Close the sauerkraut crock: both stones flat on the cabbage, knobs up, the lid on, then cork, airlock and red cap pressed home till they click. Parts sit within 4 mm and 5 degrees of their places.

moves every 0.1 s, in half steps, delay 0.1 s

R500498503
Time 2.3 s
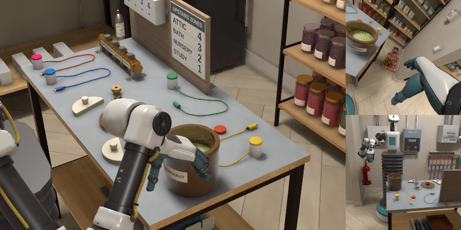C533 R492693485500600500590500544096t515488623i521606624m504606625r487607622l472604602e449687410

hold
Ri501500500r500489501l500498501
R497496502i502500500m501500500r500458494l502476507
Ri502500500m502500500r502437467l506446496
Rm502500500r503450448l507440468
Rl505462455
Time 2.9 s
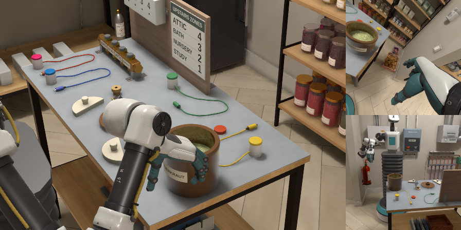C533 R492693485500600500590500544096t515488623i523605624m505606625r488561613l474576609e449687410

R500498503l501489465
Rl500500486
Rr500501495l500501494
hold
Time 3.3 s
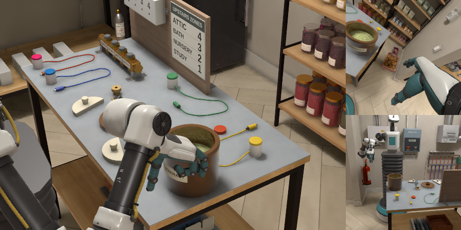C533 R492693485500600500590500544096t515488623i523606624m506606625r490539571l478538563e449687410

R498498507503500500500
R494498512507500502500
R492498519511500504500
R489498526516500508500
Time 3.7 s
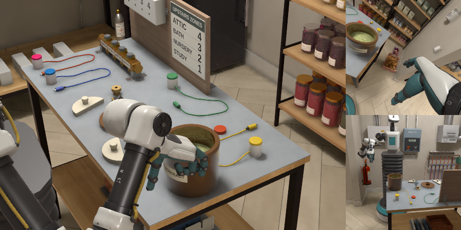C533 R492693486499600502590500544096t515488623i523606624m506606625r490540566l478539560e449687410

R487498532520502510500
R484496539527502512500
R481494544532504516500
R479490548537504520500
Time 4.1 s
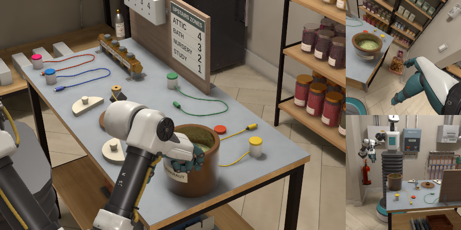C533 R489693492493598516590500543096t515488623i523606624m506606625r490540566l478539560e448688411

R477484552541506524500
R477478555546508528500
R477472555550510533500
R478466554552512536500
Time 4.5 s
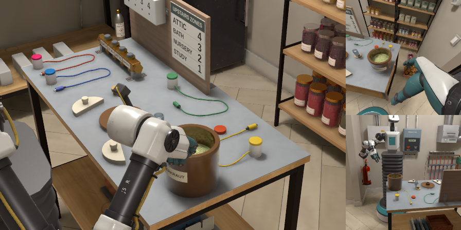C533 R484690503479588543592503540096t515488623i523606624m506606625r490540566l478539560e445691412

R481456552557514542500
R488448547561516547500
R496440538563520553500
R507434530567522559500
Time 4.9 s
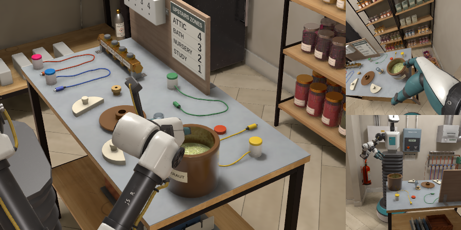C533 R480681514463556574593515534096t515488623i523606624m506606625r490540566l478539560e441694412

R520430517569524565500
R536430505572526569500
R556432491573530573500
R575440473574532572500
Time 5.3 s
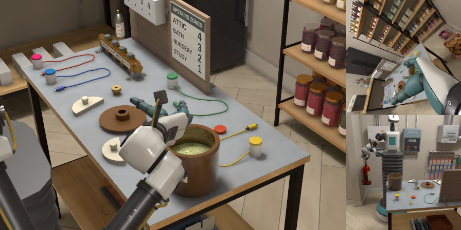C533 R484665519466498594586540532096t515488623i523606624m506606625r490540566l478539560e436697413

R594448459576534571500
R612460443579538568500
R625474431578542564500
R628490421577544559500
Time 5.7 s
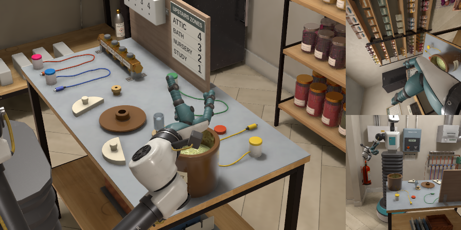C533 R504652510503441581569560541096t515488623i523606624m506606625r490540566l478539560e431701417

R627506412578546557500
R619526408581548557500
R606544408586546558500
R583560417597540559500
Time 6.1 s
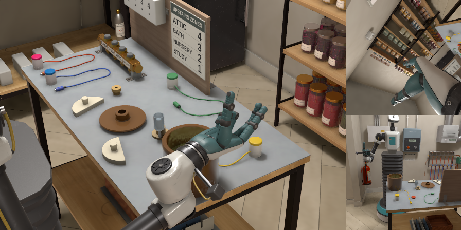C533 R532653490551420533559560555096t515488623i523606624m506606625r490540566l478539560e430706426

R552568443610528560500
R523568480616516558500
R504562515617506555500
R496560535617500555500
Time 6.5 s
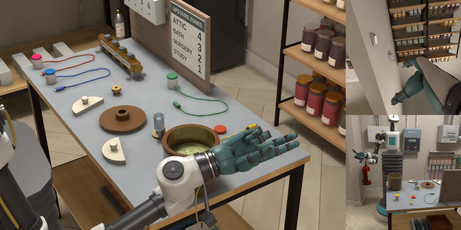C533 R546667475580449469551533579096t515488623i523606624m506606625r490540566l478539560e427710445

R500560543611502554500
R506560538598508557500
R508554531581512554500
R506548525570514553500
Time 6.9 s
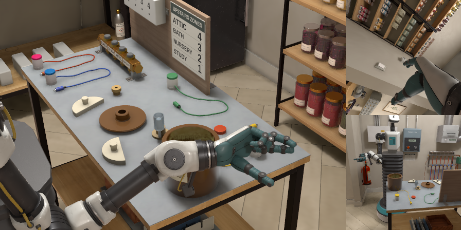C533 R546683481586515452550486586096t515488623i523606624m506606625r490540566l478539560e425710464

R501540524559516548500
R495532524552518546500
R489528526549518545500
R485522526544518542500
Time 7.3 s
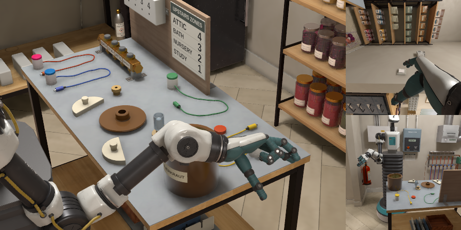C533 R547695487568562461566472570096t515488623i523606624m506606625r490540566l478539560e432707470

R482516526538516541500
R480512527534516539500
R479506526531516534500
R476504525528516534500
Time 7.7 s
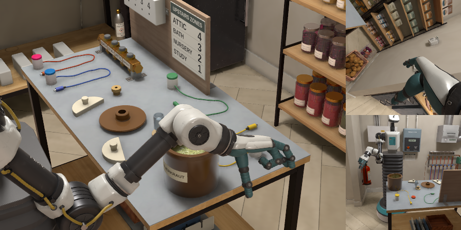C533 R543700493542588476581476553096t515488623i523606624m506606625r490540566l478539560e439703473

R475500524524514532500
R477496522519512528500
R477496520516512525500
R480494517514510522500
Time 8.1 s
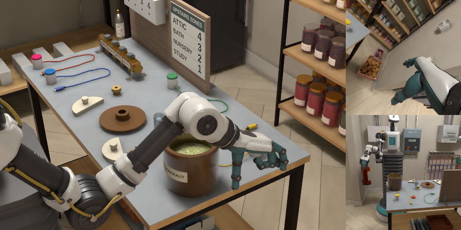C533 R538702498519598489590487541096t515488623i523606624m506606625r490540566l478539560e443700476

R482494513512510519500
R484492512509508516500
R486494511507506512500
R489494508506504511500
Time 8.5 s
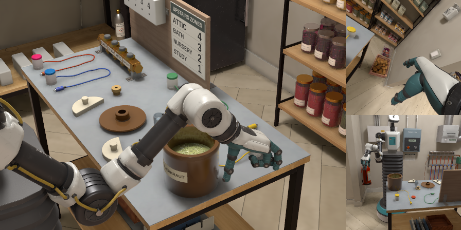C533 R534701501505600497594496534096t515488623i523606624m506606625r490540566l478539560e446698477

R492494506
hold
hold
R497498500500500500500
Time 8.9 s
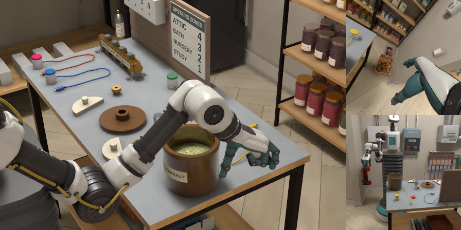C533 R532701502500600500595500532096t515488623i523606624m506606625r490540566l478539560e447697478

hold
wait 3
R496494501
R494492502
hold
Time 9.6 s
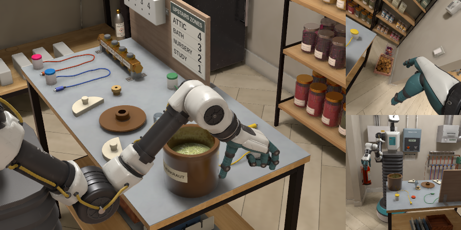C533 R532701502500600500595500532096t515488623i523606624m506606625r490540566l478539560e447697478

hold
hold
B500502502
B500508509
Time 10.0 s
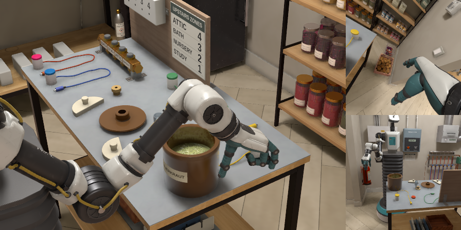C533 R532700502500600500595500532096t515488623i523606624m506606625r490540566l478539560e447697478

B499517520
B499526532
B498535543
B497543552
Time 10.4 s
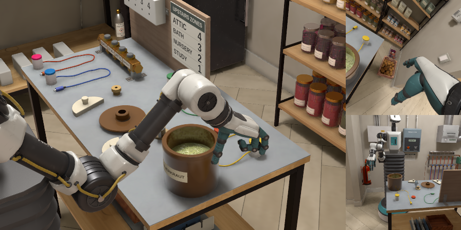C533 R527700520500600500592500539096t515488623i523606624m506606625r490540566l478539560e444697488

B496550560
B496555567
B495560573
B495562575
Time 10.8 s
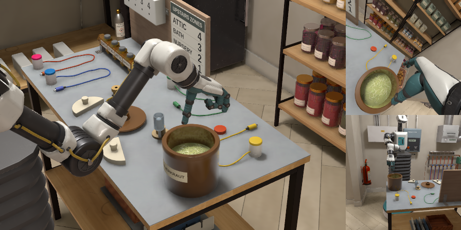C533 R507700566500600500583500555096t515488623i523606624m506606625r490540566l478539560e432697517

B494564578
B494563578
B494563577
B495560574
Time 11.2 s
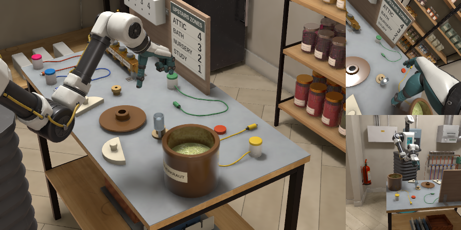C533 R470700616500600500568500573096t515488623i523606624m506606625r490540566l478539560e410697550

B496556568
B496550561
B497545554
B498536544
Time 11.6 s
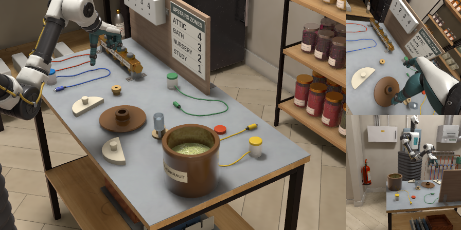C533 R431700651500600500552500585096t515488623i523606624m506606625r490540566l478539560e384697576

B498528535
B499519524
B500510512
hold
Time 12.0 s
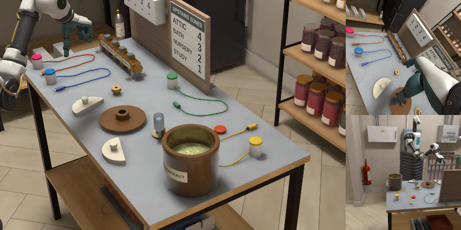C533 R410700665501600500544500590096t515488623i523606624m506606625r490540566l478539560e368697587

hold
hold
hold
hold
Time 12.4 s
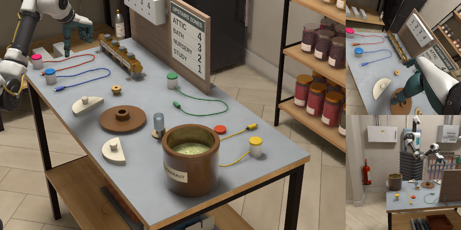C533 R411701665500600500544500590096t515488623i523606624m506606625r490540566l478539560e368697587

hold
hold
hold
R498502498t500501500i500499500m500499500
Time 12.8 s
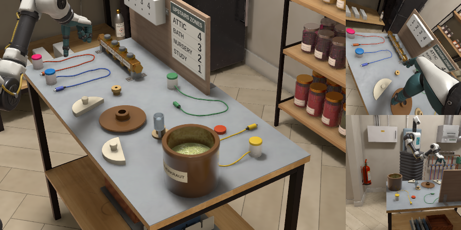C533 R410700665500600500544500590096t515488623i523606624m506606625r490540566l478539560e367697587

R498528498t500512501i500485501m500488500
R498558498
R498586498500498500500t500514501i501487500m500488500
R498600498t500511500i501489500m500488500
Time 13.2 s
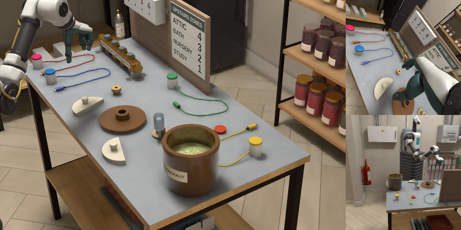C533 R411708665500600500544500590079t515499624i523591625m506595625r490540566l478539560e367699585

R499610496500498500500t500512500i500488500m500488500
R499608496t500513500i500488500m500488500
R499600496502498500500t500512500i500495500m500488500
R498584498t500509500i500495500m500495500
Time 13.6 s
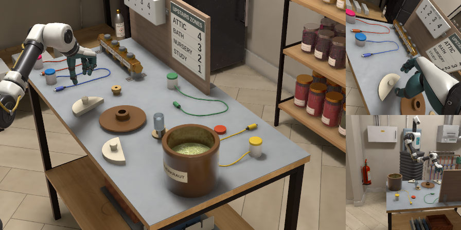C533 R411731664500600499543501590050t515514625i524577625m506581625r490540566l478539560e365704576

R498562500t500502500i500496500m500495500
R498542500t500498500i500499500m500499500
R498520500t500507499i499496500m500494499r500500499l500501499
Rt500502500i500499500m500498500r500500499
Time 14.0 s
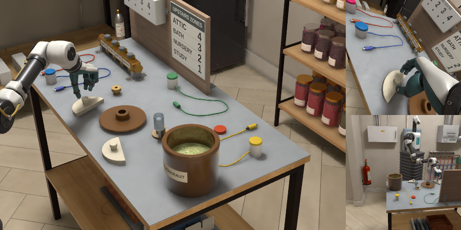C533 R411743664500600500542500591041t515518625i524574625m506575625r490540566l478539560e365706573

Rt500509499i500495499m500496499r500500499
Rt500498500i500501500m500501500r500500501l501500501
Rr500500501
R498504498t500503501i500497501m500496501
R498520498500500498500t500504500m500496500
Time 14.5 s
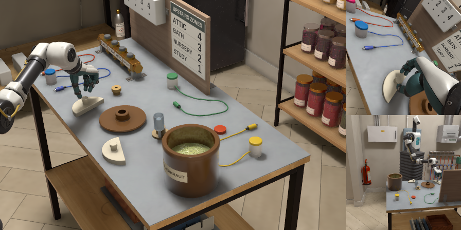C533 R411743664500600500542500591035t515522624i523572625m506572625r490540566l479539560e365706572

R500530498t500505500i500494500m500495500
R498528500t500505500i500493500m500495500
R498520500i500493499
R498512500t500504500i500494500m500495500
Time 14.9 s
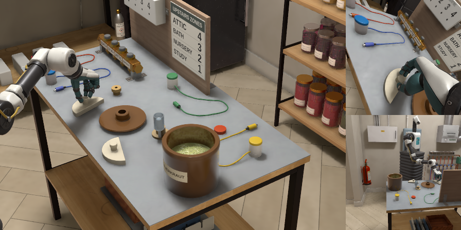C533 R411749664500600500542500591024t515527624i524566626m506566625r490540566l479539560e365707572

Rt500504500i500499500m500495500
Rt500500499m500495500
Rt500504499i500496499m500499499r500500499l500500499
Rt500510497i499493498m500497498r500500498l500500498
Rt501512497m500497498r500500497l500500497
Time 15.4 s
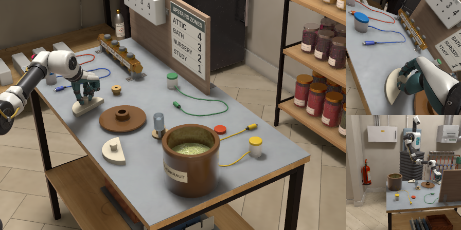C533 R411751665500600500542500591018t515529624i524562626m506562626r490540566l479539560e365707572

Rm500496498r500500497
Rt501511497r500500497l501500497
Rr500500497
Rt501512497r500500497l501501498
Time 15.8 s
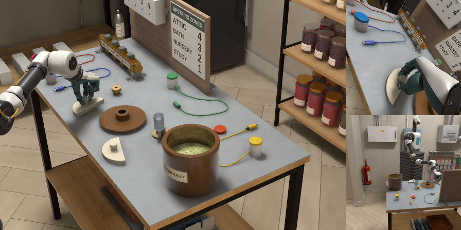C533 R411751664500600500542500591016t515530624i524561626m506562625r490540562l479539556e365707572

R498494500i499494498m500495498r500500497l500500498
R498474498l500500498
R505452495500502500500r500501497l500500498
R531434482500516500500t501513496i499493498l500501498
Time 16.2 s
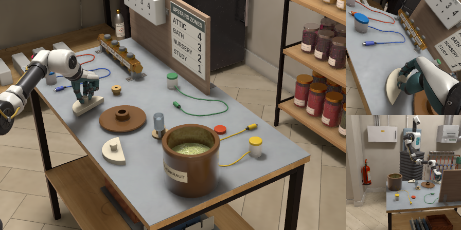C533 R411748664500600500542500591016t515530624i524561626m506562625r491540559l479540553e365707572

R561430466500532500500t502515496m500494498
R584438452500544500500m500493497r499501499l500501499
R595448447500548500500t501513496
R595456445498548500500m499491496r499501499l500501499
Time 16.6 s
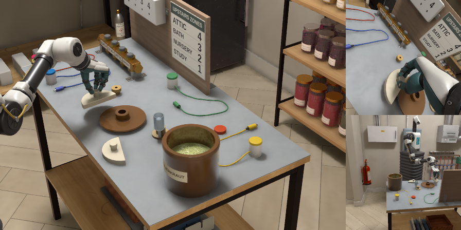C533 R424736657500600500562500578012t516533624i524558625m506563625r490541557l479541552e371706570

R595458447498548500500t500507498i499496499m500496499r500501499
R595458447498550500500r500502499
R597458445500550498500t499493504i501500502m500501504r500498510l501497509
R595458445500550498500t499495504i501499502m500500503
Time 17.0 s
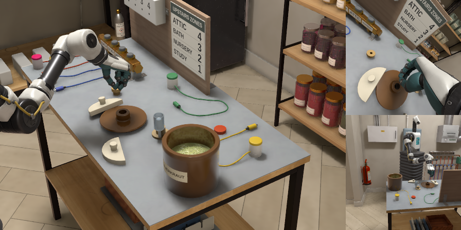C533 R444728647500600500585500553000t516543621i523554624m506555623r490543556l478542551e383704567

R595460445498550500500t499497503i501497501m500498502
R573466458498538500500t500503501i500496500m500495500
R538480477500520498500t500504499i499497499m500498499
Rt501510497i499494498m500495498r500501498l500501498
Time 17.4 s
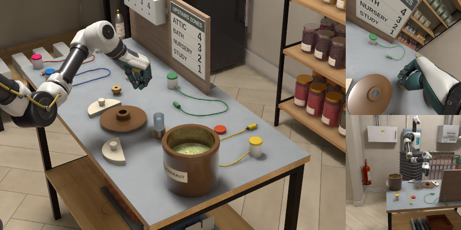C533 R462722637500600500597500526000t515540625i524552626m506552626r490540566l479539560e396698566

Rt501514495i498493497m500494497r500500497l501500497
Rt501514495i498493497m499493497r500500498l501500498
R480504511500490500500t501507497i499498499m500499499
R458514526500478500500t501492500i502510501m500511501r500500501l500500501
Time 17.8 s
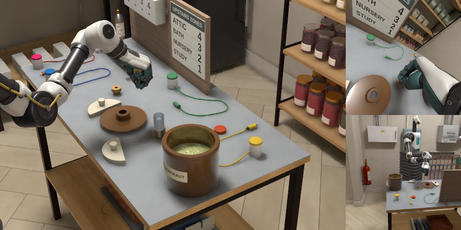C533 R462722637500600500597500525000t515543624i524550625m506551625r490540564l479539557e396698566

R433522541500466500500t500479501i500519501m500515501r500500502l500500502
R420526551500460500500t500477501i500520500m500519501r500500502
R411530554500456500500t500484500m500513500l500500501
R411532556500456500500t500494500
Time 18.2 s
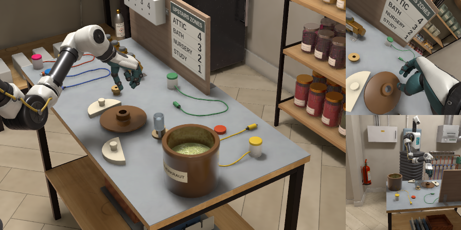C533 R449727646500600500588500547030t515524625i524569626m506568626r490540566l479539559e389701567

R413530554500456500500i500502500
R415530554500456500500m500501500
R427538546502464500500
R445546534502472500500
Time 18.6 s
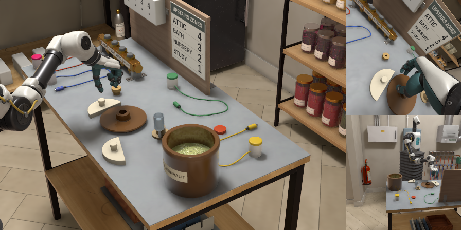C533 R431734657500600499569500572037t515521625i524572626m506573625r490540566l479539559e377704571

R467546517500484500500
R485536506
R496520499
R498506498
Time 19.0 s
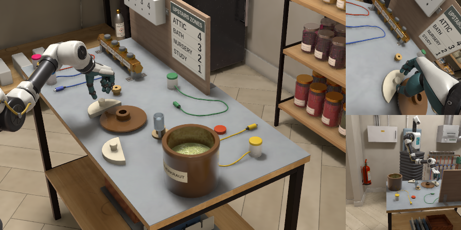C533 R426743661500600499562500578037t515521625i524572626m506573625r490540566l479539559e372705572

R498498500502500500500
hold
hold
R498512500t500506500i500494500m500495500
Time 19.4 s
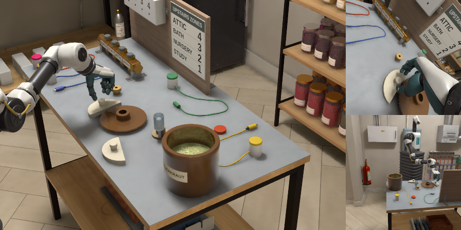C533 R426744661500600500562500578037t515521625i524572626m506573625r490540566l479539559e372705572

R498526500500498502500
R498532498t500506500i500494500m500495500
R498524498t500505500i500494500m500495500
R498516498t500505500i500494500m500495500
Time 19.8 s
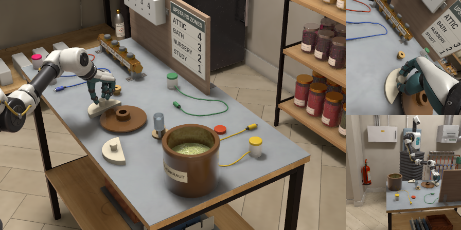C533 R426749661499600500561500579025t515527625i524566626m506567625r490540566l479539559e373705572

R498506500t500505500i500494500m500495500
Rt500502500i499499500m500495500
Rt500502499i499497499m500499499
Rt500508497i499495498m500498498r500500499l500500499
Rt501513496i499493498m500495498r500500497l500500497
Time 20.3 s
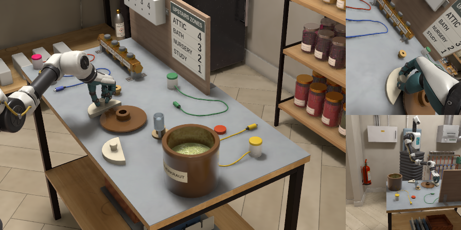C533 R426751661499600500561500579018t515529625i524562626m506563626r490540566l479539559e373705572

Rt501516496i499492498m500494498l501500497
Rr500500497
Rt501514496r500500497l501501497
Ri498492497m499494497
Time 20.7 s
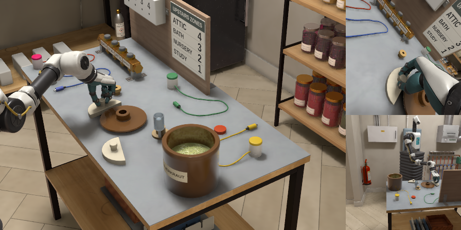C533 R426751661499600500561500579015t515532624i524561626m507563625r490540563l479539557e373705572

Rr500500497l500500498
Rr500501497l500500498
hold
R498494500
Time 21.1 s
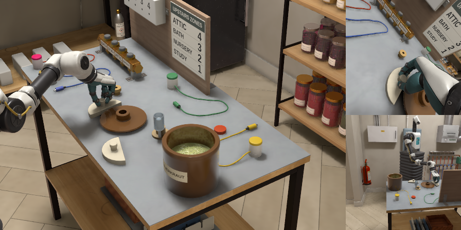C533 R426751661499600500561501579015t515532624i524561625m506563625r490540559l479540553e373705572

Rm500494498r500501498l500501499
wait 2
R498470500r499501499l500501499
R501446496500502498500
R520422485500512498500
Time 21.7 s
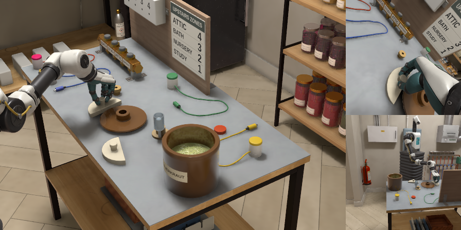C533 R426748661499600500562500579015t515532624i524561625m506563625r490542556l478541551e373705572

R543416470500526498500
R569422455500538498500
R582440447500546500500
R591450442498550500500
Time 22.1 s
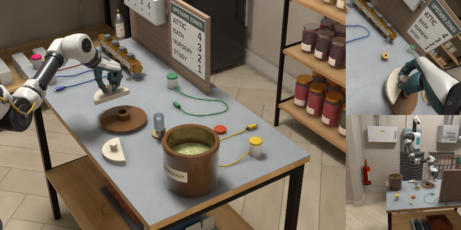C533 R436734654500600500576499565015t515532624i524561625m506563625r489542556l478542551e377704571

R593450441498552500500
R591452440500552498500
R591454440500552498500
R591452440500552498500
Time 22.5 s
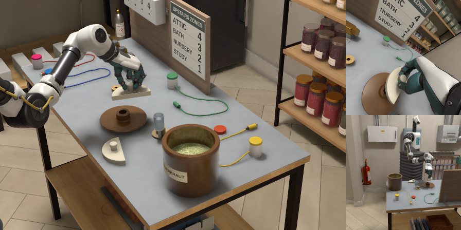C533 R455725643500600500594500534015t515532624i524561625m506563625r489542556l478542551e390701568

R591450440500550500500
R589454440500550500500
R585456444498548500500
R576460450498542498500
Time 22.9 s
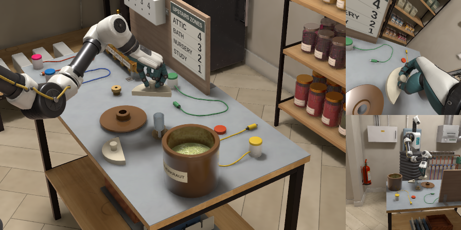C533 R474717631500600500600500499015t515532624i524561625m506563625r489542556l478542551e402693568

R565464457500538498500
R552470463500532498500
R543472470500526500500
R529478478500518500500
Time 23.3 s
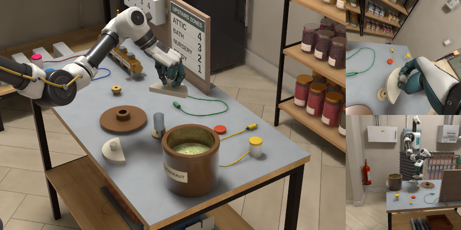C533 R488711623500600500597500474015t515532624i524561625m506563625r489542556l478542551e409685571

R518484484500512498500
R507490491
hold
hold
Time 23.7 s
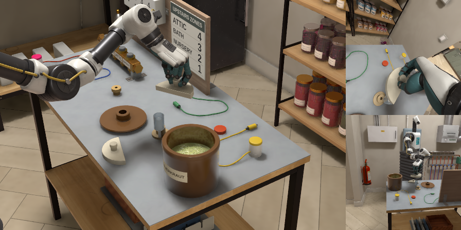C533 R492709620501600500594500467015t515532624i524561625m506563625r489542556l478542551e412682572

hold
B500500495
B500499482
B499498465
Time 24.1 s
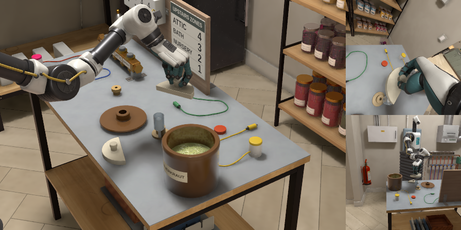C533 R492709618501600500594499466015t515532624i524561625m506563625r489542556l478542551e412682572

B499497450
R499494494500500500500 B499496440
B499496439
B499497445
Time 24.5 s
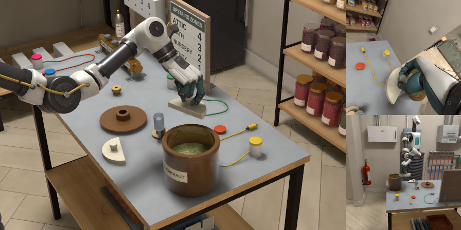C533 R502709588501600500588499452015t515532624i524561625m506563625r489542556l478542551e415682557

B499498456
B500499474
hold
hold
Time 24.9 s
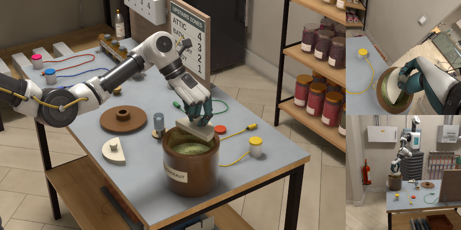C533 R506709566501600500582499443015t515532624i524561625m506563625r489542556l478542551e416682543

hold
hold
hold
R497496494500502500500
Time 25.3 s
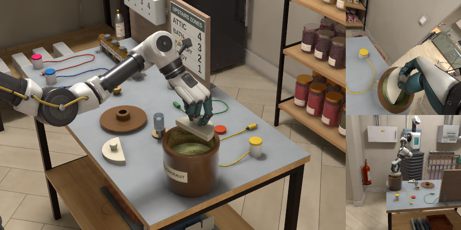C533 R506709568501600500582499443015t515532624i524561625m506563625r489542556l478542551e416682543

R497496494
R497496496500502500500
hold
hold
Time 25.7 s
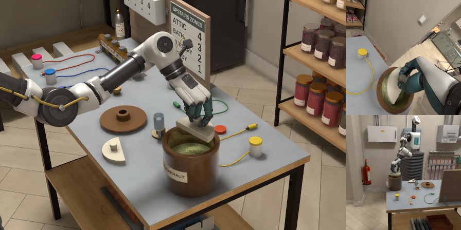C533 R506710567500600500581500442015t515532624i524561625m506563625r489542556l478542551e416682543

hold
hold
hold
R496494499
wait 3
R498502500
R498514502
R498536502
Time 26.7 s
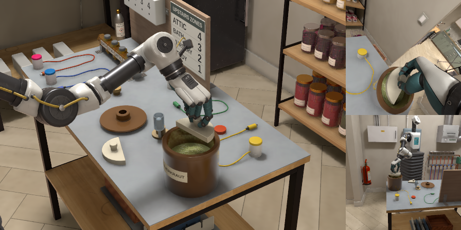C533 R506710567500600500581500442015t515532624i524561625m506563625r489542556l478542551e416682543

R496554501
R496566501
R496562499
R496548499t501515495i500495499r500501500
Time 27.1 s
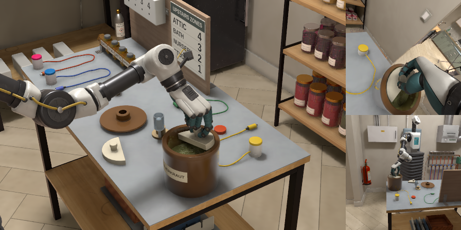C533 R506721567501600500581499442015t515531625i523559625m506561624r489542556l478542551e414684544

R498528498
R498510500
R496502501t501512496i498493497m500493497
hold
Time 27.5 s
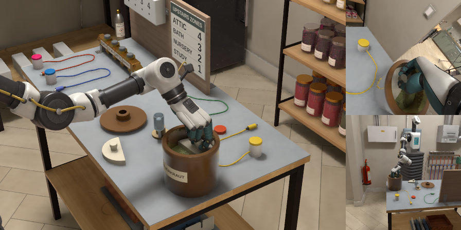C533 R506729567500600500581500442013t515534623i525561626m506563625r490543556l478542551e413685544

hold
hold
Rt500508498i499495499m500495498
R496492499t500503499i500498499m500498499
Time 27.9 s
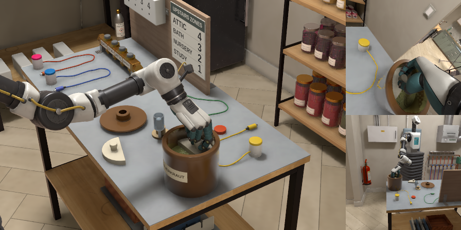C533 R506729567500600500581500442013t515533623i524560625m506562625r490543556l478542551e413685544

R496490499t500499500i500501500m500501500
R498486498t500497500i500503500m500503500
R498470498
R498450500
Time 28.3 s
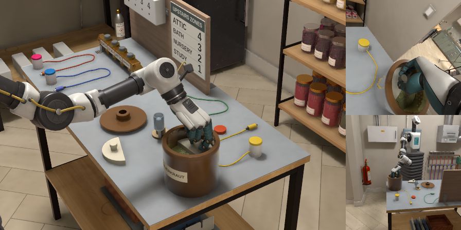C533 R506729567500600500581500442018t515531624i524562625m506565625r490543556l478542551e413685544

R496436501i500501500
R496434501t500499500i500502500r500500503l500499503
R496448499i500503500r500500504
R498470498t500498500r500499503l501498506
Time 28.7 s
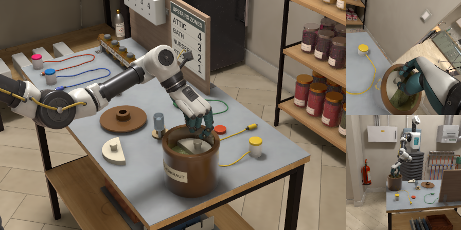C533 R506718567501600500581499442020t515530624i524564625m506566625r490543557l478541552e415683543

Rr500497504
Rr500498504l500500503
Rr500500503l500500502
Rt500499501r500500502
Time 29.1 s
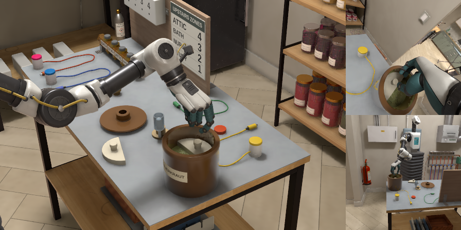C533 R506715567500600500581500442023t515528624i524566625m506566625r490540562l478539557e415682543

Rr500500502l501500501
R496502499r500500502l501500501
R493516495500500502500r500500502
R493536493
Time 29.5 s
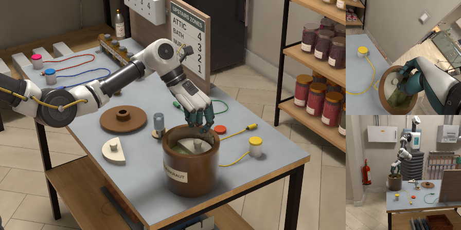C533 R506715567500600500581500442024t515527625i524566625m506566625r490541565l479539559e415682543

R495548495
R496550499
R496540501
R496526501
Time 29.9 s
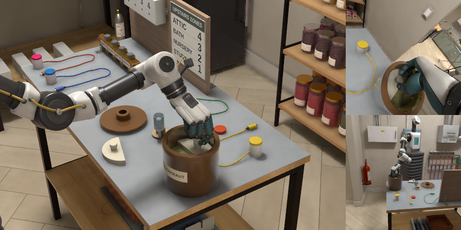C533 R506725566499600500581501442024t515527625i524566625m506566625r490540566l479539559e414684543

R498510498
R498500498
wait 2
R496496501t500506500i500496500m501496500
R496498501
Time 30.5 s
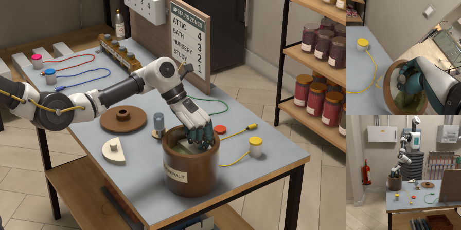C533 R506728566499600500581500442024t515527625i524566625m506566625r490540566l479539559e413685543

R496498501502500498500t500506500i500496500m500495500
Rt500503499i499499500m500499500
Rt501509497i499497499m500497498r500500498l500500499
Rt501514495i499494498m500495497r500500497l500500497
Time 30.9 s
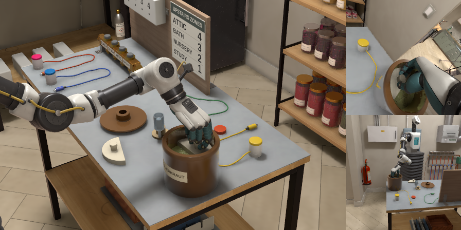C533 R506728567500600501581500442018t515530625i524564626m506563626r490540566l479539559e413685543

Rt501515495i499493498m499494497l501500497
Rm499493498r500500497
Ri499493498r500500497l501501498
R498492498l500500498
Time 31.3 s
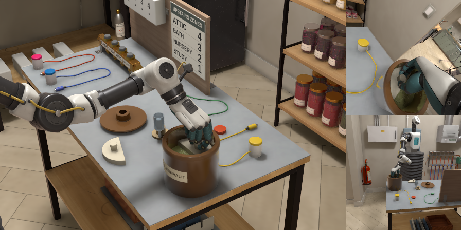C533 R506728567500600501581500442015t515532624i524563625m506562625r490540562l479539556e413686543

R498490498498500500500r500500497l500500498
R498488500i498492498l500500498
R498488500
Rr500501497l500501498
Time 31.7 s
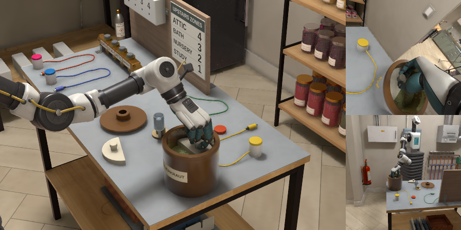C533 R506728567500600500581500442015t515532624i524564626m506562625r490540559l479540554e413685543

R498492498500500500500
hold
Rt501513496r500501499l500501499
hold
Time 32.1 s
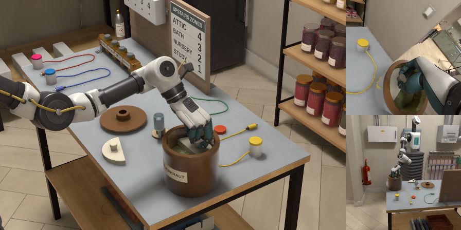C533 R506728566500600500581500442015t515532624i524564626m506562625r490541557l478541552e413685543

R496494501500498500500
R494494503500490500500r499501499
R494494503500482500500
R494496501500484500500
R496496501
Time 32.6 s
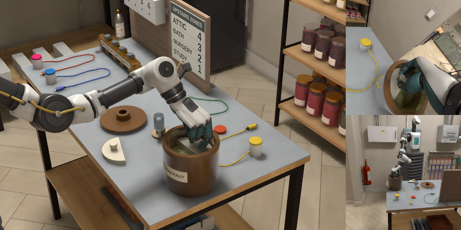C533 R505728567499600500585500447015t515532624i524564626m506562625r490542556l478542551e413686542

R498498500
R498498500
hold
hold
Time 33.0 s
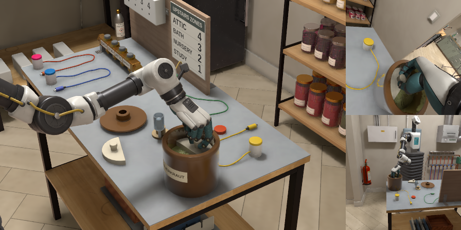C533 R506728567499600500587500450015t515532624i524563626m506562625r489542556l478542551e412686541

hold
Rt500510497i499494498m500496498
R496492499t500503499i500498499m500499499
Rt500499500i500501500m500501500
R498486498t500497500i500503500m500503500
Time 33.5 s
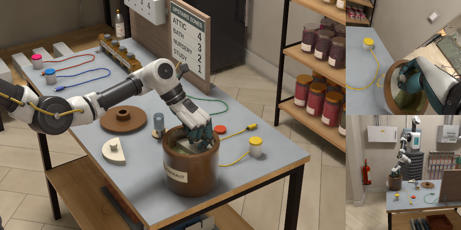C533 R505728567499600500587500450016t515531624i524564625m506562625r489542556l478542551e412687541

R498470500i500503500m500503500
R496450501
R496438501r500498502l500499501
R496434499t500499500i500499500r500498506l500500503
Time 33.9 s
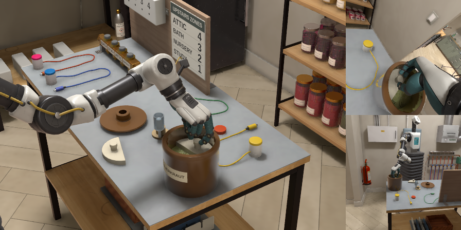C533 R506723567500600500586500450022t515529624i524567625m506565625r489542556l478542551e413686540

R498450498l500499504
R498470500m501501500l501497504
R496488501r500500502l501498504
R496494501r501500502l501499504
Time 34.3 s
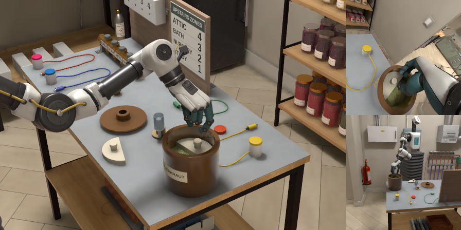C533 R506714567500600500587500450023t515528624i524566625m506566625r490540562l478540555e415684540

hold
Rr500500502
Rr500500502
R481496507500502498500t501493500i500507500m500506500r500500502
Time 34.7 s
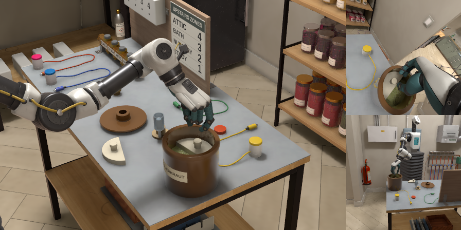C533 R505714567499600500587500450023t514528624i524566625m507567625r490540564l479539559e415684540

R452498520500506498500
R422500534500510500500t500494500
R403500543500512500500
R393502548500512500500
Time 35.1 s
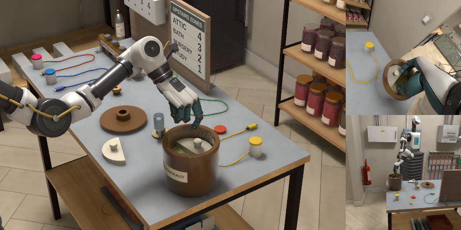C533 R495714572500600500584500446036t515521624i524573625m507572625r490540566l479539559e411688541

R391508549500512500500
R393518548500512500500
R395530546500512500500
R397540546500512500500
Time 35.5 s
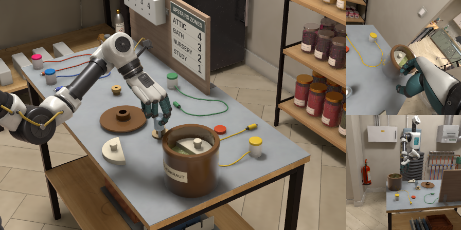C533 R474717582501600500579499439037t515521624i524573625m507572625r490540566l479539559e399697546

R401546545500512500500
R405552545500512502500
R409558542500512502500
R416562537500510500500
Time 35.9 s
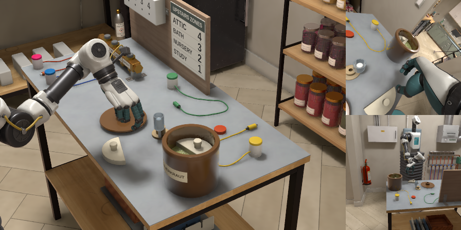C533 R455727591501600500574499432037t515521624i524573625m507572625r490540566l479539559e383703553

R431566529500508500500
R452562520
R477550509
R492530503502502500500
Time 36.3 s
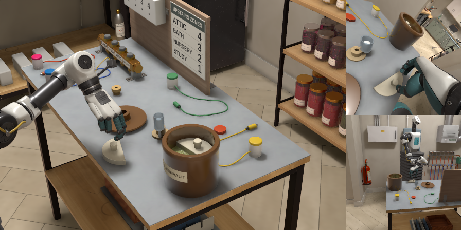C533 R443741596500600499570499429037t515521624i524573625m507572625r490540566l479539559e370706557

R498512498
hold
hold
R498496500
R498500500t500505500i500495500m500495500
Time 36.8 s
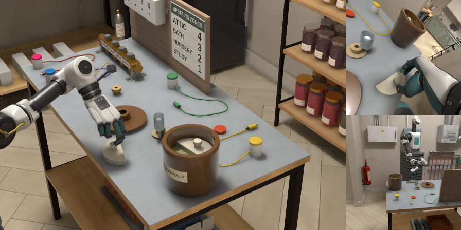C533 R442744596501600500570500428037t515521624i524573625m507572625r490540566l479539559e369706557

R500512502
R500524502498498502500t500505500i500495500m500495500
R498528500t500504500i500494500m500495500
R498524500500500500500t500504500i500495500m500495500
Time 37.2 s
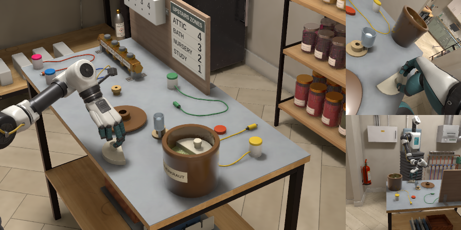C533 R443747597500600500570500429026t515526624i524567626m507567625r490540566l479539559e369706557

R498516500t500504500i500494500m500495500
R498506498t500504500i500494500m500495500
R498500498t500499500i500494500m500499500
Rt500502499i499498499m500499499
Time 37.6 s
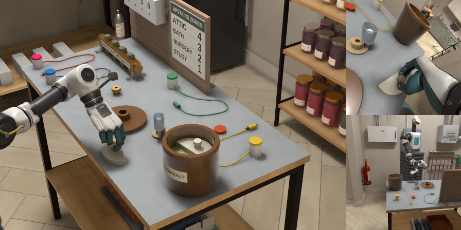C533 R443750597500600500570500429018t515529625i524561626m507562626r490540566l479539559e369706556

R496500501t501509497i499497498m499497498r500500499l500500499
Rt501512497m499496498r500500497l501500497
Ri499496499
Rt501509498m500496499r500500497l501501497
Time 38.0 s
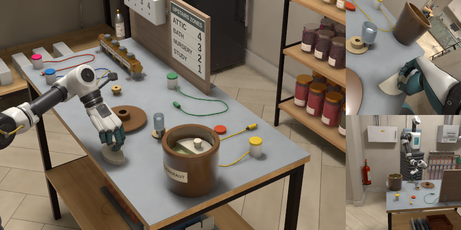C533 R443751597500600500570500429016t515530624i524561625m506562625r490540564l479539557e369706556

Rr500500497l500500497
Ri499495498l500500498
Rt500510497m500495498r500500497l500500498
R498486500t501512497i499494498m500494498l500501498
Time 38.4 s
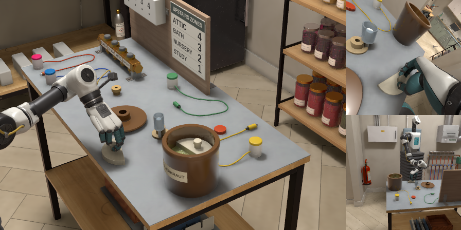C533 R443751597500600500570500429016t515530624i524560625m506562625r491540560l479539554e369706556

R498466500r500501497l500501498
R505436495500498500500l500501498
R517408488500494500500t501513496i499493498
R531396476500492500500m500493497r499501499l500501499
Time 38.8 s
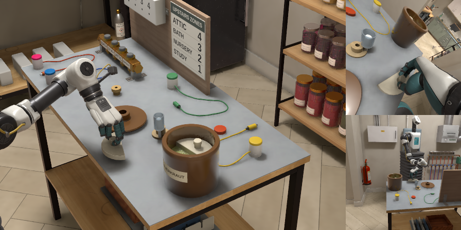C533 R443743596499600500571500429016t515530624i524560625m506562625r491541557l479541552e370706556

R544396468500488500500
R555402460500486498500r499501499
R559410456500484498500
R564416451500484500500
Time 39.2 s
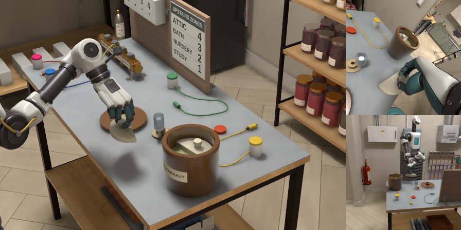C533 R453724589500600500577500436016t515530624i524560625m507562625r490542556l478541551e379705554

R572428446500482500500r500502499
R577444443500480500500
R583460439500478500500
R584474436500478498500
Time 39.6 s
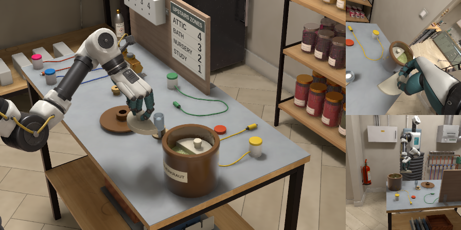C533 R469711578499600500584501447016t515530624i524560625m507562625r490543556l478541551e394700544

R584488436500478498500
R577494441500480498500
R568494449500482500500
R557494458500484500500
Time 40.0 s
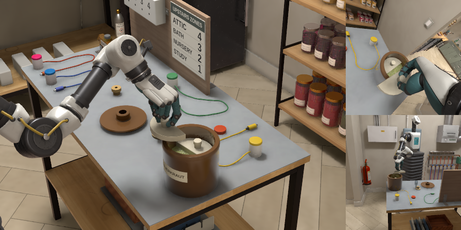C533 R486710566500600500592500460016t515530624i524560625m507562625r490543556l478541551e407693526

R544496466500486498500
R533496474500490498500
R524496481
R515494488500496500500
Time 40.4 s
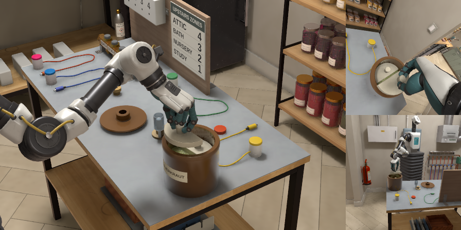C533 R495710559500600499595500468016t515530624i524560625m507562625r490543556l478541551e413688517

hold
R498492498500500498500
R496494501
hold
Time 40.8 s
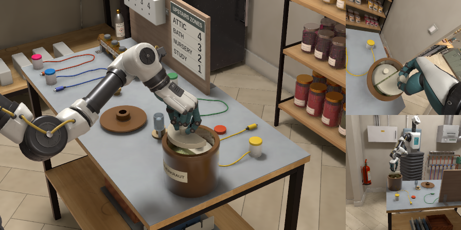C533 R496710558500600499595500469016t515530624i524560625m507562625r490543556l478541551e414686515

hold
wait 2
R498496502
hold
hold
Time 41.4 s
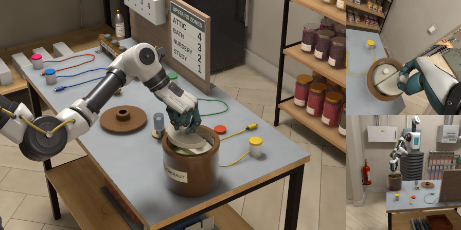C533 R496710558500600500595500469016t515530624i524560625m507562625r490543556l478541551e414686516

hold
R496500499
R496512497
R496534499
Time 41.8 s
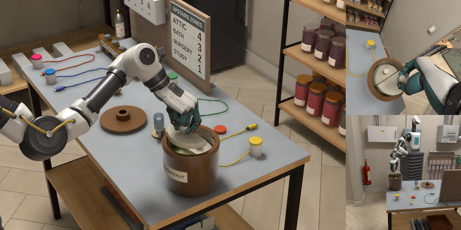C533 R496710559500600500595500469016t515530624i524560625m507562625r490543556l478541551e413687516

R496552499
R496560501
R496558501
R496544501
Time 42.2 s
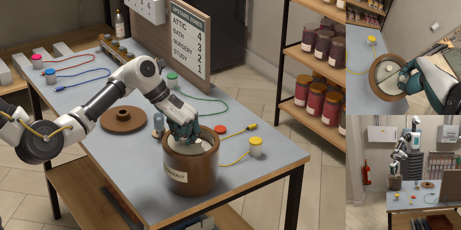C533 R496720558500600500595500469016t515530624i524560625m507562625r490543556l478541551e410690516

R496526501
R498508500
R498502500
hold
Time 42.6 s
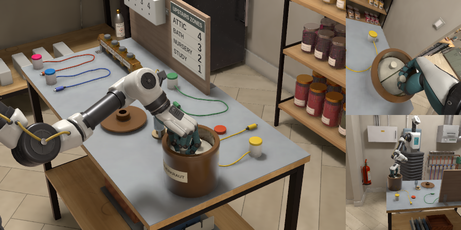C533 R496728558500600499595500469016t515530624i524560625m507562625r490543556l478541551e408692517

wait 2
Rt500506499i499497499m500496499
R496492501t500501500i500500501m500499500
Rt500498500i500502500m500502500
R498488500t500498500i500503500m500503500
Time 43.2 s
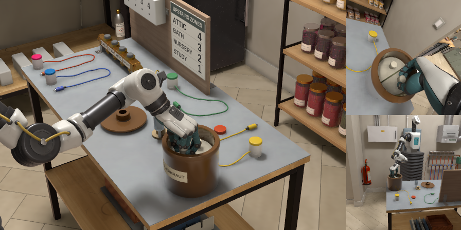C533 R496728558500600499595500469017t515529624i524561626m507562626r490543556l478541551e408692517

R498470498
R498452500
R498438500t500501500i500503500m500502500r500499502l500499502
R498434500r500498506l500498505
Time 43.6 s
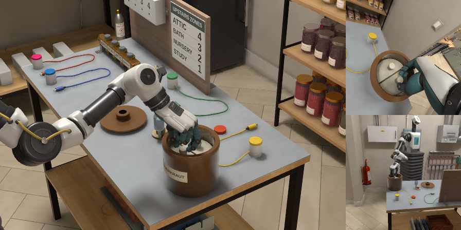C533 R496723558500600500595500469022t515527624i524564626m507565626r490543556l478541551e410691516

R496450499t500501500r500499504l500499504
R498470498t500499500r500497504
R498488500t500499500r500498504l501500502
hold
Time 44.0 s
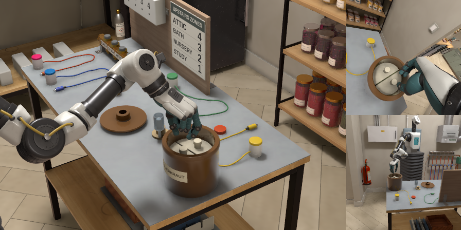C533 R496714558500600500595500469023t515528624i524566626m507566626r490541561l478540555e412688515

hold
Rr500500502l500500502
hold
R488498516500494500500t500488500i500512500m500512500
R470498544500488500500t500481500i500519500m500519500r500501501l500500501
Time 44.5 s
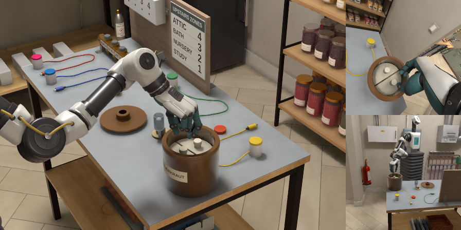C533 R496713558500600499595500469025t515527624i524567626m507567626r490540565l478540558e413688516

R453500573502480500500t500483500
R443500590500474500500
R438504597500470500500
R437506601500470500500l501499500
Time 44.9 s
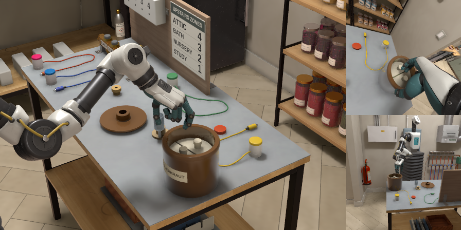C533 R487714573500600500599500484061t515509624i524585626m507585626r490540566l478540559e408693523

R435512601500472500500
R436516599502472500500
R438524597502472502500
R438528597500472502500
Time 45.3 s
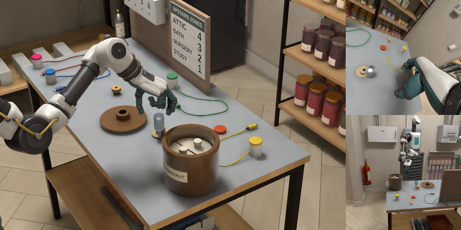C533 R475717593500600500600500504062t515508624i524585626m507585626r490540566l479539559e398699539

R440532595500472500500
R440534593502472500500
R440536593502472500500
R440536593500472500500
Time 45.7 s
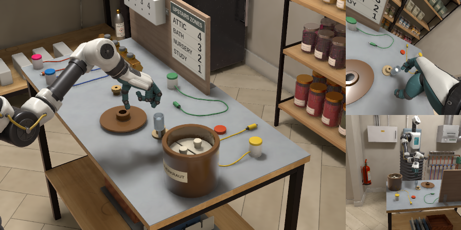C533 R463724613499600500597500523062t515508624i524585626m507585626r490540566l479539559e386702552

R438536595500472500500
R440536595502472500500
R445540586502474498500
R451548575500478500500
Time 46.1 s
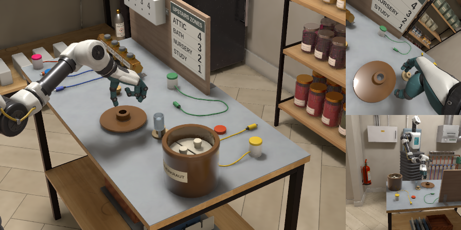C533 R451733632499600500591501542062t515508624i524585626m507585626r490540566l479539559e376701563

R466548551500486500500
R483544522502494500500
R493530505
R498514498
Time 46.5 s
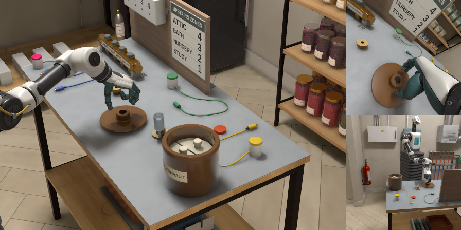C533 R445742641500600500587500550062t515508624i524585626m507585626r490540566l479539559e372699568

R498500498
hold
hold
R498512500t500506500i500496500m500495500
R498526502500500498500
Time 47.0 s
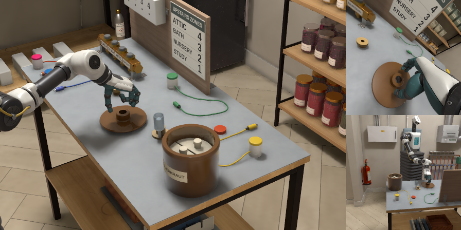C533 R445744641500600500587500549062t515508624i524585626m507585626r490540566l479539559e372700568

R498530500i500496500m500495500
R498522500t500504500i500495500m500494500
R498514498t500504500i500495500m500494500
R498506498t500504500i500495500m500494500
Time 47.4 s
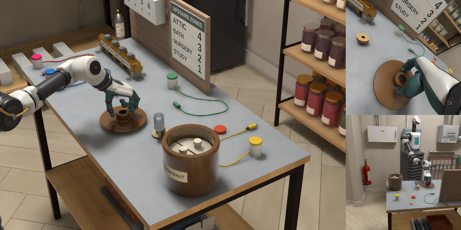C533 R446749641500600500587500550050t515514624i524580626m507579626r490540566l479539559e372700568

Rt500504500i500494500m500499500
Rt500504500i500494500
Rt500499500i500494500
Rt500506499i499496499m499495499r500500499
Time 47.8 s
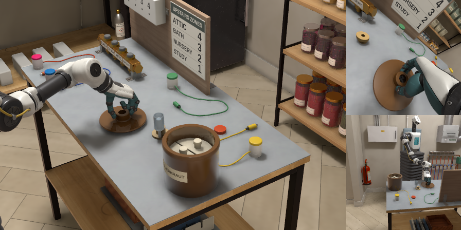C533 R446751641500600500587500549042t515517624i524574626m507576626r490540566l479539559e372700568

Rt501515497i499493498m499491497r500500497l500501498
Rt502522496i499491498m499489497l501500497
Rt502518497i499493498m500492498r500500497l501500497
R498496500t501518497i499491498m500491498r500500497l501500498
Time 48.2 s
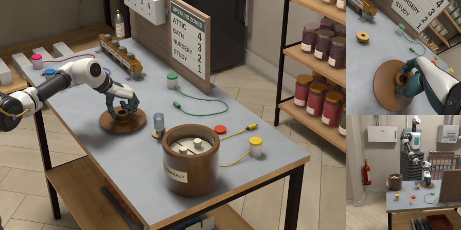C533 R446751641500600500587500549039t515518624i524572625m506573625r490540564l479539557e372700568

Rr500500497l500500498
R498484500t501519496r500500497l500500498
R498464498r500500497l500500498
R503434492500502500500t502521496i498490498m500490497l500501498
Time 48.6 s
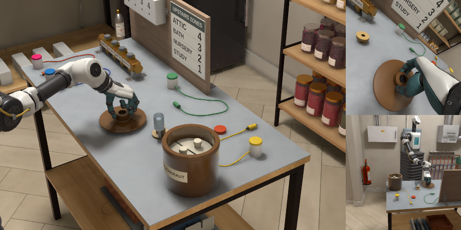C533 R446750641500600500587500549039t515519624i524572625m506573625r490540561l479539555e372700568

R511406476500506500500r500501497l500501498
R523396459500510500500
R531400443500516500500
R537414431498520500500r499501499l500501499
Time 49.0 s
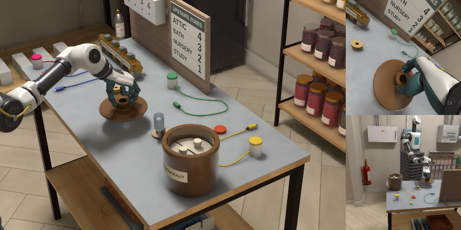C533 R448735637500600500589500546039t515519624i524573625m506573625r490541557l479540552e373700567

R542426422498522500500
R547436413498522500500
R551442409500524500500t501520495r500502499l500501499
R552450404500526500500
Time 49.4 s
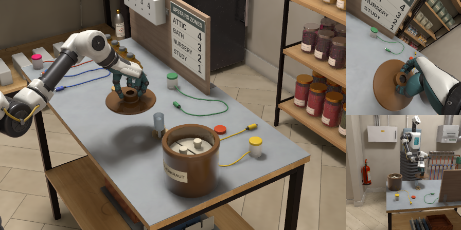C533 R457720622500600500594500533039t515519624i523573625m506573625r490542556l478541551e381701560

R552458404500528500500
R552464402500528500500
R552470402500526500500
R553476400498526500500
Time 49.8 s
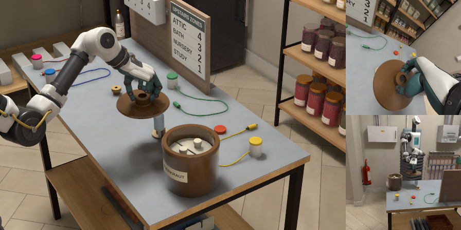C533 R468712602500600500599500515039t515519624i523573625m506573625r490543556l478542550e393700548

R553482400498528498500
R553486400498528498500
R552492404500526500500
R547494411500524500500
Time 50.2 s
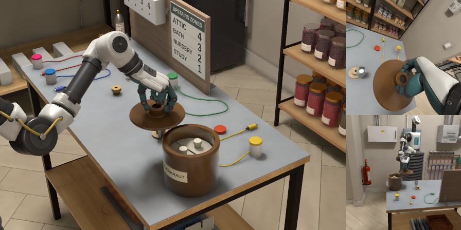C533 R479709582500600500600500496039t515519624i523573625m506573625r490543556l478542550e404696531

R542494418500522498500
R534494433500518498500
R527494446500514500500
R521494459500512500500
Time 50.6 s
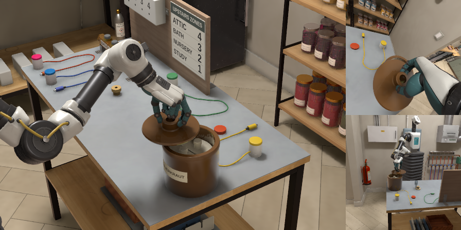C533 R489709566500600500598500480039t515519624i523573625m506573625r490543556l478542550e410690516

R514494472498508500500
R508494483498506500500
hold
hold
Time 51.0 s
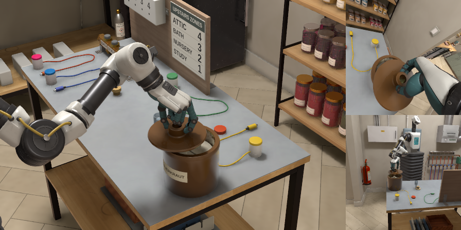C533 R492709559499600499597500474039t515519624i523573625m506573625r490543556l478542550e413686512

hold
R513498508
R528500514
R535502520
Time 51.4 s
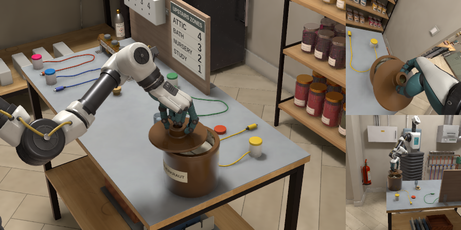C533 R494709559500600499596500473039t515519624i523573625m506573625r490543556l478542550e413686513

R533504518
R522508513
R511510507
R502512502
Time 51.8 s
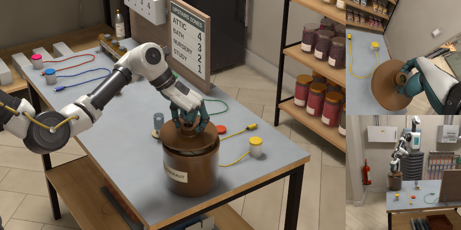C533 R500711563499600499596501474039t515519624i523573625m506573625r490543556l478542550e414687522

R498514500t500520496i499490498
R498516498
R498512500
R498504500
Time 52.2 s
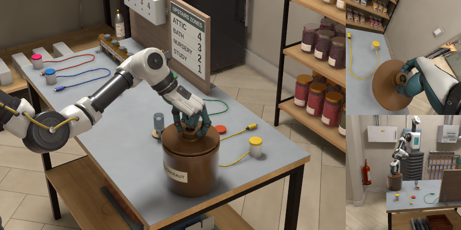C533 R501715563499600499596500474039t514519624i524572625m506573625r490543556l478542550e413688524

hold
R496498499
hold
hold
Rt501510498i500495499m500495498
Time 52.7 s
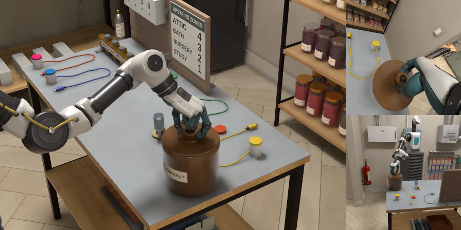C533 R501716563500600499596500474039t514519624i524572625m506573625r490543556l478542550e413688524

R498494500t500501500i500500501m500499500
R498492500t500498500i500502500m500502500
R498486500t500496500i500504500m500504500
R496468501t500493500i500509500m500508500r500499502l500499501
R496452499t501494500i500507500r500496504l501498505
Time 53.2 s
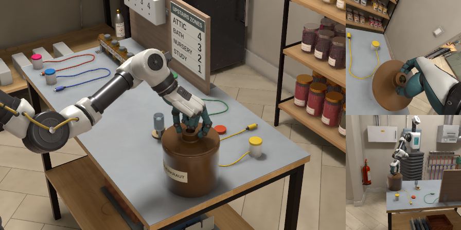C533 R501715563499600499596500474046t514515624i524576626m506576625r490543556l478542550e413688524

R496456501502500498500t501498500m500504500r500499505l500499504
R498474500r500499503l501499506
R498488500r500501504
Rl501499504
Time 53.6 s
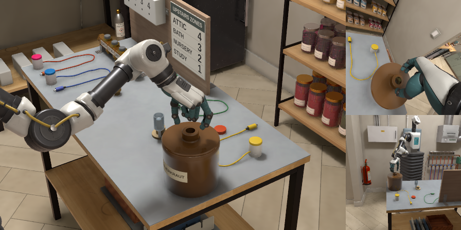C533 R501709563500600500596500473055t515512624i524581626m506582625r490541561l478540556e415686523

Rr500501503l500500502
Rr500500502l500500501
hold
Rr500499501 B501501503
Rr500499501 B502503513
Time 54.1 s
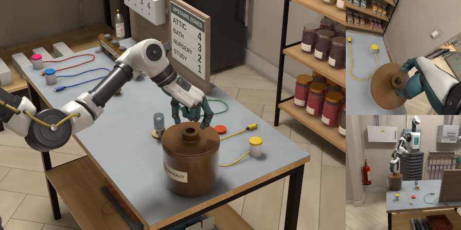C533 R501708563500600500596500474055t515512624i524581626m506582625r490541565l478540559e415686523

B504505527
B507508541
B509511553
B510513562
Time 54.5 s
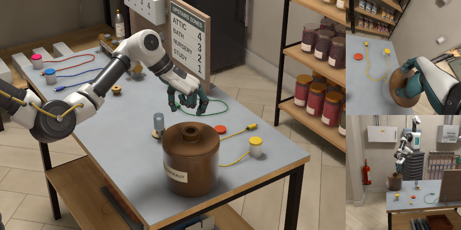C533 R498708583500600500598500483055t515512624i524581626m506582625r490540566l478540559e416686533

B511514569
B511515573
B511515574
B511515574
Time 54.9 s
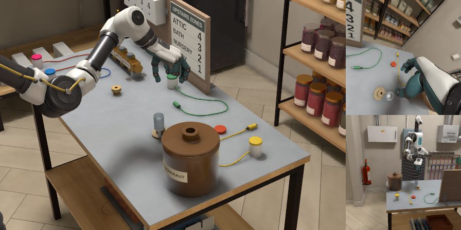C533 R484709629500600500600500503055t515512624i524581626m506582625r490540566l479540559e414686561

B511514568
B510512560
B508510549
B506507538
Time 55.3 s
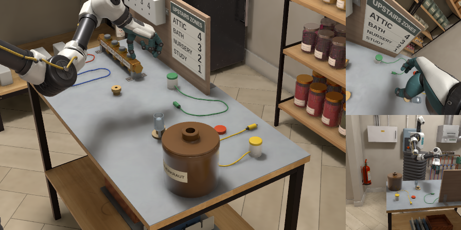C533 R462708668500600500597500523055t515512624i524581626m506582625r490540566l479540559e407686588

B503504523
B501502510
hold
hold
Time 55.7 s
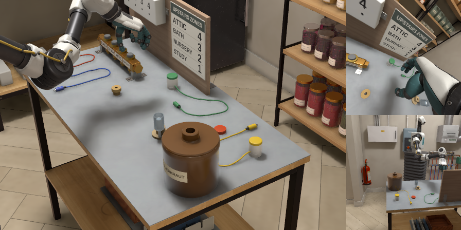C533 R455708678500600500596500529055t515512624i524581626m506582625r490540566l479540559e403685598

R496496500
hold
hold
hold
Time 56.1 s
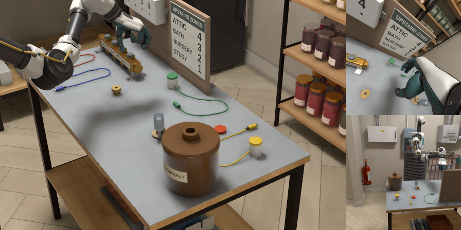C533 R455708678500600500596500529055t515512624i524581626m506582625r490540566l479540559e403686598

hold
hold
R481522507
R463550514500502500500
R445576523500504500500
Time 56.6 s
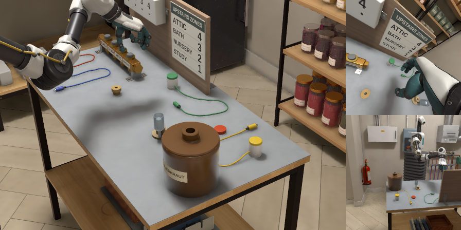C533 R454710678500600500596500529055t515512624i524581626m506582625r490540566l479540559e402686599

R440584525500504500500
R437592526500504500500
R443590524500504500500
R453586520
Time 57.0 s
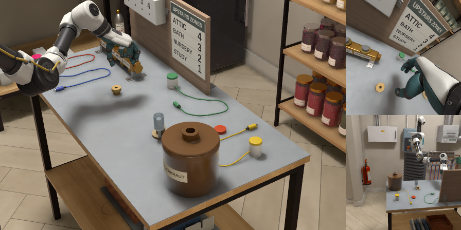C533 R443727683500600500597500526055t515512624i524581626m506582625r490540566l479540559e390694602

R467580514
R482564505
R494544499500502500500
R499520497
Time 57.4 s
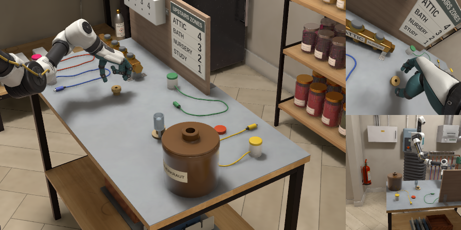C533 R436744687500600499597500525055t515512624i524581626m506582625r490540566l479540559e381698605

hold
hold
hold
R498508499503500499500t500505500i500495500m500495500
R498518499
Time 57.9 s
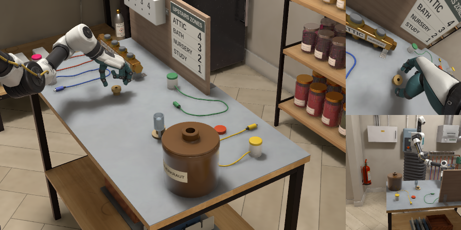C533 R436747687500600500597500524055t515512624i524581626m506582625r490540566l479540559e380698606

R496522498t500505500i500495500m500495500
R498516499t500504500i500494500m500495500
R498510499t500504500i500494500m500495500
R498504499t500504500i500494500m500495500
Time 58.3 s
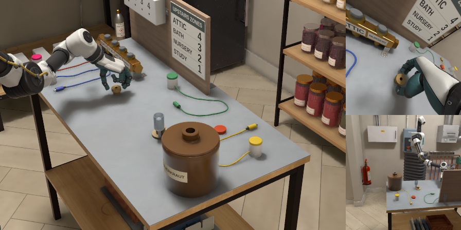C533 R436751687500600501597500524043t515517624i524575626m506576625r490540566l479540559e379698606

Rt500504500i500494500m500495500
Rt500504500i500494500m500495500
R499496497t500504500i500494500m500495500
Rt500501500i500494500m500495500
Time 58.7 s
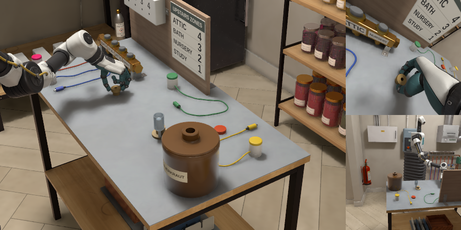C533 R436752687500600501597500524031t515522624i524567626m506569625r490540566l479540559e379698606

Rt500502500i499498500m500499500
Rt501510498i499496498m500497498r500500499
Rt502519496i499493497m500494497r500500497l500500497
Rt502522494i499490497m500491497l501500497
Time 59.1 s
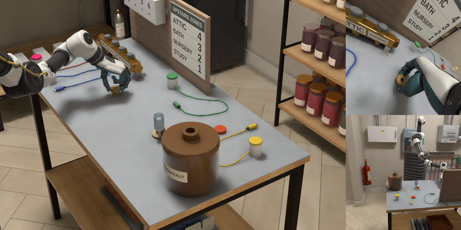C533 R436752687500600501597500524029t515522625i524565626m506567625r490540565l479540559e379698606

Rr500500497
R498486499i498489497m500490497r500500497l501501498
R496468498i498488497l500500498
R496442498r500500497l500500498
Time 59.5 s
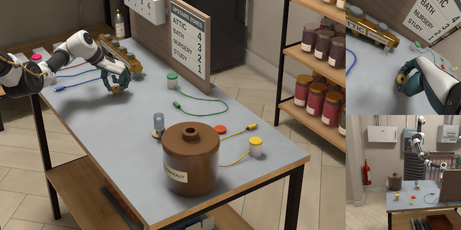C533 R436752687500600501597500524026t515525624i525565626m506567625r490540562l479540556e379698606

R497418497l500500498
R496400498500498500500r500501497l500501498
R494392499498496499500
R494392499498496499500
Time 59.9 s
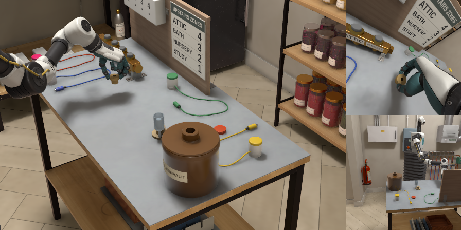C533 R436738687500600501597500525026t515524624i525564626m506567625r490540559l479540553e382697605

R492400498500496500500r499501499l500501498
R492410498500496500500
R494420499500496500500
R494434499r500501499
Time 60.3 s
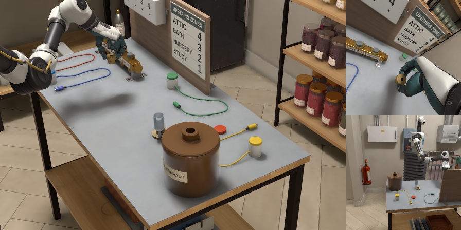C533 R435718687501600501596499527026t515524624i525564626m506567625r490542557l478542551e385694606

R494444499499498502500
R496456500
R496468498500498500500
R496480498
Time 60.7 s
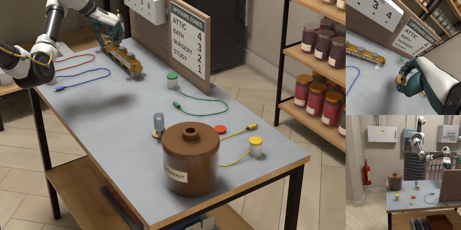C533 R434707687500600500596500529026t515524624i525564626m506567625r490542556l478542551e387691609

hold
hold
hold
hold
B500499494
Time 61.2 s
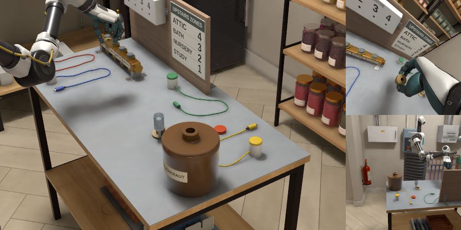C533 R434705687500600500596500530026t515524624i525564626m506567625r490542556l478542551e387691610

B500496483
B499493470
B498491458
B498489447
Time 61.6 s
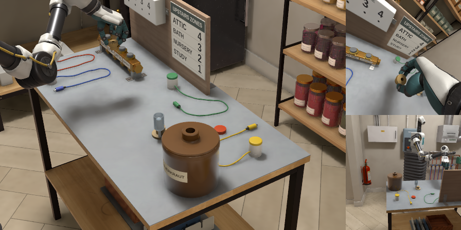C533 R440705681500600500597500525026t515524624i525564626m506567625r490542556l478542551e391691605

Rt503520495i497488496m499490496r500501500 B498487439
B498485432
B498484426
B497484423
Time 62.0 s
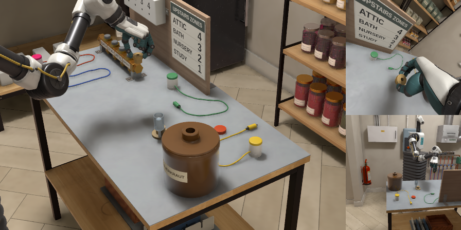C533 R464705653500600500600500508026t515524624i524564626m506566625r490543556l478542551e402691588

B497484423
B497483423
R496494498 B497484427
B497486433
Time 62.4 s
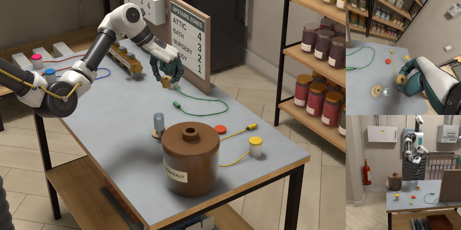C533 R487705612500600500599500484026t516524624i524564626m506566625r490543556l478542551e411691563

B498487440
B499489448
B499491459
B499494470
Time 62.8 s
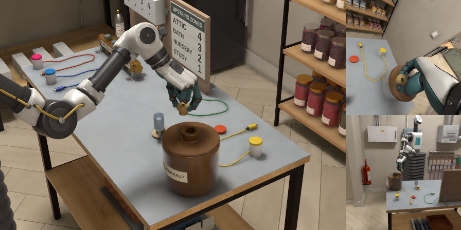C533 R498705576500600500594500466026t516524624i524564626m506566625r490543556l478542551e414691542

Rt501521494m500491497 B499496481
hold
hold
hold
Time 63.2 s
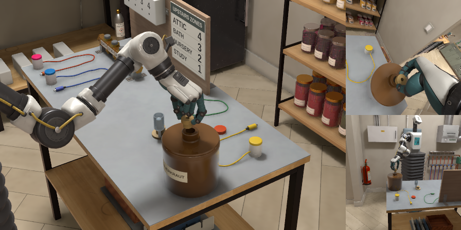C533 R500705563500600500592500460026t515524624i524564626m506566625r490543556l478542551e414691534

hold
hold
hold
hold
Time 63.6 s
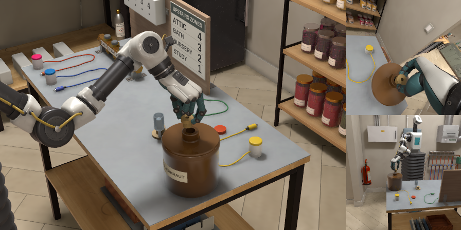C533 R500705564500600500592500461026t515524624i524564626m506566625r490543556l478542551e414691534

hold
R499494498
R503492497500498500500
R503494495
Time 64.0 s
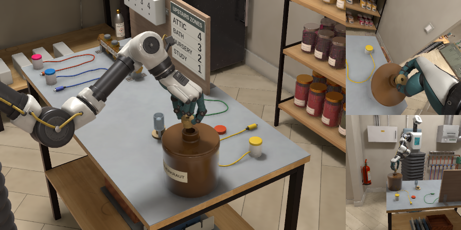C533 R500705563500600500592500461026t515524624i524564626m506566625r490543556l478542551e415691534

R501500496
hold
hold
hold
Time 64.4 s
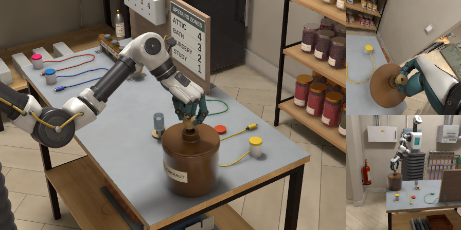C533 R501705562500600500592500461026t515524624i524564626m506566625r490543556l478542551e415690534

R501504502
R504512501
R502514501
R500510500
R498508501
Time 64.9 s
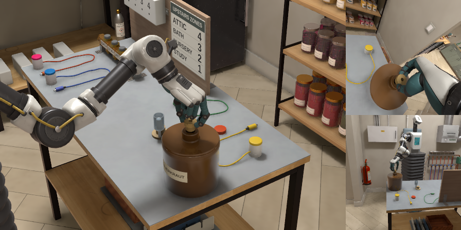C533 R502707563500600500592500461026t515524624i524564626m506566625r490543556l478542551e415691534

R496508499
hold
hold
hold
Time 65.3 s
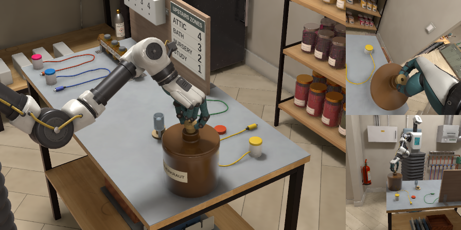C533 R502709563501600500592499461026t515523624i524564626m506566625r490543556l478542551e414691534

hold
hold
R498502501t502530490i498485495m500487495
R498508501t503535487i497482493m500485493
R498514501t503536486i497481493m500484493
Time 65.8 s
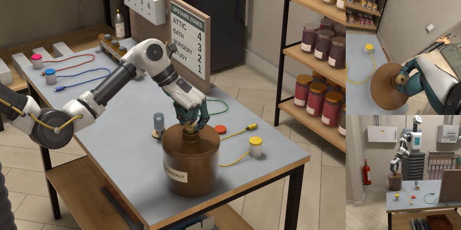C533 R502710563500600500592500461026t515524624i524564626m506566625r490543556l478542551e414691533

R498522499
R498518499
R496516499
hold
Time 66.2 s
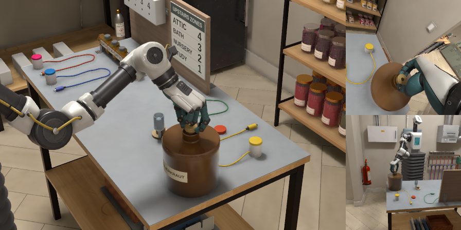C533 R502712563501600500592499461025t514524624i524564625m506566625r490543556l478542551e413692533

hold
hold
R496502501t502519495i498490497m500492497
R496492499t499500500i500499500m500499500
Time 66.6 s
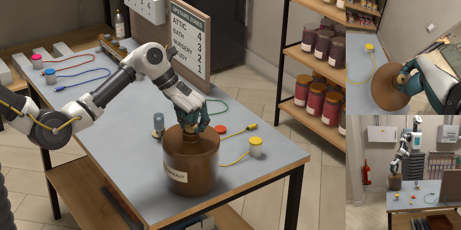C533 R502712563501600500592499461025t514524624i524564625m506566625r490543556l478542551e413692533

R496486499t500498500i500502500m500502500
R494482500t500497500i500504500m500504500
R488474503t501494500i500510500m500508500r500499502l500499501
R479470506t501496500i499510500m500508500r500500504l501497503
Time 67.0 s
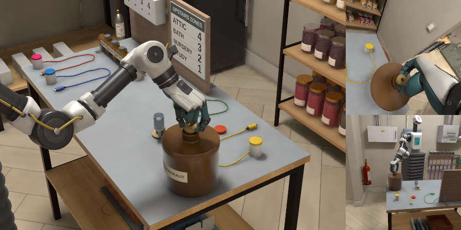C533 R502711562500600500592500461031t513521624i524566626m506568625r490543556l478542551e414692533

R466478512t501499500i499505500m500504500r500499504l501498505
R460494511r500499503
R469508509m500499500r500497504l500500502
R486514502r500498504l500500503
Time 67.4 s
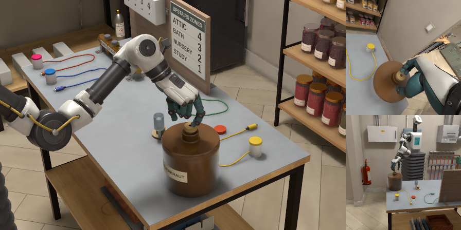C533 R496707564500600500592500461041t514518624i524575626m506575625r490542561l479539555e412693534

R498520501t500501500
R500530500r500500502l500500503
R498536501m501500501r500500502
R496540501
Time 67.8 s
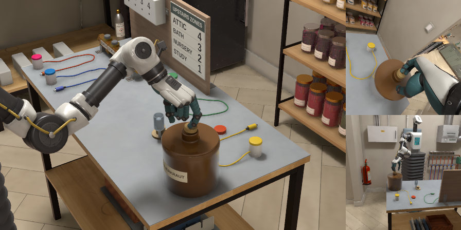C533 R496709564502600500592498461039t515519624i523573625m506574624r490540565l478539558e411694533

R496542501m501501502
R496540501
R495528504i500503501m501502503
R495518504
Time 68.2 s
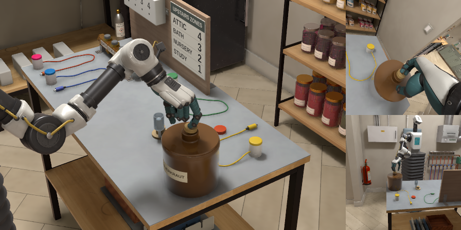C533 R496709564505600500592495461038t515519624i524572625m506572624r490540566l478539559e410695533

R495510504m500503503
R495506504m500503503
Ri500503500
R495508504
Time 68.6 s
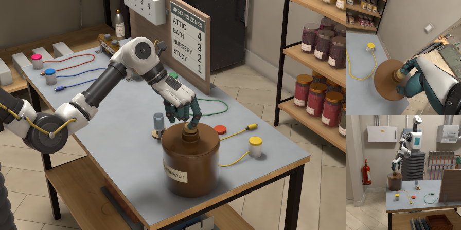C533 R496709564502600499592498461039t515519624i524574626m506573625r490540566l478539559e411694533

Ri500500499m501503503
Ri500499500
Rm501503502
R497514503i500499500
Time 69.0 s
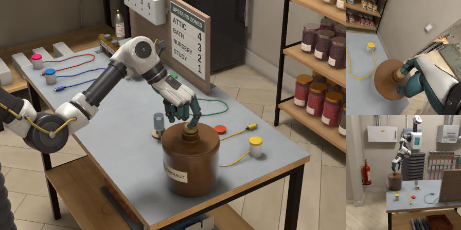C533 R495708564502600500592498461040t515519624i524575625m507574626r490540566l478539559e411694533

R497522503i500499500m500503501
R499530502
R500534500
R501536502m500504502
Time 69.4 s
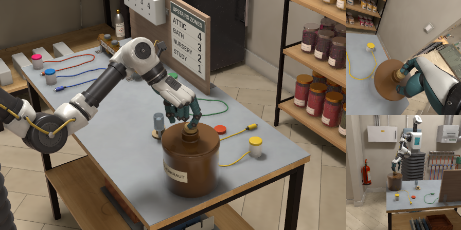C533 R496709564503600500592497461039t515519624i524574625m506573625r490540566l478539559e410694533

R498536507m500505503
R494536508m500506503
R491536507i500502501m501507503
R490536503
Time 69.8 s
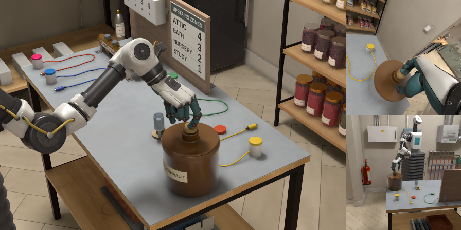C533 R496709564504600500592496461038t515519624i523573625m506573624r490540566l478539559e410695533

R493534498501498510500i501502501
R498536499m501506504
R500536500
R499536504m500507504
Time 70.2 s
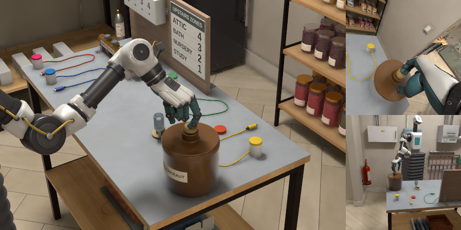C533 R496709564505600500592495462039t515519624i524573625m507573624r490540566l478539559e410695532

R497540505i500502501m500508504
R497542505
Ri500503501m500509504
R495536504m500510504
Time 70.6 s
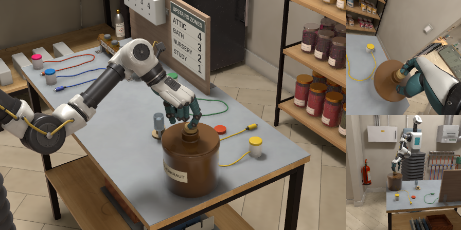C533 R496709564505600500592495461038t515519624i524573625m506572624r490540566l478539559e410695533

R495524504
R495514504i501503501m501510504
R497508503
R497508503
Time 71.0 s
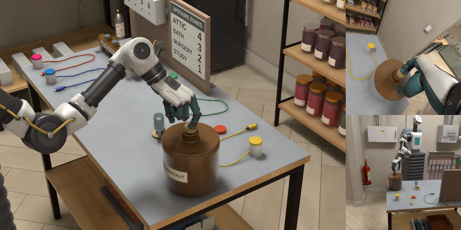C533 R495709564503600499592497462041t515519624i524575626m506575626r490540566l478539559e410695533

R497508503
Rm500508503
Ri499499499
Ri499498499m500507502
hold
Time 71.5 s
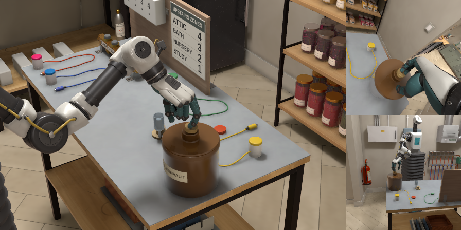C533 R495708564502600500592498462041t515519624i524575625m506576627r490540566l478539559e411694533

R498518501i500499500m500506501
R500526500
R504532499m500505502
R506536498
R503536503
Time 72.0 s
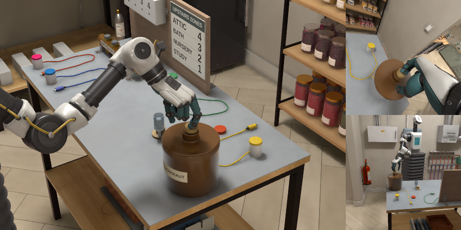C533 R496709564503600500592497462039t515519624i523573625m506574625r490540566l478539559e411694533

R497536511i501503501m501508503
R490536509i501504501m501509503
R485536504i501505501m501509503
R489536497i501504501m501508503
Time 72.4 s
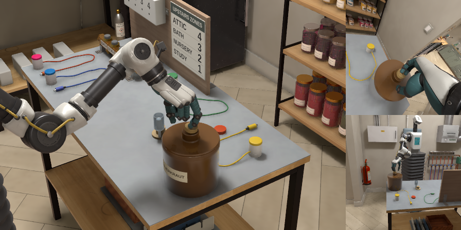C533 R496709564504600500592496461039t515519624i523573625m506574625r490540566l478539559e410695534

R496536493
R501536496
R504536501i500502501
R501538502m500506503
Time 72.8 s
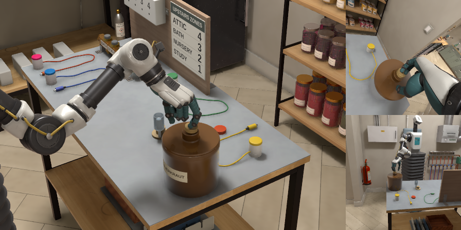C533 R495709564505600500592495462040t515519624i524574625m507575625r490540566l478539559e410695532

R499542502m500507504
R497542503i500504502
R497540503
R497530503i500505502m500508504
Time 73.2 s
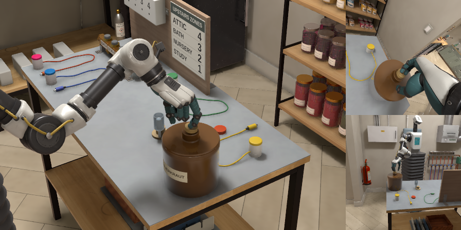C533 R496709564505600500592495462038t515519624i524572625m506574625r490540566l478539559e410695533

R496520501i500505501
R496514501
R496510501i500505500
R496508501
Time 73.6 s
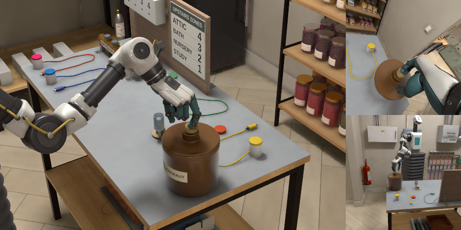C533 R495708564503600500592497462040t515519624i524574626m506575626r490540566l478539559e410695533

Ri500501500m500506502
Ri500497499
Ri500496499
Rm500505501
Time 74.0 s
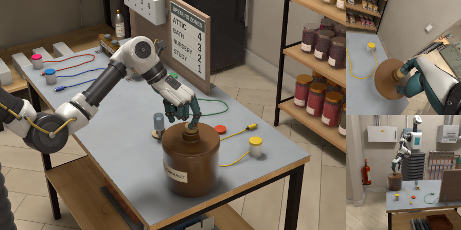C533 R495708564502600500592498462042t515519624i524577626m506576626r490540566l478539559e411694533

R496500501
R496484501m500504501
R498474501
Rm500499499
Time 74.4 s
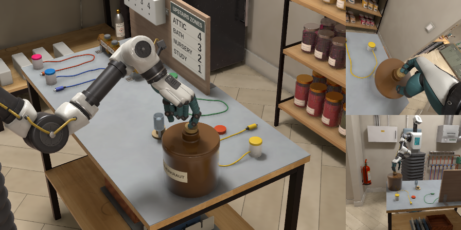C533 R495708564500600500592500462042t515519624i524574625m506579627r490540566l478539559e411694533

Rm500495498
hold
hold
R495502504
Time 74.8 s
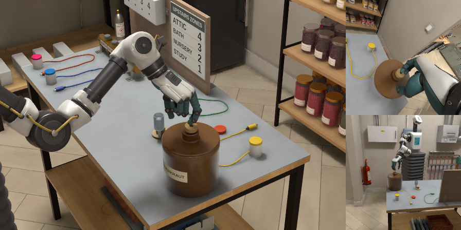C533 R495705565500600500592500462040t515519624i524574625m506576625r490540566l478539559e412693534

R491510505m500499500
R491514505
R494514502
R496516501
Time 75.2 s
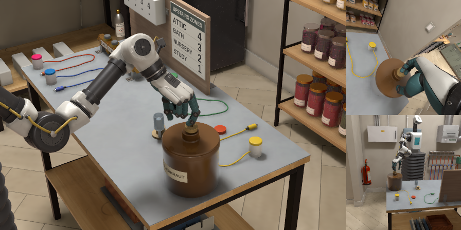C533 R494707565500600500592500462040t515519624i524574625m506574625r490540566l478539559e411694534

R496524499
R494530500
R493532498m500501501
R494526500i500502501m500502501
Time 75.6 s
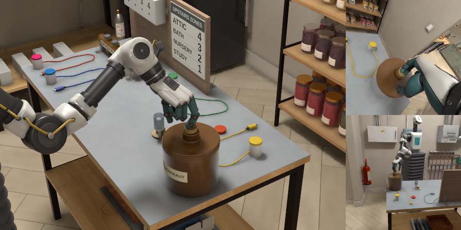C533 R494710565502600500592498462038t515519624i524573625m506573624r490540566l478539559e410695534

R492526500
Rm500503502
Ri500502501
Ri500502501
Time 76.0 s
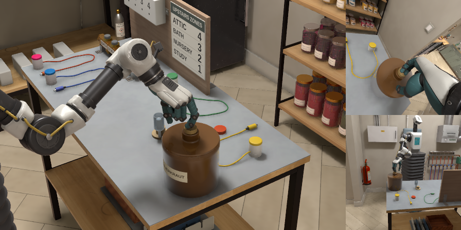C533 R494710565504600500592497462039t515519624i524573625m506573624r490540566l478539559e409696533

hold
Ri500503501
R494522502m500503502
R496514501
R496506501
R498502501
R498500501
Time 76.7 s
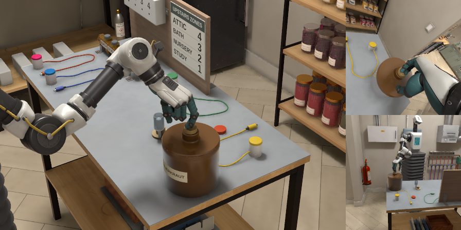C533 R494709566502600500592498462040t515519624i524574626m506574625r490540566l478539559e409696534

hold
hold
R493476510501498502500t500494500i500509500m499510501
R489454528501494502500i500510500m499511501
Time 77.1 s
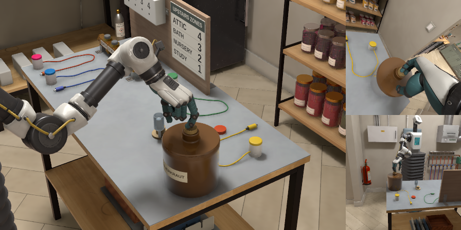C533 R493709566501600500592499462041t515519624i524576626m506575626r490540566l478539559e410695534

R480462560500486500500i500505500m500506500
R467494590500480500500i500499500m501499499
R461524605500478500500m501497499
R461536605500478500500m500497499
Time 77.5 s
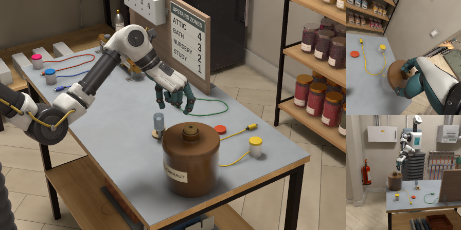C533 R489705579500600500596500472054t515514624i524582626m506583626r490540566l478539559e408695544

R464546600500476500500
R465548597500476500500
R465550597500478500500
R465550597502478499500
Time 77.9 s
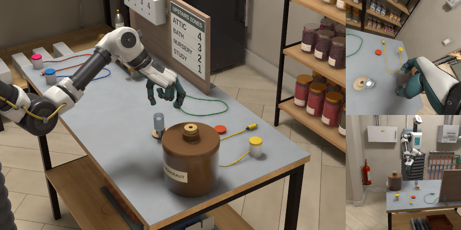C533 R482715599500600499599500487052t515513624i524581626m506581625r490540566l478539559e399697557

R470556583502482499500
R475558565502486499500
R485552535500492500500
R493538512
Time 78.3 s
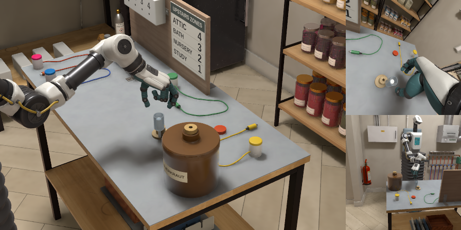C533 R477727615499600500600501499052t515513624i524581626m506581625r490540566l478539559e392696566

R498520499
R498506499501500498500
hold
hold
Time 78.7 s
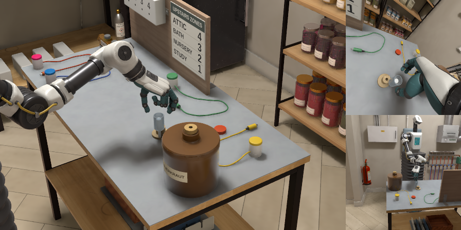C533 R477731615500600500600500500052t515513624i524581626m506581625r490540566l478539559e390697566

hold
R498518499t500505500i500495499m500495500
R498538499501500502500
R497546497i500495500m500495500
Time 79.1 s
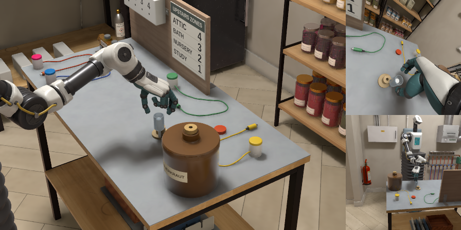C533 R477733616500600500600500500047t515516624i524578625m506578625r490540566l478539559e390697566

R498536499t500504500i500496500m500495500
R498522499t500504500i500495500m500495500
R498510501t500504500i500495500m500495500
Rt500504500i500495500m500495500
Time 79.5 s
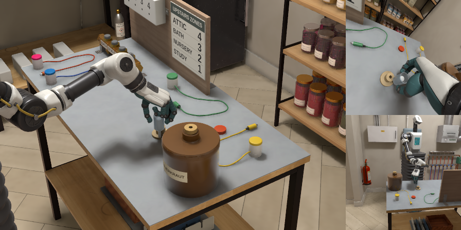C533 R477741615499600500600501500036t515521624i524573625m506572625r490540566l478539559e390698565

Rt500504500i500495500m500495500
Rt500504500i500495500m500495500
Rt500504500i500495500m500495500
Rt500502500i500499500m500499500
Rt501510498i499497499m500497498r500501499l501500499
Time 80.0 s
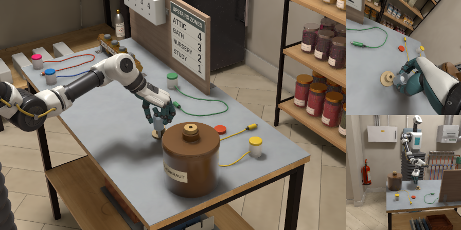C533 R477741615499600500600501500028t515523625i524567626m506566626r490540566l478539559e390698565

Rt502518495i499494498m500494497r500500497l501500497
Rt502521494i499491497m500491496
Rm500490496r500500497l501500497
R498484501i499489497m500489496r500500497
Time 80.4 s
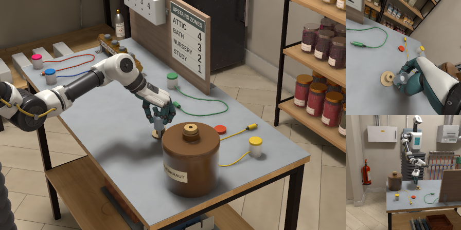C533 R477741615499600500600501500026t515526624i524567625m506566625r490540564l479539557e390698565

R498460501r500500497l500501498
R500430494500498500500t501520494r500500497l500500498
R506408477500496500500
R515396458499494498500r500501497l500501498
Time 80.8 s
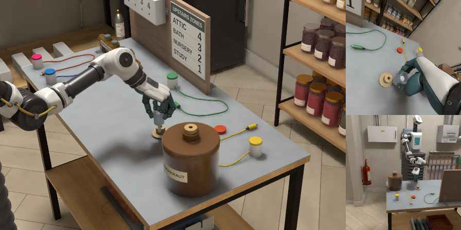C533 R477734615499600500600501500025t515526624i524566625m507566625r490540560l479540554e390697565

R523398442500492500500
R530404429500490500500
R533410424500488500500r499501499l500501499
R533414420500488500500
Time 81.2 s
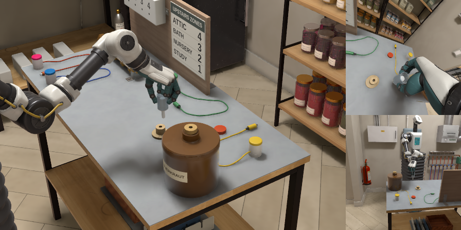C533 R482715604500600500600500506025t515526624i524566625m507566625r490541558l479541552e397697559

R535418417500488500500
R537426411500488500500r500501499l500500499
R538438408500488500500
R536454409500488500500
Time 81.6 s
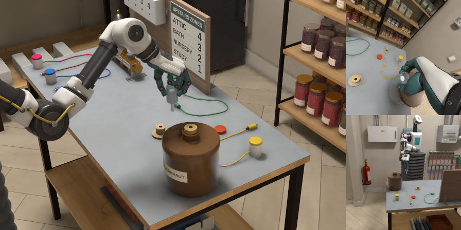C533 R490699587500600501599500514025t515526624i524566625m507566625r490542557l478542551e410693544

R534470415500488500500
R529484427500490500500
R525490441500490500500
R519494455
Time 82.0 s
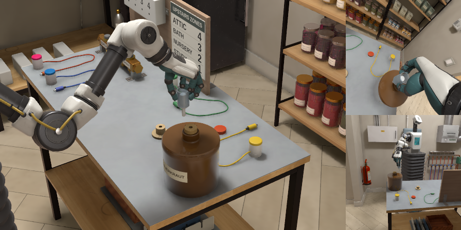C533 R497693570500600500597500522025t515526624i524566625m507566625r490542556l478541551e419687523

R512496468500496500500
R505496480
R502496491499498498500
hold
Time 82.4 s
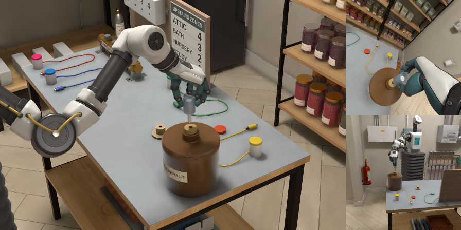C533 R501693563500600500597500526025t515526624i524566625m507566625r490542556l478541551e421682512

hold
hold
R498500499
R499504498
R499504498
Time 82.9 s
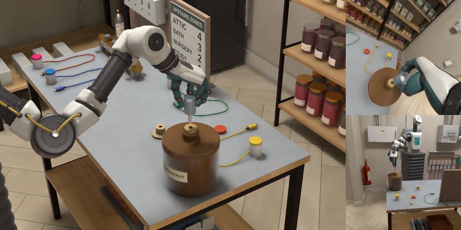C533 R501693562500600500596500526025t515526624i524566625m507566625r490542556l478541551e421682512

hold
hold
hold
R496500501t503520494r500501499
R496502501
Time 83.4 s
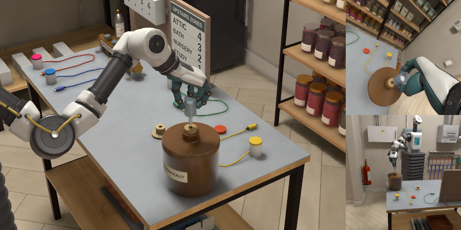C533 R501694562500600500597500526025t515526624i524566625m507566625r490542556l478541551e421682511

R496504501
R498506501
R498510499
R498510499
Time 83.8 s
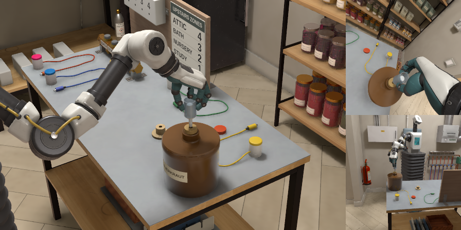C533 R501696562501600500597499526025t517526624i524566625m507566625r490543556l478541551e420683511

hold
R496500501
hold
Rt500520494
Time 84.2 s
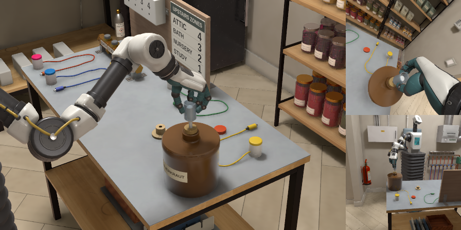C533 R501697562500600500597500526025t517526624i524566625m507566625r490543556l478541551e419683511

hold
R498500501t502529490i497485496m499486495
R498510501t503534487i497483494m499483493
R498520501t503534486i497482494
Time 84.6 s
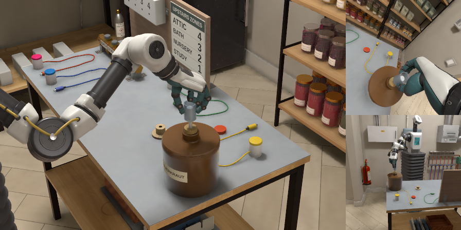C533 R501698562501600500597499526025t516526624i524566625m507566625r490543556l478541551e419684511

R496524501t503535486m499483493
R496524501
R496520501
R498518501
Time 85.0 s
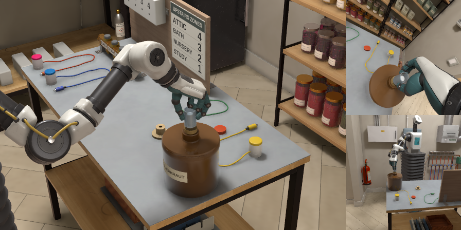C533 R501703562501600500597499526024t515526624i524566625m507565625r490543556l478541551e418685510

R498522501
R498528501
R496534499
R496536501
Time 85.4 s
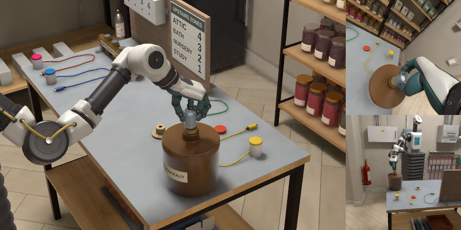C533 R501704562502600501596498526024t515526624i524566625m507565625r490543556l478541551e417686511

R498536501
R498528501
hold
R496520501
R496508501
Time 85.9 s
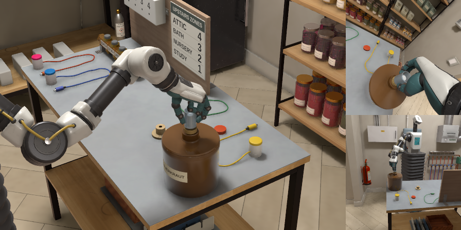C533 R501705562502600501596497526024t515526624i524565625m507565625r490543556l478541551e416687510

R496500501
R496496501
R496494501
R496494501
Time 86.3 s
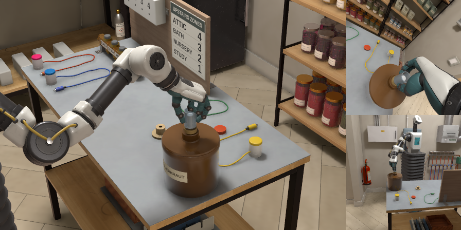C533 R501705562501600500596499526024t515526624i524565625m507565625r490543556l478541551e417686510

hold
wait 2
R498500501
R498504501
R496504499
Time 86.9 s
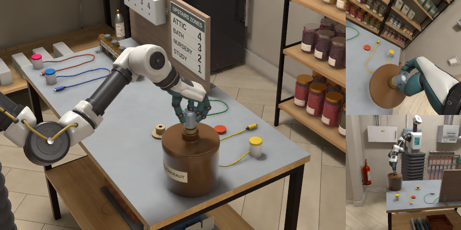C533 R501705562501600500597499526024t515526624i524565625m507565625r490543556l478541551e417686511

hold
hold
hold
R498498501
R498492501
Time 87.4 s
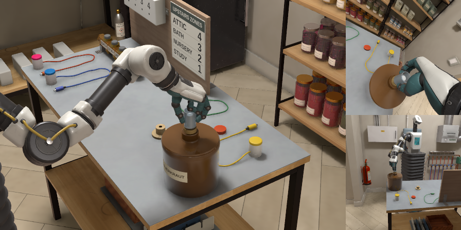C533 R501705562501600500596499526024t515526624i524565625m507565625r490543556l478541551e417686510

R498490501
hold
hold
hold
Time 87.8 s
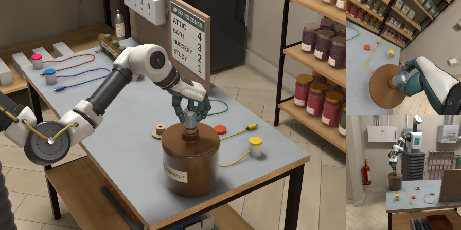C533 R501704562500600500597500526024t515526624i524565625m507565625r490543556l478541551e417686510

R496496501t502519495i499491498m499491497
R496498501t500499500i500499500m500499500
Rt500498500i500502500m500502500
R498490499t500497500i500504500m501504500
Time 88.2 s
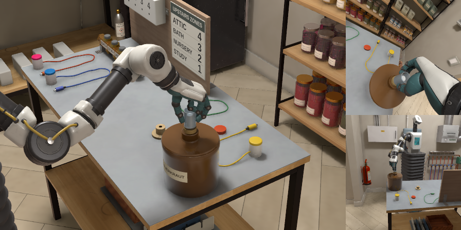C533 R501705562501600500597499526027t515524625i525566625m506566625r490543556l478541551e417686511

R498462499t500492500i500511500m500511500r500499502l500499501
R501432502t500483499i499518500m500518500r500497503l501498505
R511426516500494500500t500487500i499513500m500514500r500498506l500499504
R523442529501486502500t500494500m500507500r500499504l500499503
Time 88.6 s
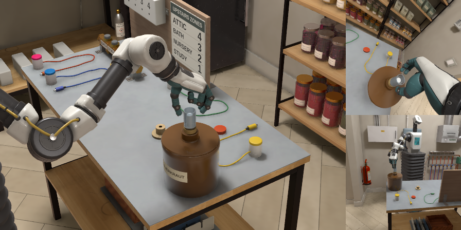C533 R502696562501600500596499526054t515512624i524581626m507581626r490541558l478540554e419684511

R526474534501484502500l501499504
R525496530500488500500r500500502l501499504
R514506519500492500500r500500502
Rr500500502
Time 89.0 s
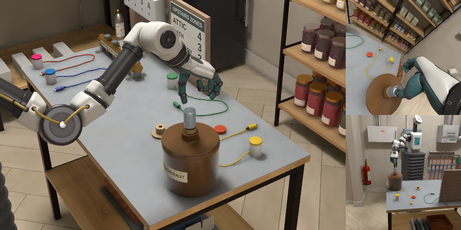C533 R507692569500600500594500535060t515509625i524584625m507584626r490540562l479539558e423681521

R496496499499500498500r500500502l500500501
Rr500500502
Rr500500502
hold
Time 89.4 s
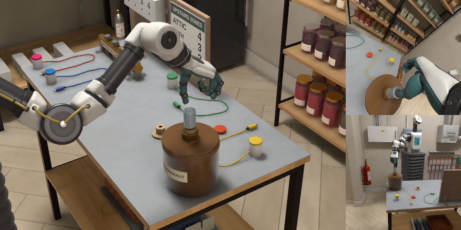C533 R507692569500600500593500536060t515509625i524584625m507584626r490540565l478539559e423681523

B502498505
B509491518
B518481535
B525474550
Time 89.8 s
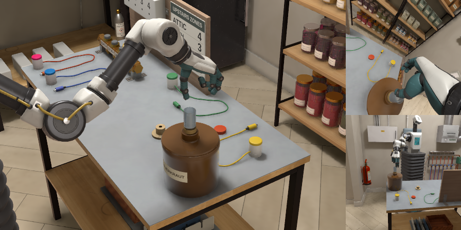C533 R508691575501600500592499539060t515509625i524584625m507584626r490540566l478539559e426681525

B530469559
B532468563
B530470558
B524476547
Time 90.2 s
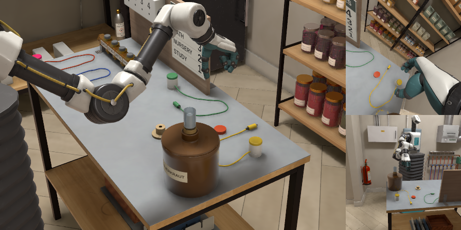C533 R523693609500600500584500555060t515509625i524584625m507584626r490540566l478539559e447681544

B515484531
hold
hold
hold
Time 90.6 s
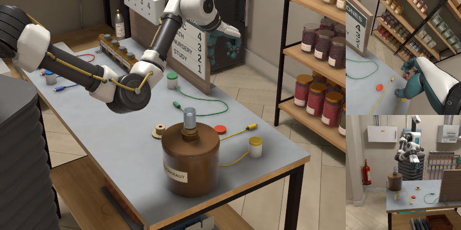C533 R526693625500600500579500561060t515509625i524584625m507584626r490540566l478539559e458681556

hold
hold
hold
hold
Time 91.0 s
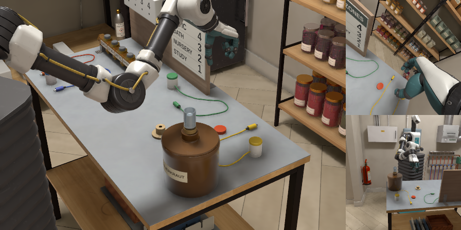C533 R525692624500600500579500561060t515509625i524584625m507584626r490540566l478539559e457681556

hold
hold
hold
hold
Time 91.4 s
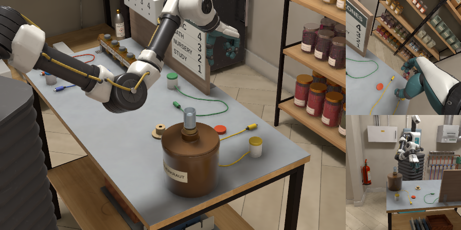C533 R525692624500600500579500561060t515509625i524584625m507584626r490540566l478539559e458681556

R498530500
R498566500
R498598500
R498606500
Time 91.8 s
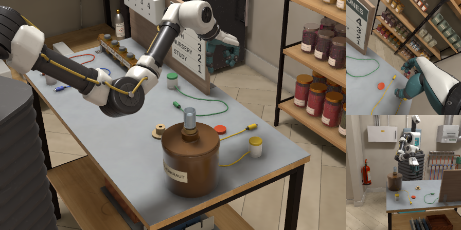C533 R525701624500600500579500561060t515509625i524584625m507584626r490540566l478539559e456683555

R496616500
R496616498
R498614498
R498614500
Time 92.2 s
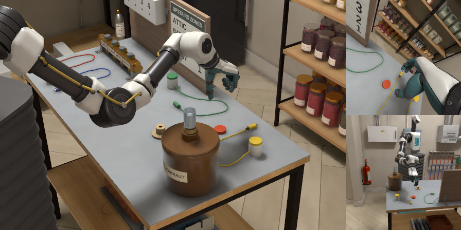C533 R525725624500600500579500561060t515509625i524584625m507584626r490540566l478539559e450690553

R498604500
R496592500
R496568500
R498546500
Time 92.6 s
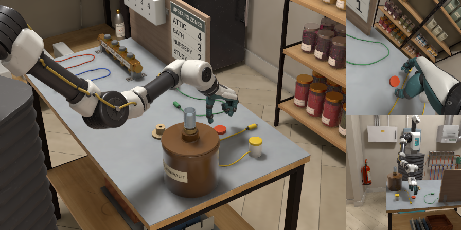C533 R525746624500600500579500561060t515509625i524584625m507584626r490540566l478539559e445694557

R498520498
R498504498
hold
hold
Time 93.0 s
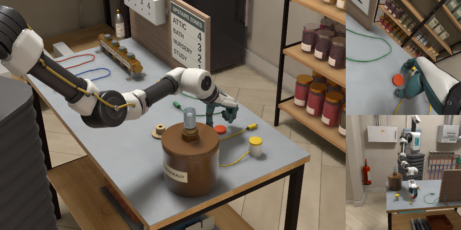C533 R525751624500600500580500561060t515509625i524584625m507584626r490540566l478539559e444695559

hold
R498506500t500504500i500495500m500495500
R498518500
R498522500t500505500i500495500m500495500
R498518500t500504500i500495500m500495500
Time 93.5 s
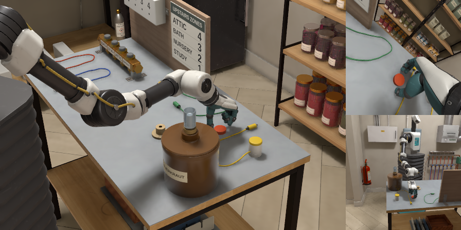C533 R526754624500600500579500561052t515512625i524579625m507580626r490540566l478539559e443694560

R498510500t500504500i500495500m500495500
R498504500t500504500i500495500m500494500
Rt500504500i500495500m500494500
Rt500505500i500495500m500494500
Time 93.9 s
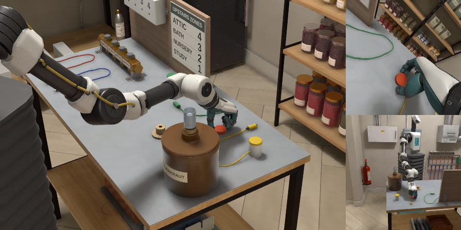C533 R526756624500600500580500561041t515517625i524573625m507573626r490540566l478539559e443694561

Rt500505500i500495500m500494500
Rt500502500i500495500m500494500
Ri500499500m500499500
Rt501509498i500497499m500497498r500500499
Rt501517496i499495498m499494497r500500497l501501498
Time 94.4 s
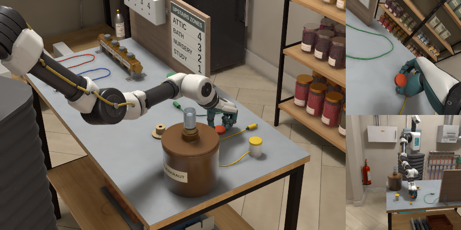C533 R526756624500600500579500561036t515518625i524569626m507568626r490540566l478539559e443694561

Rt502520496i499492498m499492497
Rt501518496r500500497l501501497
R498484498i499491498m500491497r500500497
R496462498l500500498
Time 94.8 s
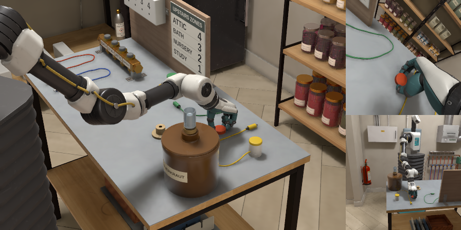C533 R526756624500600500580500561033t515521624i524569625m506569625r490540563l479540557e443694561

R492432498500502500500r500500497l500500498
R482406494
R472392488498504500500r500501497l500501498
R464384484498506500500
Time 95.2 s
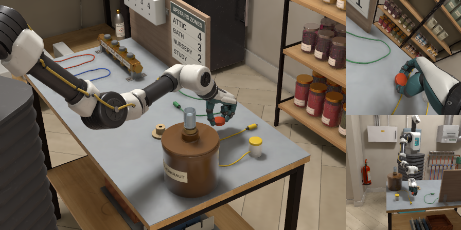C533 R524745624500600500580500560032t515521624i524569625m506569625r490540560l479540554e444695556

R460386482500506500500r500501498l500501498
R460386482500506502500
R460388482500506502500
R460392484500506502500t500517496r499501499l500501499
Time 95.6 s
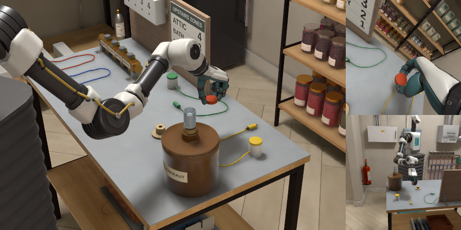C533 R517723620501600500582500557032t515521624i524569625m506569625r490541557l478541552e447694546

R462398484500506500500
R466410486498506500500
R472424488
R478436492500504502500
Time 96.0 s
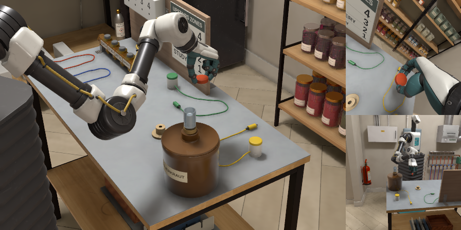C533 R510703617501600500585499553032t515521624i524569625m506569625r490542556l478542551e451690541

R484450494
R486466496
R490478498
hold
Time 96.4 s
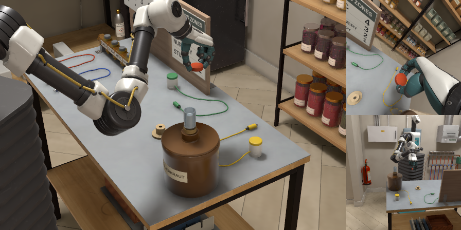C533 R507693615500600500586500551032t515521624i524569625m506569625r490542556l478542551e455686541

hold
hold
hold
hold
R498496500500502500500 B498501495
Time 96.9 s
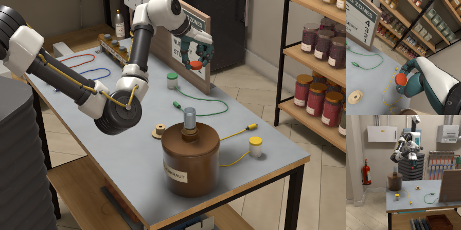C533 R506692615500600500586500551032t515521624i524569625m506569625r490542556l478542551e455686541

B494504482
B487508465
B482511450
Ri498490497r500501499 B478513441
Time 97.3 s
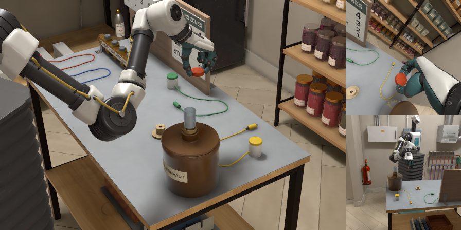C533 R507693602499600500590501544032t515521624i524569625m506569625r490542556l478542551e451686534

B478514438
B479513443
B484510455
B490506472
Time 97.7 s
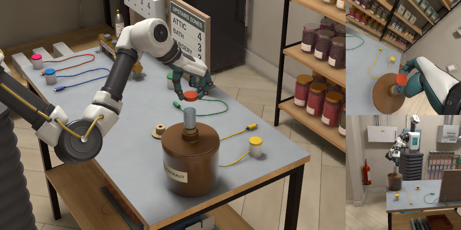C533 R501692568500600500596500528032t514521624i523568625m506568625r490543556l478542551e436686511

hold
hold
hold
hold
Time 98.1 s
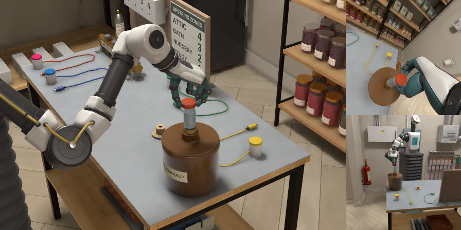C533 R501692563499600500597501525032t514521624i523568625m506568625r490543556l478542551e431686506

hold
hold
hold
hold
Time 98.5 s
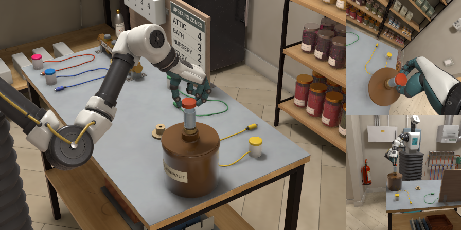C533 R500692563500600500597500525032t514521624i523568625m506568625r490543556l478542551e431686506

hold
R498500501500498500500
R498502501
hold
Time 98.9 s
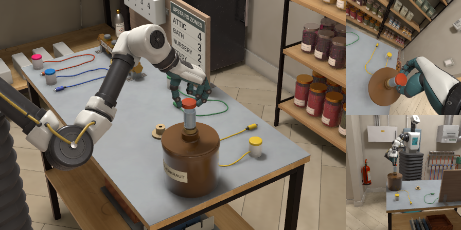C533 R501693562500600500597501526032t514521624i523568625m506568625r490543556l478542551e431686505

hold
hold
R499506502
R499512502
R499514502
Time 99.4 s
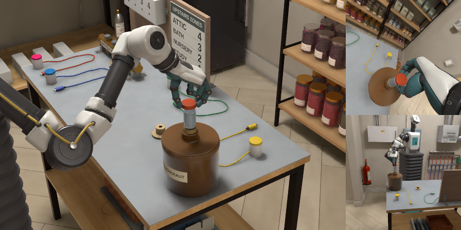C533 R501693563500600500597500526032t514521624i523568625m506568625r490543556l478542551e430686505

R498508501t502518496i499491498
R498510501
R498510501
R498508501
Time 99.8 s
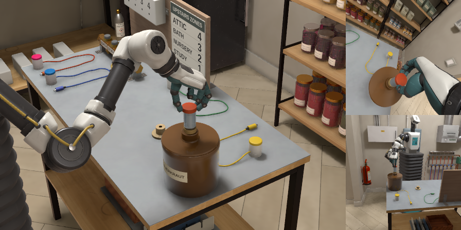C533 R501696563500600500597500526032t514521624i524568625m506568625r490543556l478542551e429687505

R498506501500500500500
hold
hold
R498496501m501493498
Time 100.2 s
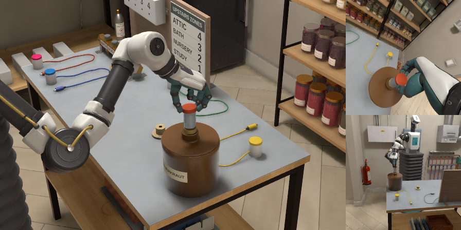C533 R501697563501600500597499526032t515521624i524568625m506568624r490543556l478542551e429688505

R498488501
R498486501
hold
hold
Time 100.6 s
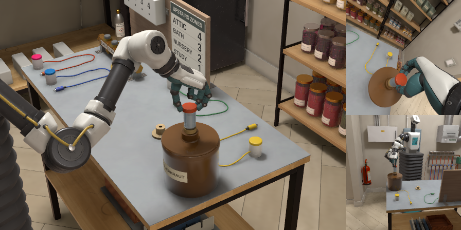C533 R501696563500600500597500526033t515521624i524568625m507568625r490543556l478542551e429687505

hold
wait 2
R500498500
R500500500
R498504501
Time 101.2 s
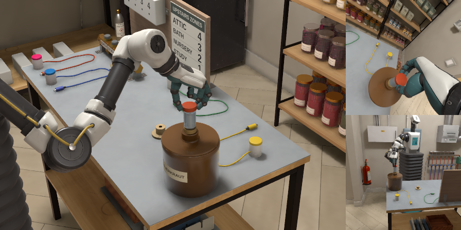C533 R501695563500600500597500526033t515521624i524568625m507568625r490543556l478542551e430687505

R496508501
R496512501
hold
R498502501
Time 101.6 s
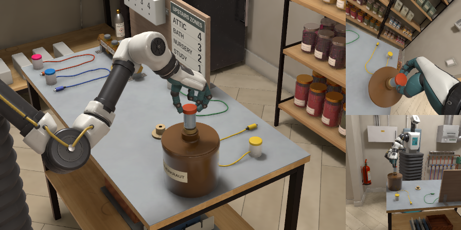C533 R501697563500600500597500526033t515521624i524568625m507568625r490543556l478542551e429688504

hold
hold
hold
Rt501509499i499495499m500496499
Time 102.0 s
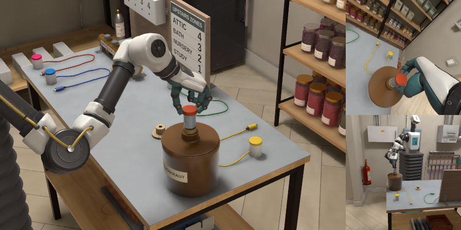C533 R501698562500600500597500526033t515521624i524568625m507568625r490543556l478542551e429688504

R498494501t500499500i500499500m500499500
R498490501t500498500i500502500m500502500
R496486501t500497500i500504500m500504500
R487476499t500495500i500508500m500509500r500499502l500499501
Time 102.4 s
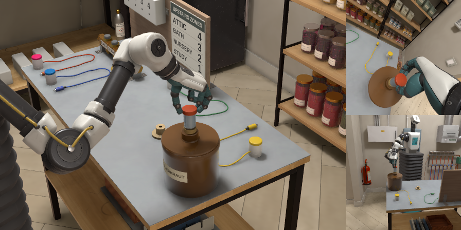C533 R501697562500600500597500526037t515518624i524570625m507570625r490543556l478542551e429688504

R478470496t500496500i500507500r500497503l501498505
R462478492t500499500r500498506l500499503
R453494488t500501500m499501500r500499504l501498504
R464506491l501498503
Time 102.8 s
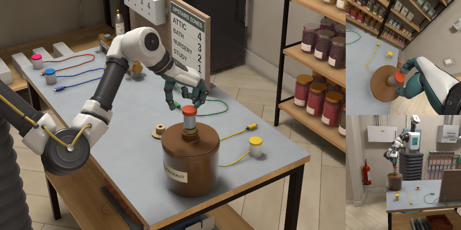C533 R496694561500600500597500526048t515515624i524577625m507578625r490540560l478540555e430685500

R485512498t500501500r500500502l501499503
R497518503r500500502
R499522504r500500502l500500502
R499530502r500500502
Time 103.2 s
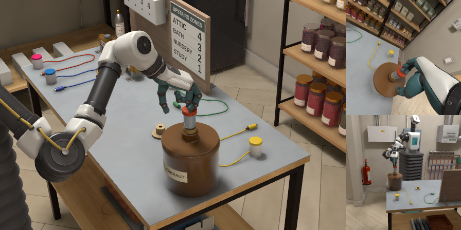C533 R493695560501600501597499526046t515516624i524577625m506577625r490540563l479539558e428685495

R501534502r500500502
R500536500m501502501r500500502
R498532501i500502501m501502502
R498522501i500503502m501503502
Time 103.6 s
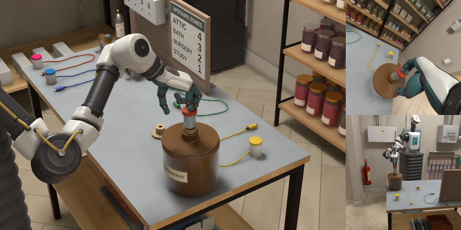C533 R493696560504600502596495526045t515516624i524576624m506576624r490540566l478539559e427685495

R498510501m501503503
R498502501
R499496502m501503502
R499494502
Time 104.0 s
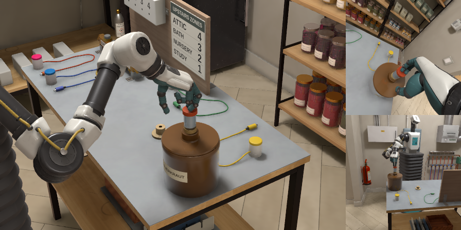C533 R493695560502600501597498526047t515516624i524578626m506578626r490540566l478539559e428685494

Ri500501500
Ri500499499
Rm500501500
hold
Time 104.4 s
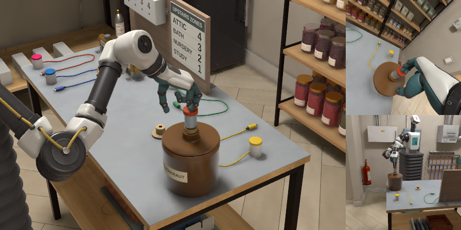C533 R493695560500600500597500526048t515516624i523578626m507579627r490540566l478539559e428684495

Rm500500499
hold
R499500502m500499499
hold
R499498502
Rm499499500
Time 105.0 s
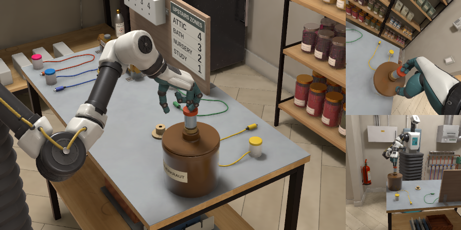C533 R493695560500600500597500526047t515516624i523578625m507578625r490540566l478539559e428685495

hold
hold
R510494506t500495500i500505500m500505500
R521490509m500506500
R533492514
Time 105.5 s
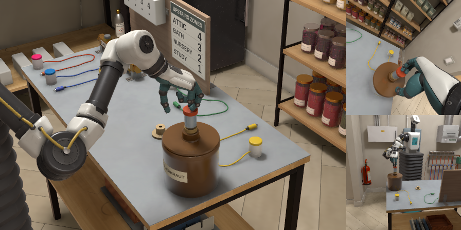C533 R495695561500600500597500526052t515514624i524580625m506580625r490540566l478539559e428685497

R535496513m500501500
R525496510
hold
R498496501
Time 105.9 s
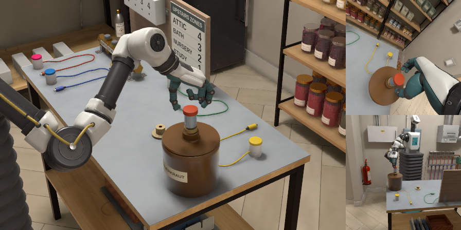C533 R501694563500600500597500526057t515511624i524582625m506583625r490540566l478539559e430687505

hold
hold
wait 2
R498496501
hold
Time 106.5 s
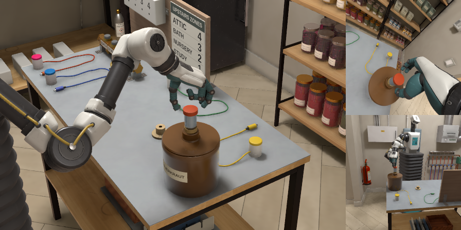C533 R501694563500600500597500526057t515511624i524582625m506583625r490540566l478539559e430687505

hold
hold
R499508502t500506500i500495500m500495500
R501518504
R499522504i500495500m500495500
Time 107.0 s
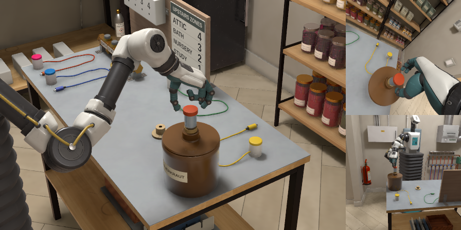C533 R501696563500600500597500526051t515514624i524580625m506580625r490540566l478539559e430687505

R499514502t500504500i500495500m500495500
Rt500504500i500495500m500495500
R498500501t500504500i500495500m500495500
Rt500504500i500495500m500495500
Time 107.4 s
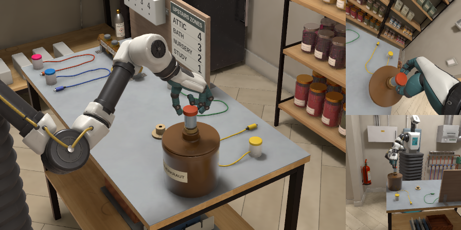C533 R501698563500600500597500526040t515519624i523573625m506574625r490540566l478539559e428688505

Rt500504500i500495500m500495500
Rt500499500i500501500m500495500
Rt500504499i500499499m500499499
Rt501511498i500496499m500497499r500500498l500501499
Rt501517497i499492499m500495498r500500497l501500497
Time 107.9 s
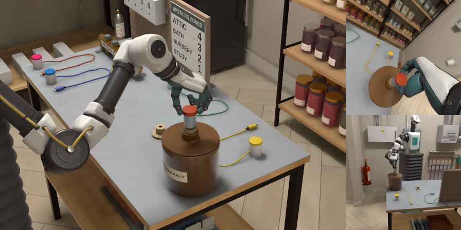C533 R501699563500600500597500526036t515520625i524571625m506570625r490540566l478539559e428688505

Rt501512497i499494499m500495498r500500497l501501497
Rt501512498i499493499m500494498r500500497
R498494501r500500497l501501498
R498492501t501513498r500500497l500500498
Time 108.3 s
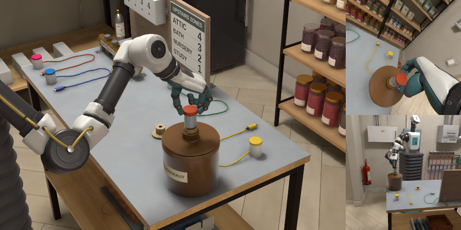C533 R501699563500600500597500526033t515522624i524570625m506570625r490540562l479540556e428688505

Rt501513497m500494498r500500497l500500498
R497492503t501514497i499493498m500493498r500501497l500500498
Rt501516496i499491498l500501498
R496492501t501517496m500492498r500501498l500501498
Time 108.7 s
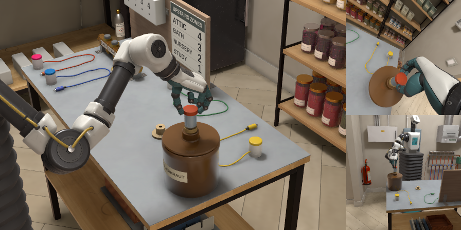C533 R501698563500600500597500526033t515522624i524570625m506570625r490541558l479540553e428688505

hold
Rr500501499l500501499
Rm500492497l500501499
R498496501
R498498501r499501499
hold
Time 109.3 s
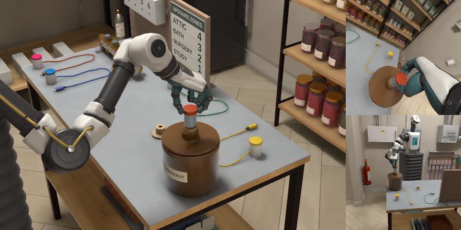C533 R501698563500600500597500526032t515522624i524570625m506570625r490542557l478542551e428688505

R496498501
hold
hold
Rt501515497i499492498m500493498
Rt501507499i499496499m500497499
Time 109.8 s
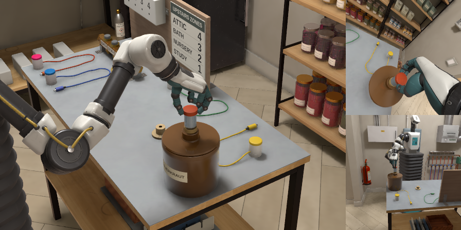C533 R501699563500600500597500526034t515522625i524571625m506570625r490543556l478542551e428688505

Rt500499500i500501500m500501500
Rt500498500i500503500m500503500
Rt500496500i500505500m500504500
Rt500488500i500513500m500513500r500498502l500499501
Rt500481500i500519500m500519500r500498506l501498505
Rt500485500i500515500r500500505l500499503
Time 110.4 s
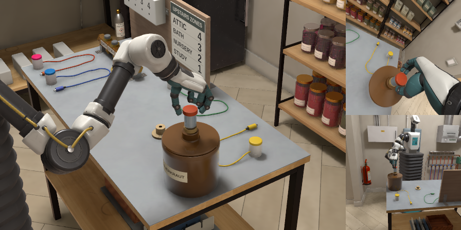C533 R501698563500600500597500526052t515513625i524581626m506580625r490541557l478541552e428688505

Rr500500503l501499505
Rr500500502l501499504
Rr500500502
Rr500500502l500500502
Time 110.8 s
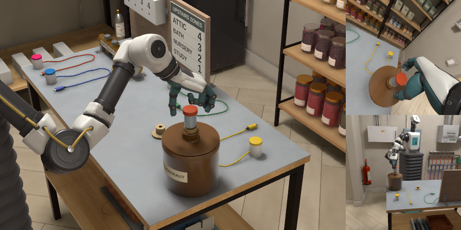C533 R501698563500600500597500526075t515501625i524592625m506591625r490541562l479539558e428688505

R498494501r500500502
R496476501r500500502l500500501
R494450502
R473436501r500499501
R442440502r500499501
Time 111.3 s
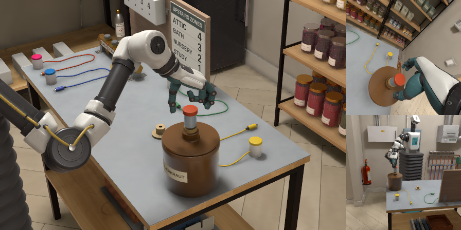C533 R501694563500600500597500526075t515501625i524592625m506591625r490541565l478539559e430687505

R423456501
R423472501
R438484501
R455490502
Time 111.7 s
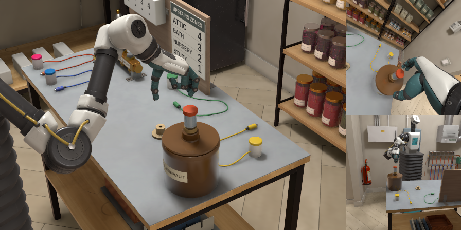C533 R488685563501600500597499526075t515501625i524592625m506591625r490540566l478539559e430685501

R474494503
hold
hold
hold
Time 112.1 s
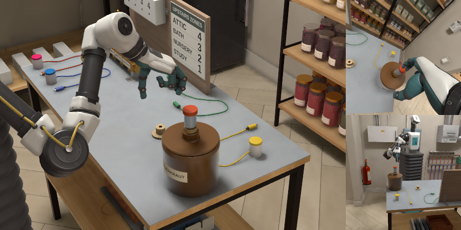C533 R482685563500600500597500526075t515501625i524592625m506591625r490540566l478539559e429685499

hold
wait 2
R497496505
hold
hold
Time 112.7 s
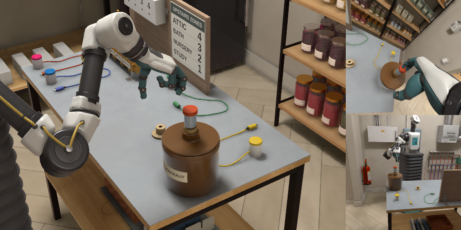C533 R482684563500600500597500526075t515501625i524592625m506591625r490540566l478539559e429685500

hold
hold
hold
hold
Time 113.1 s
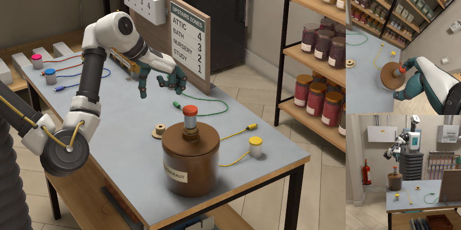C533 R482684563500600500597500526075t515501625i524592625m506591625r490540566l478539559e429686500

hold
hold
hold
hold
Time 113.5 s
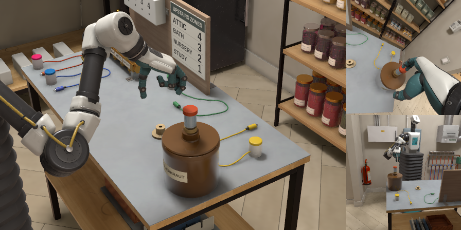C533 R482684563500600500597500526075t515501625i524592625m506591625r490540566l478539559e429686500

done
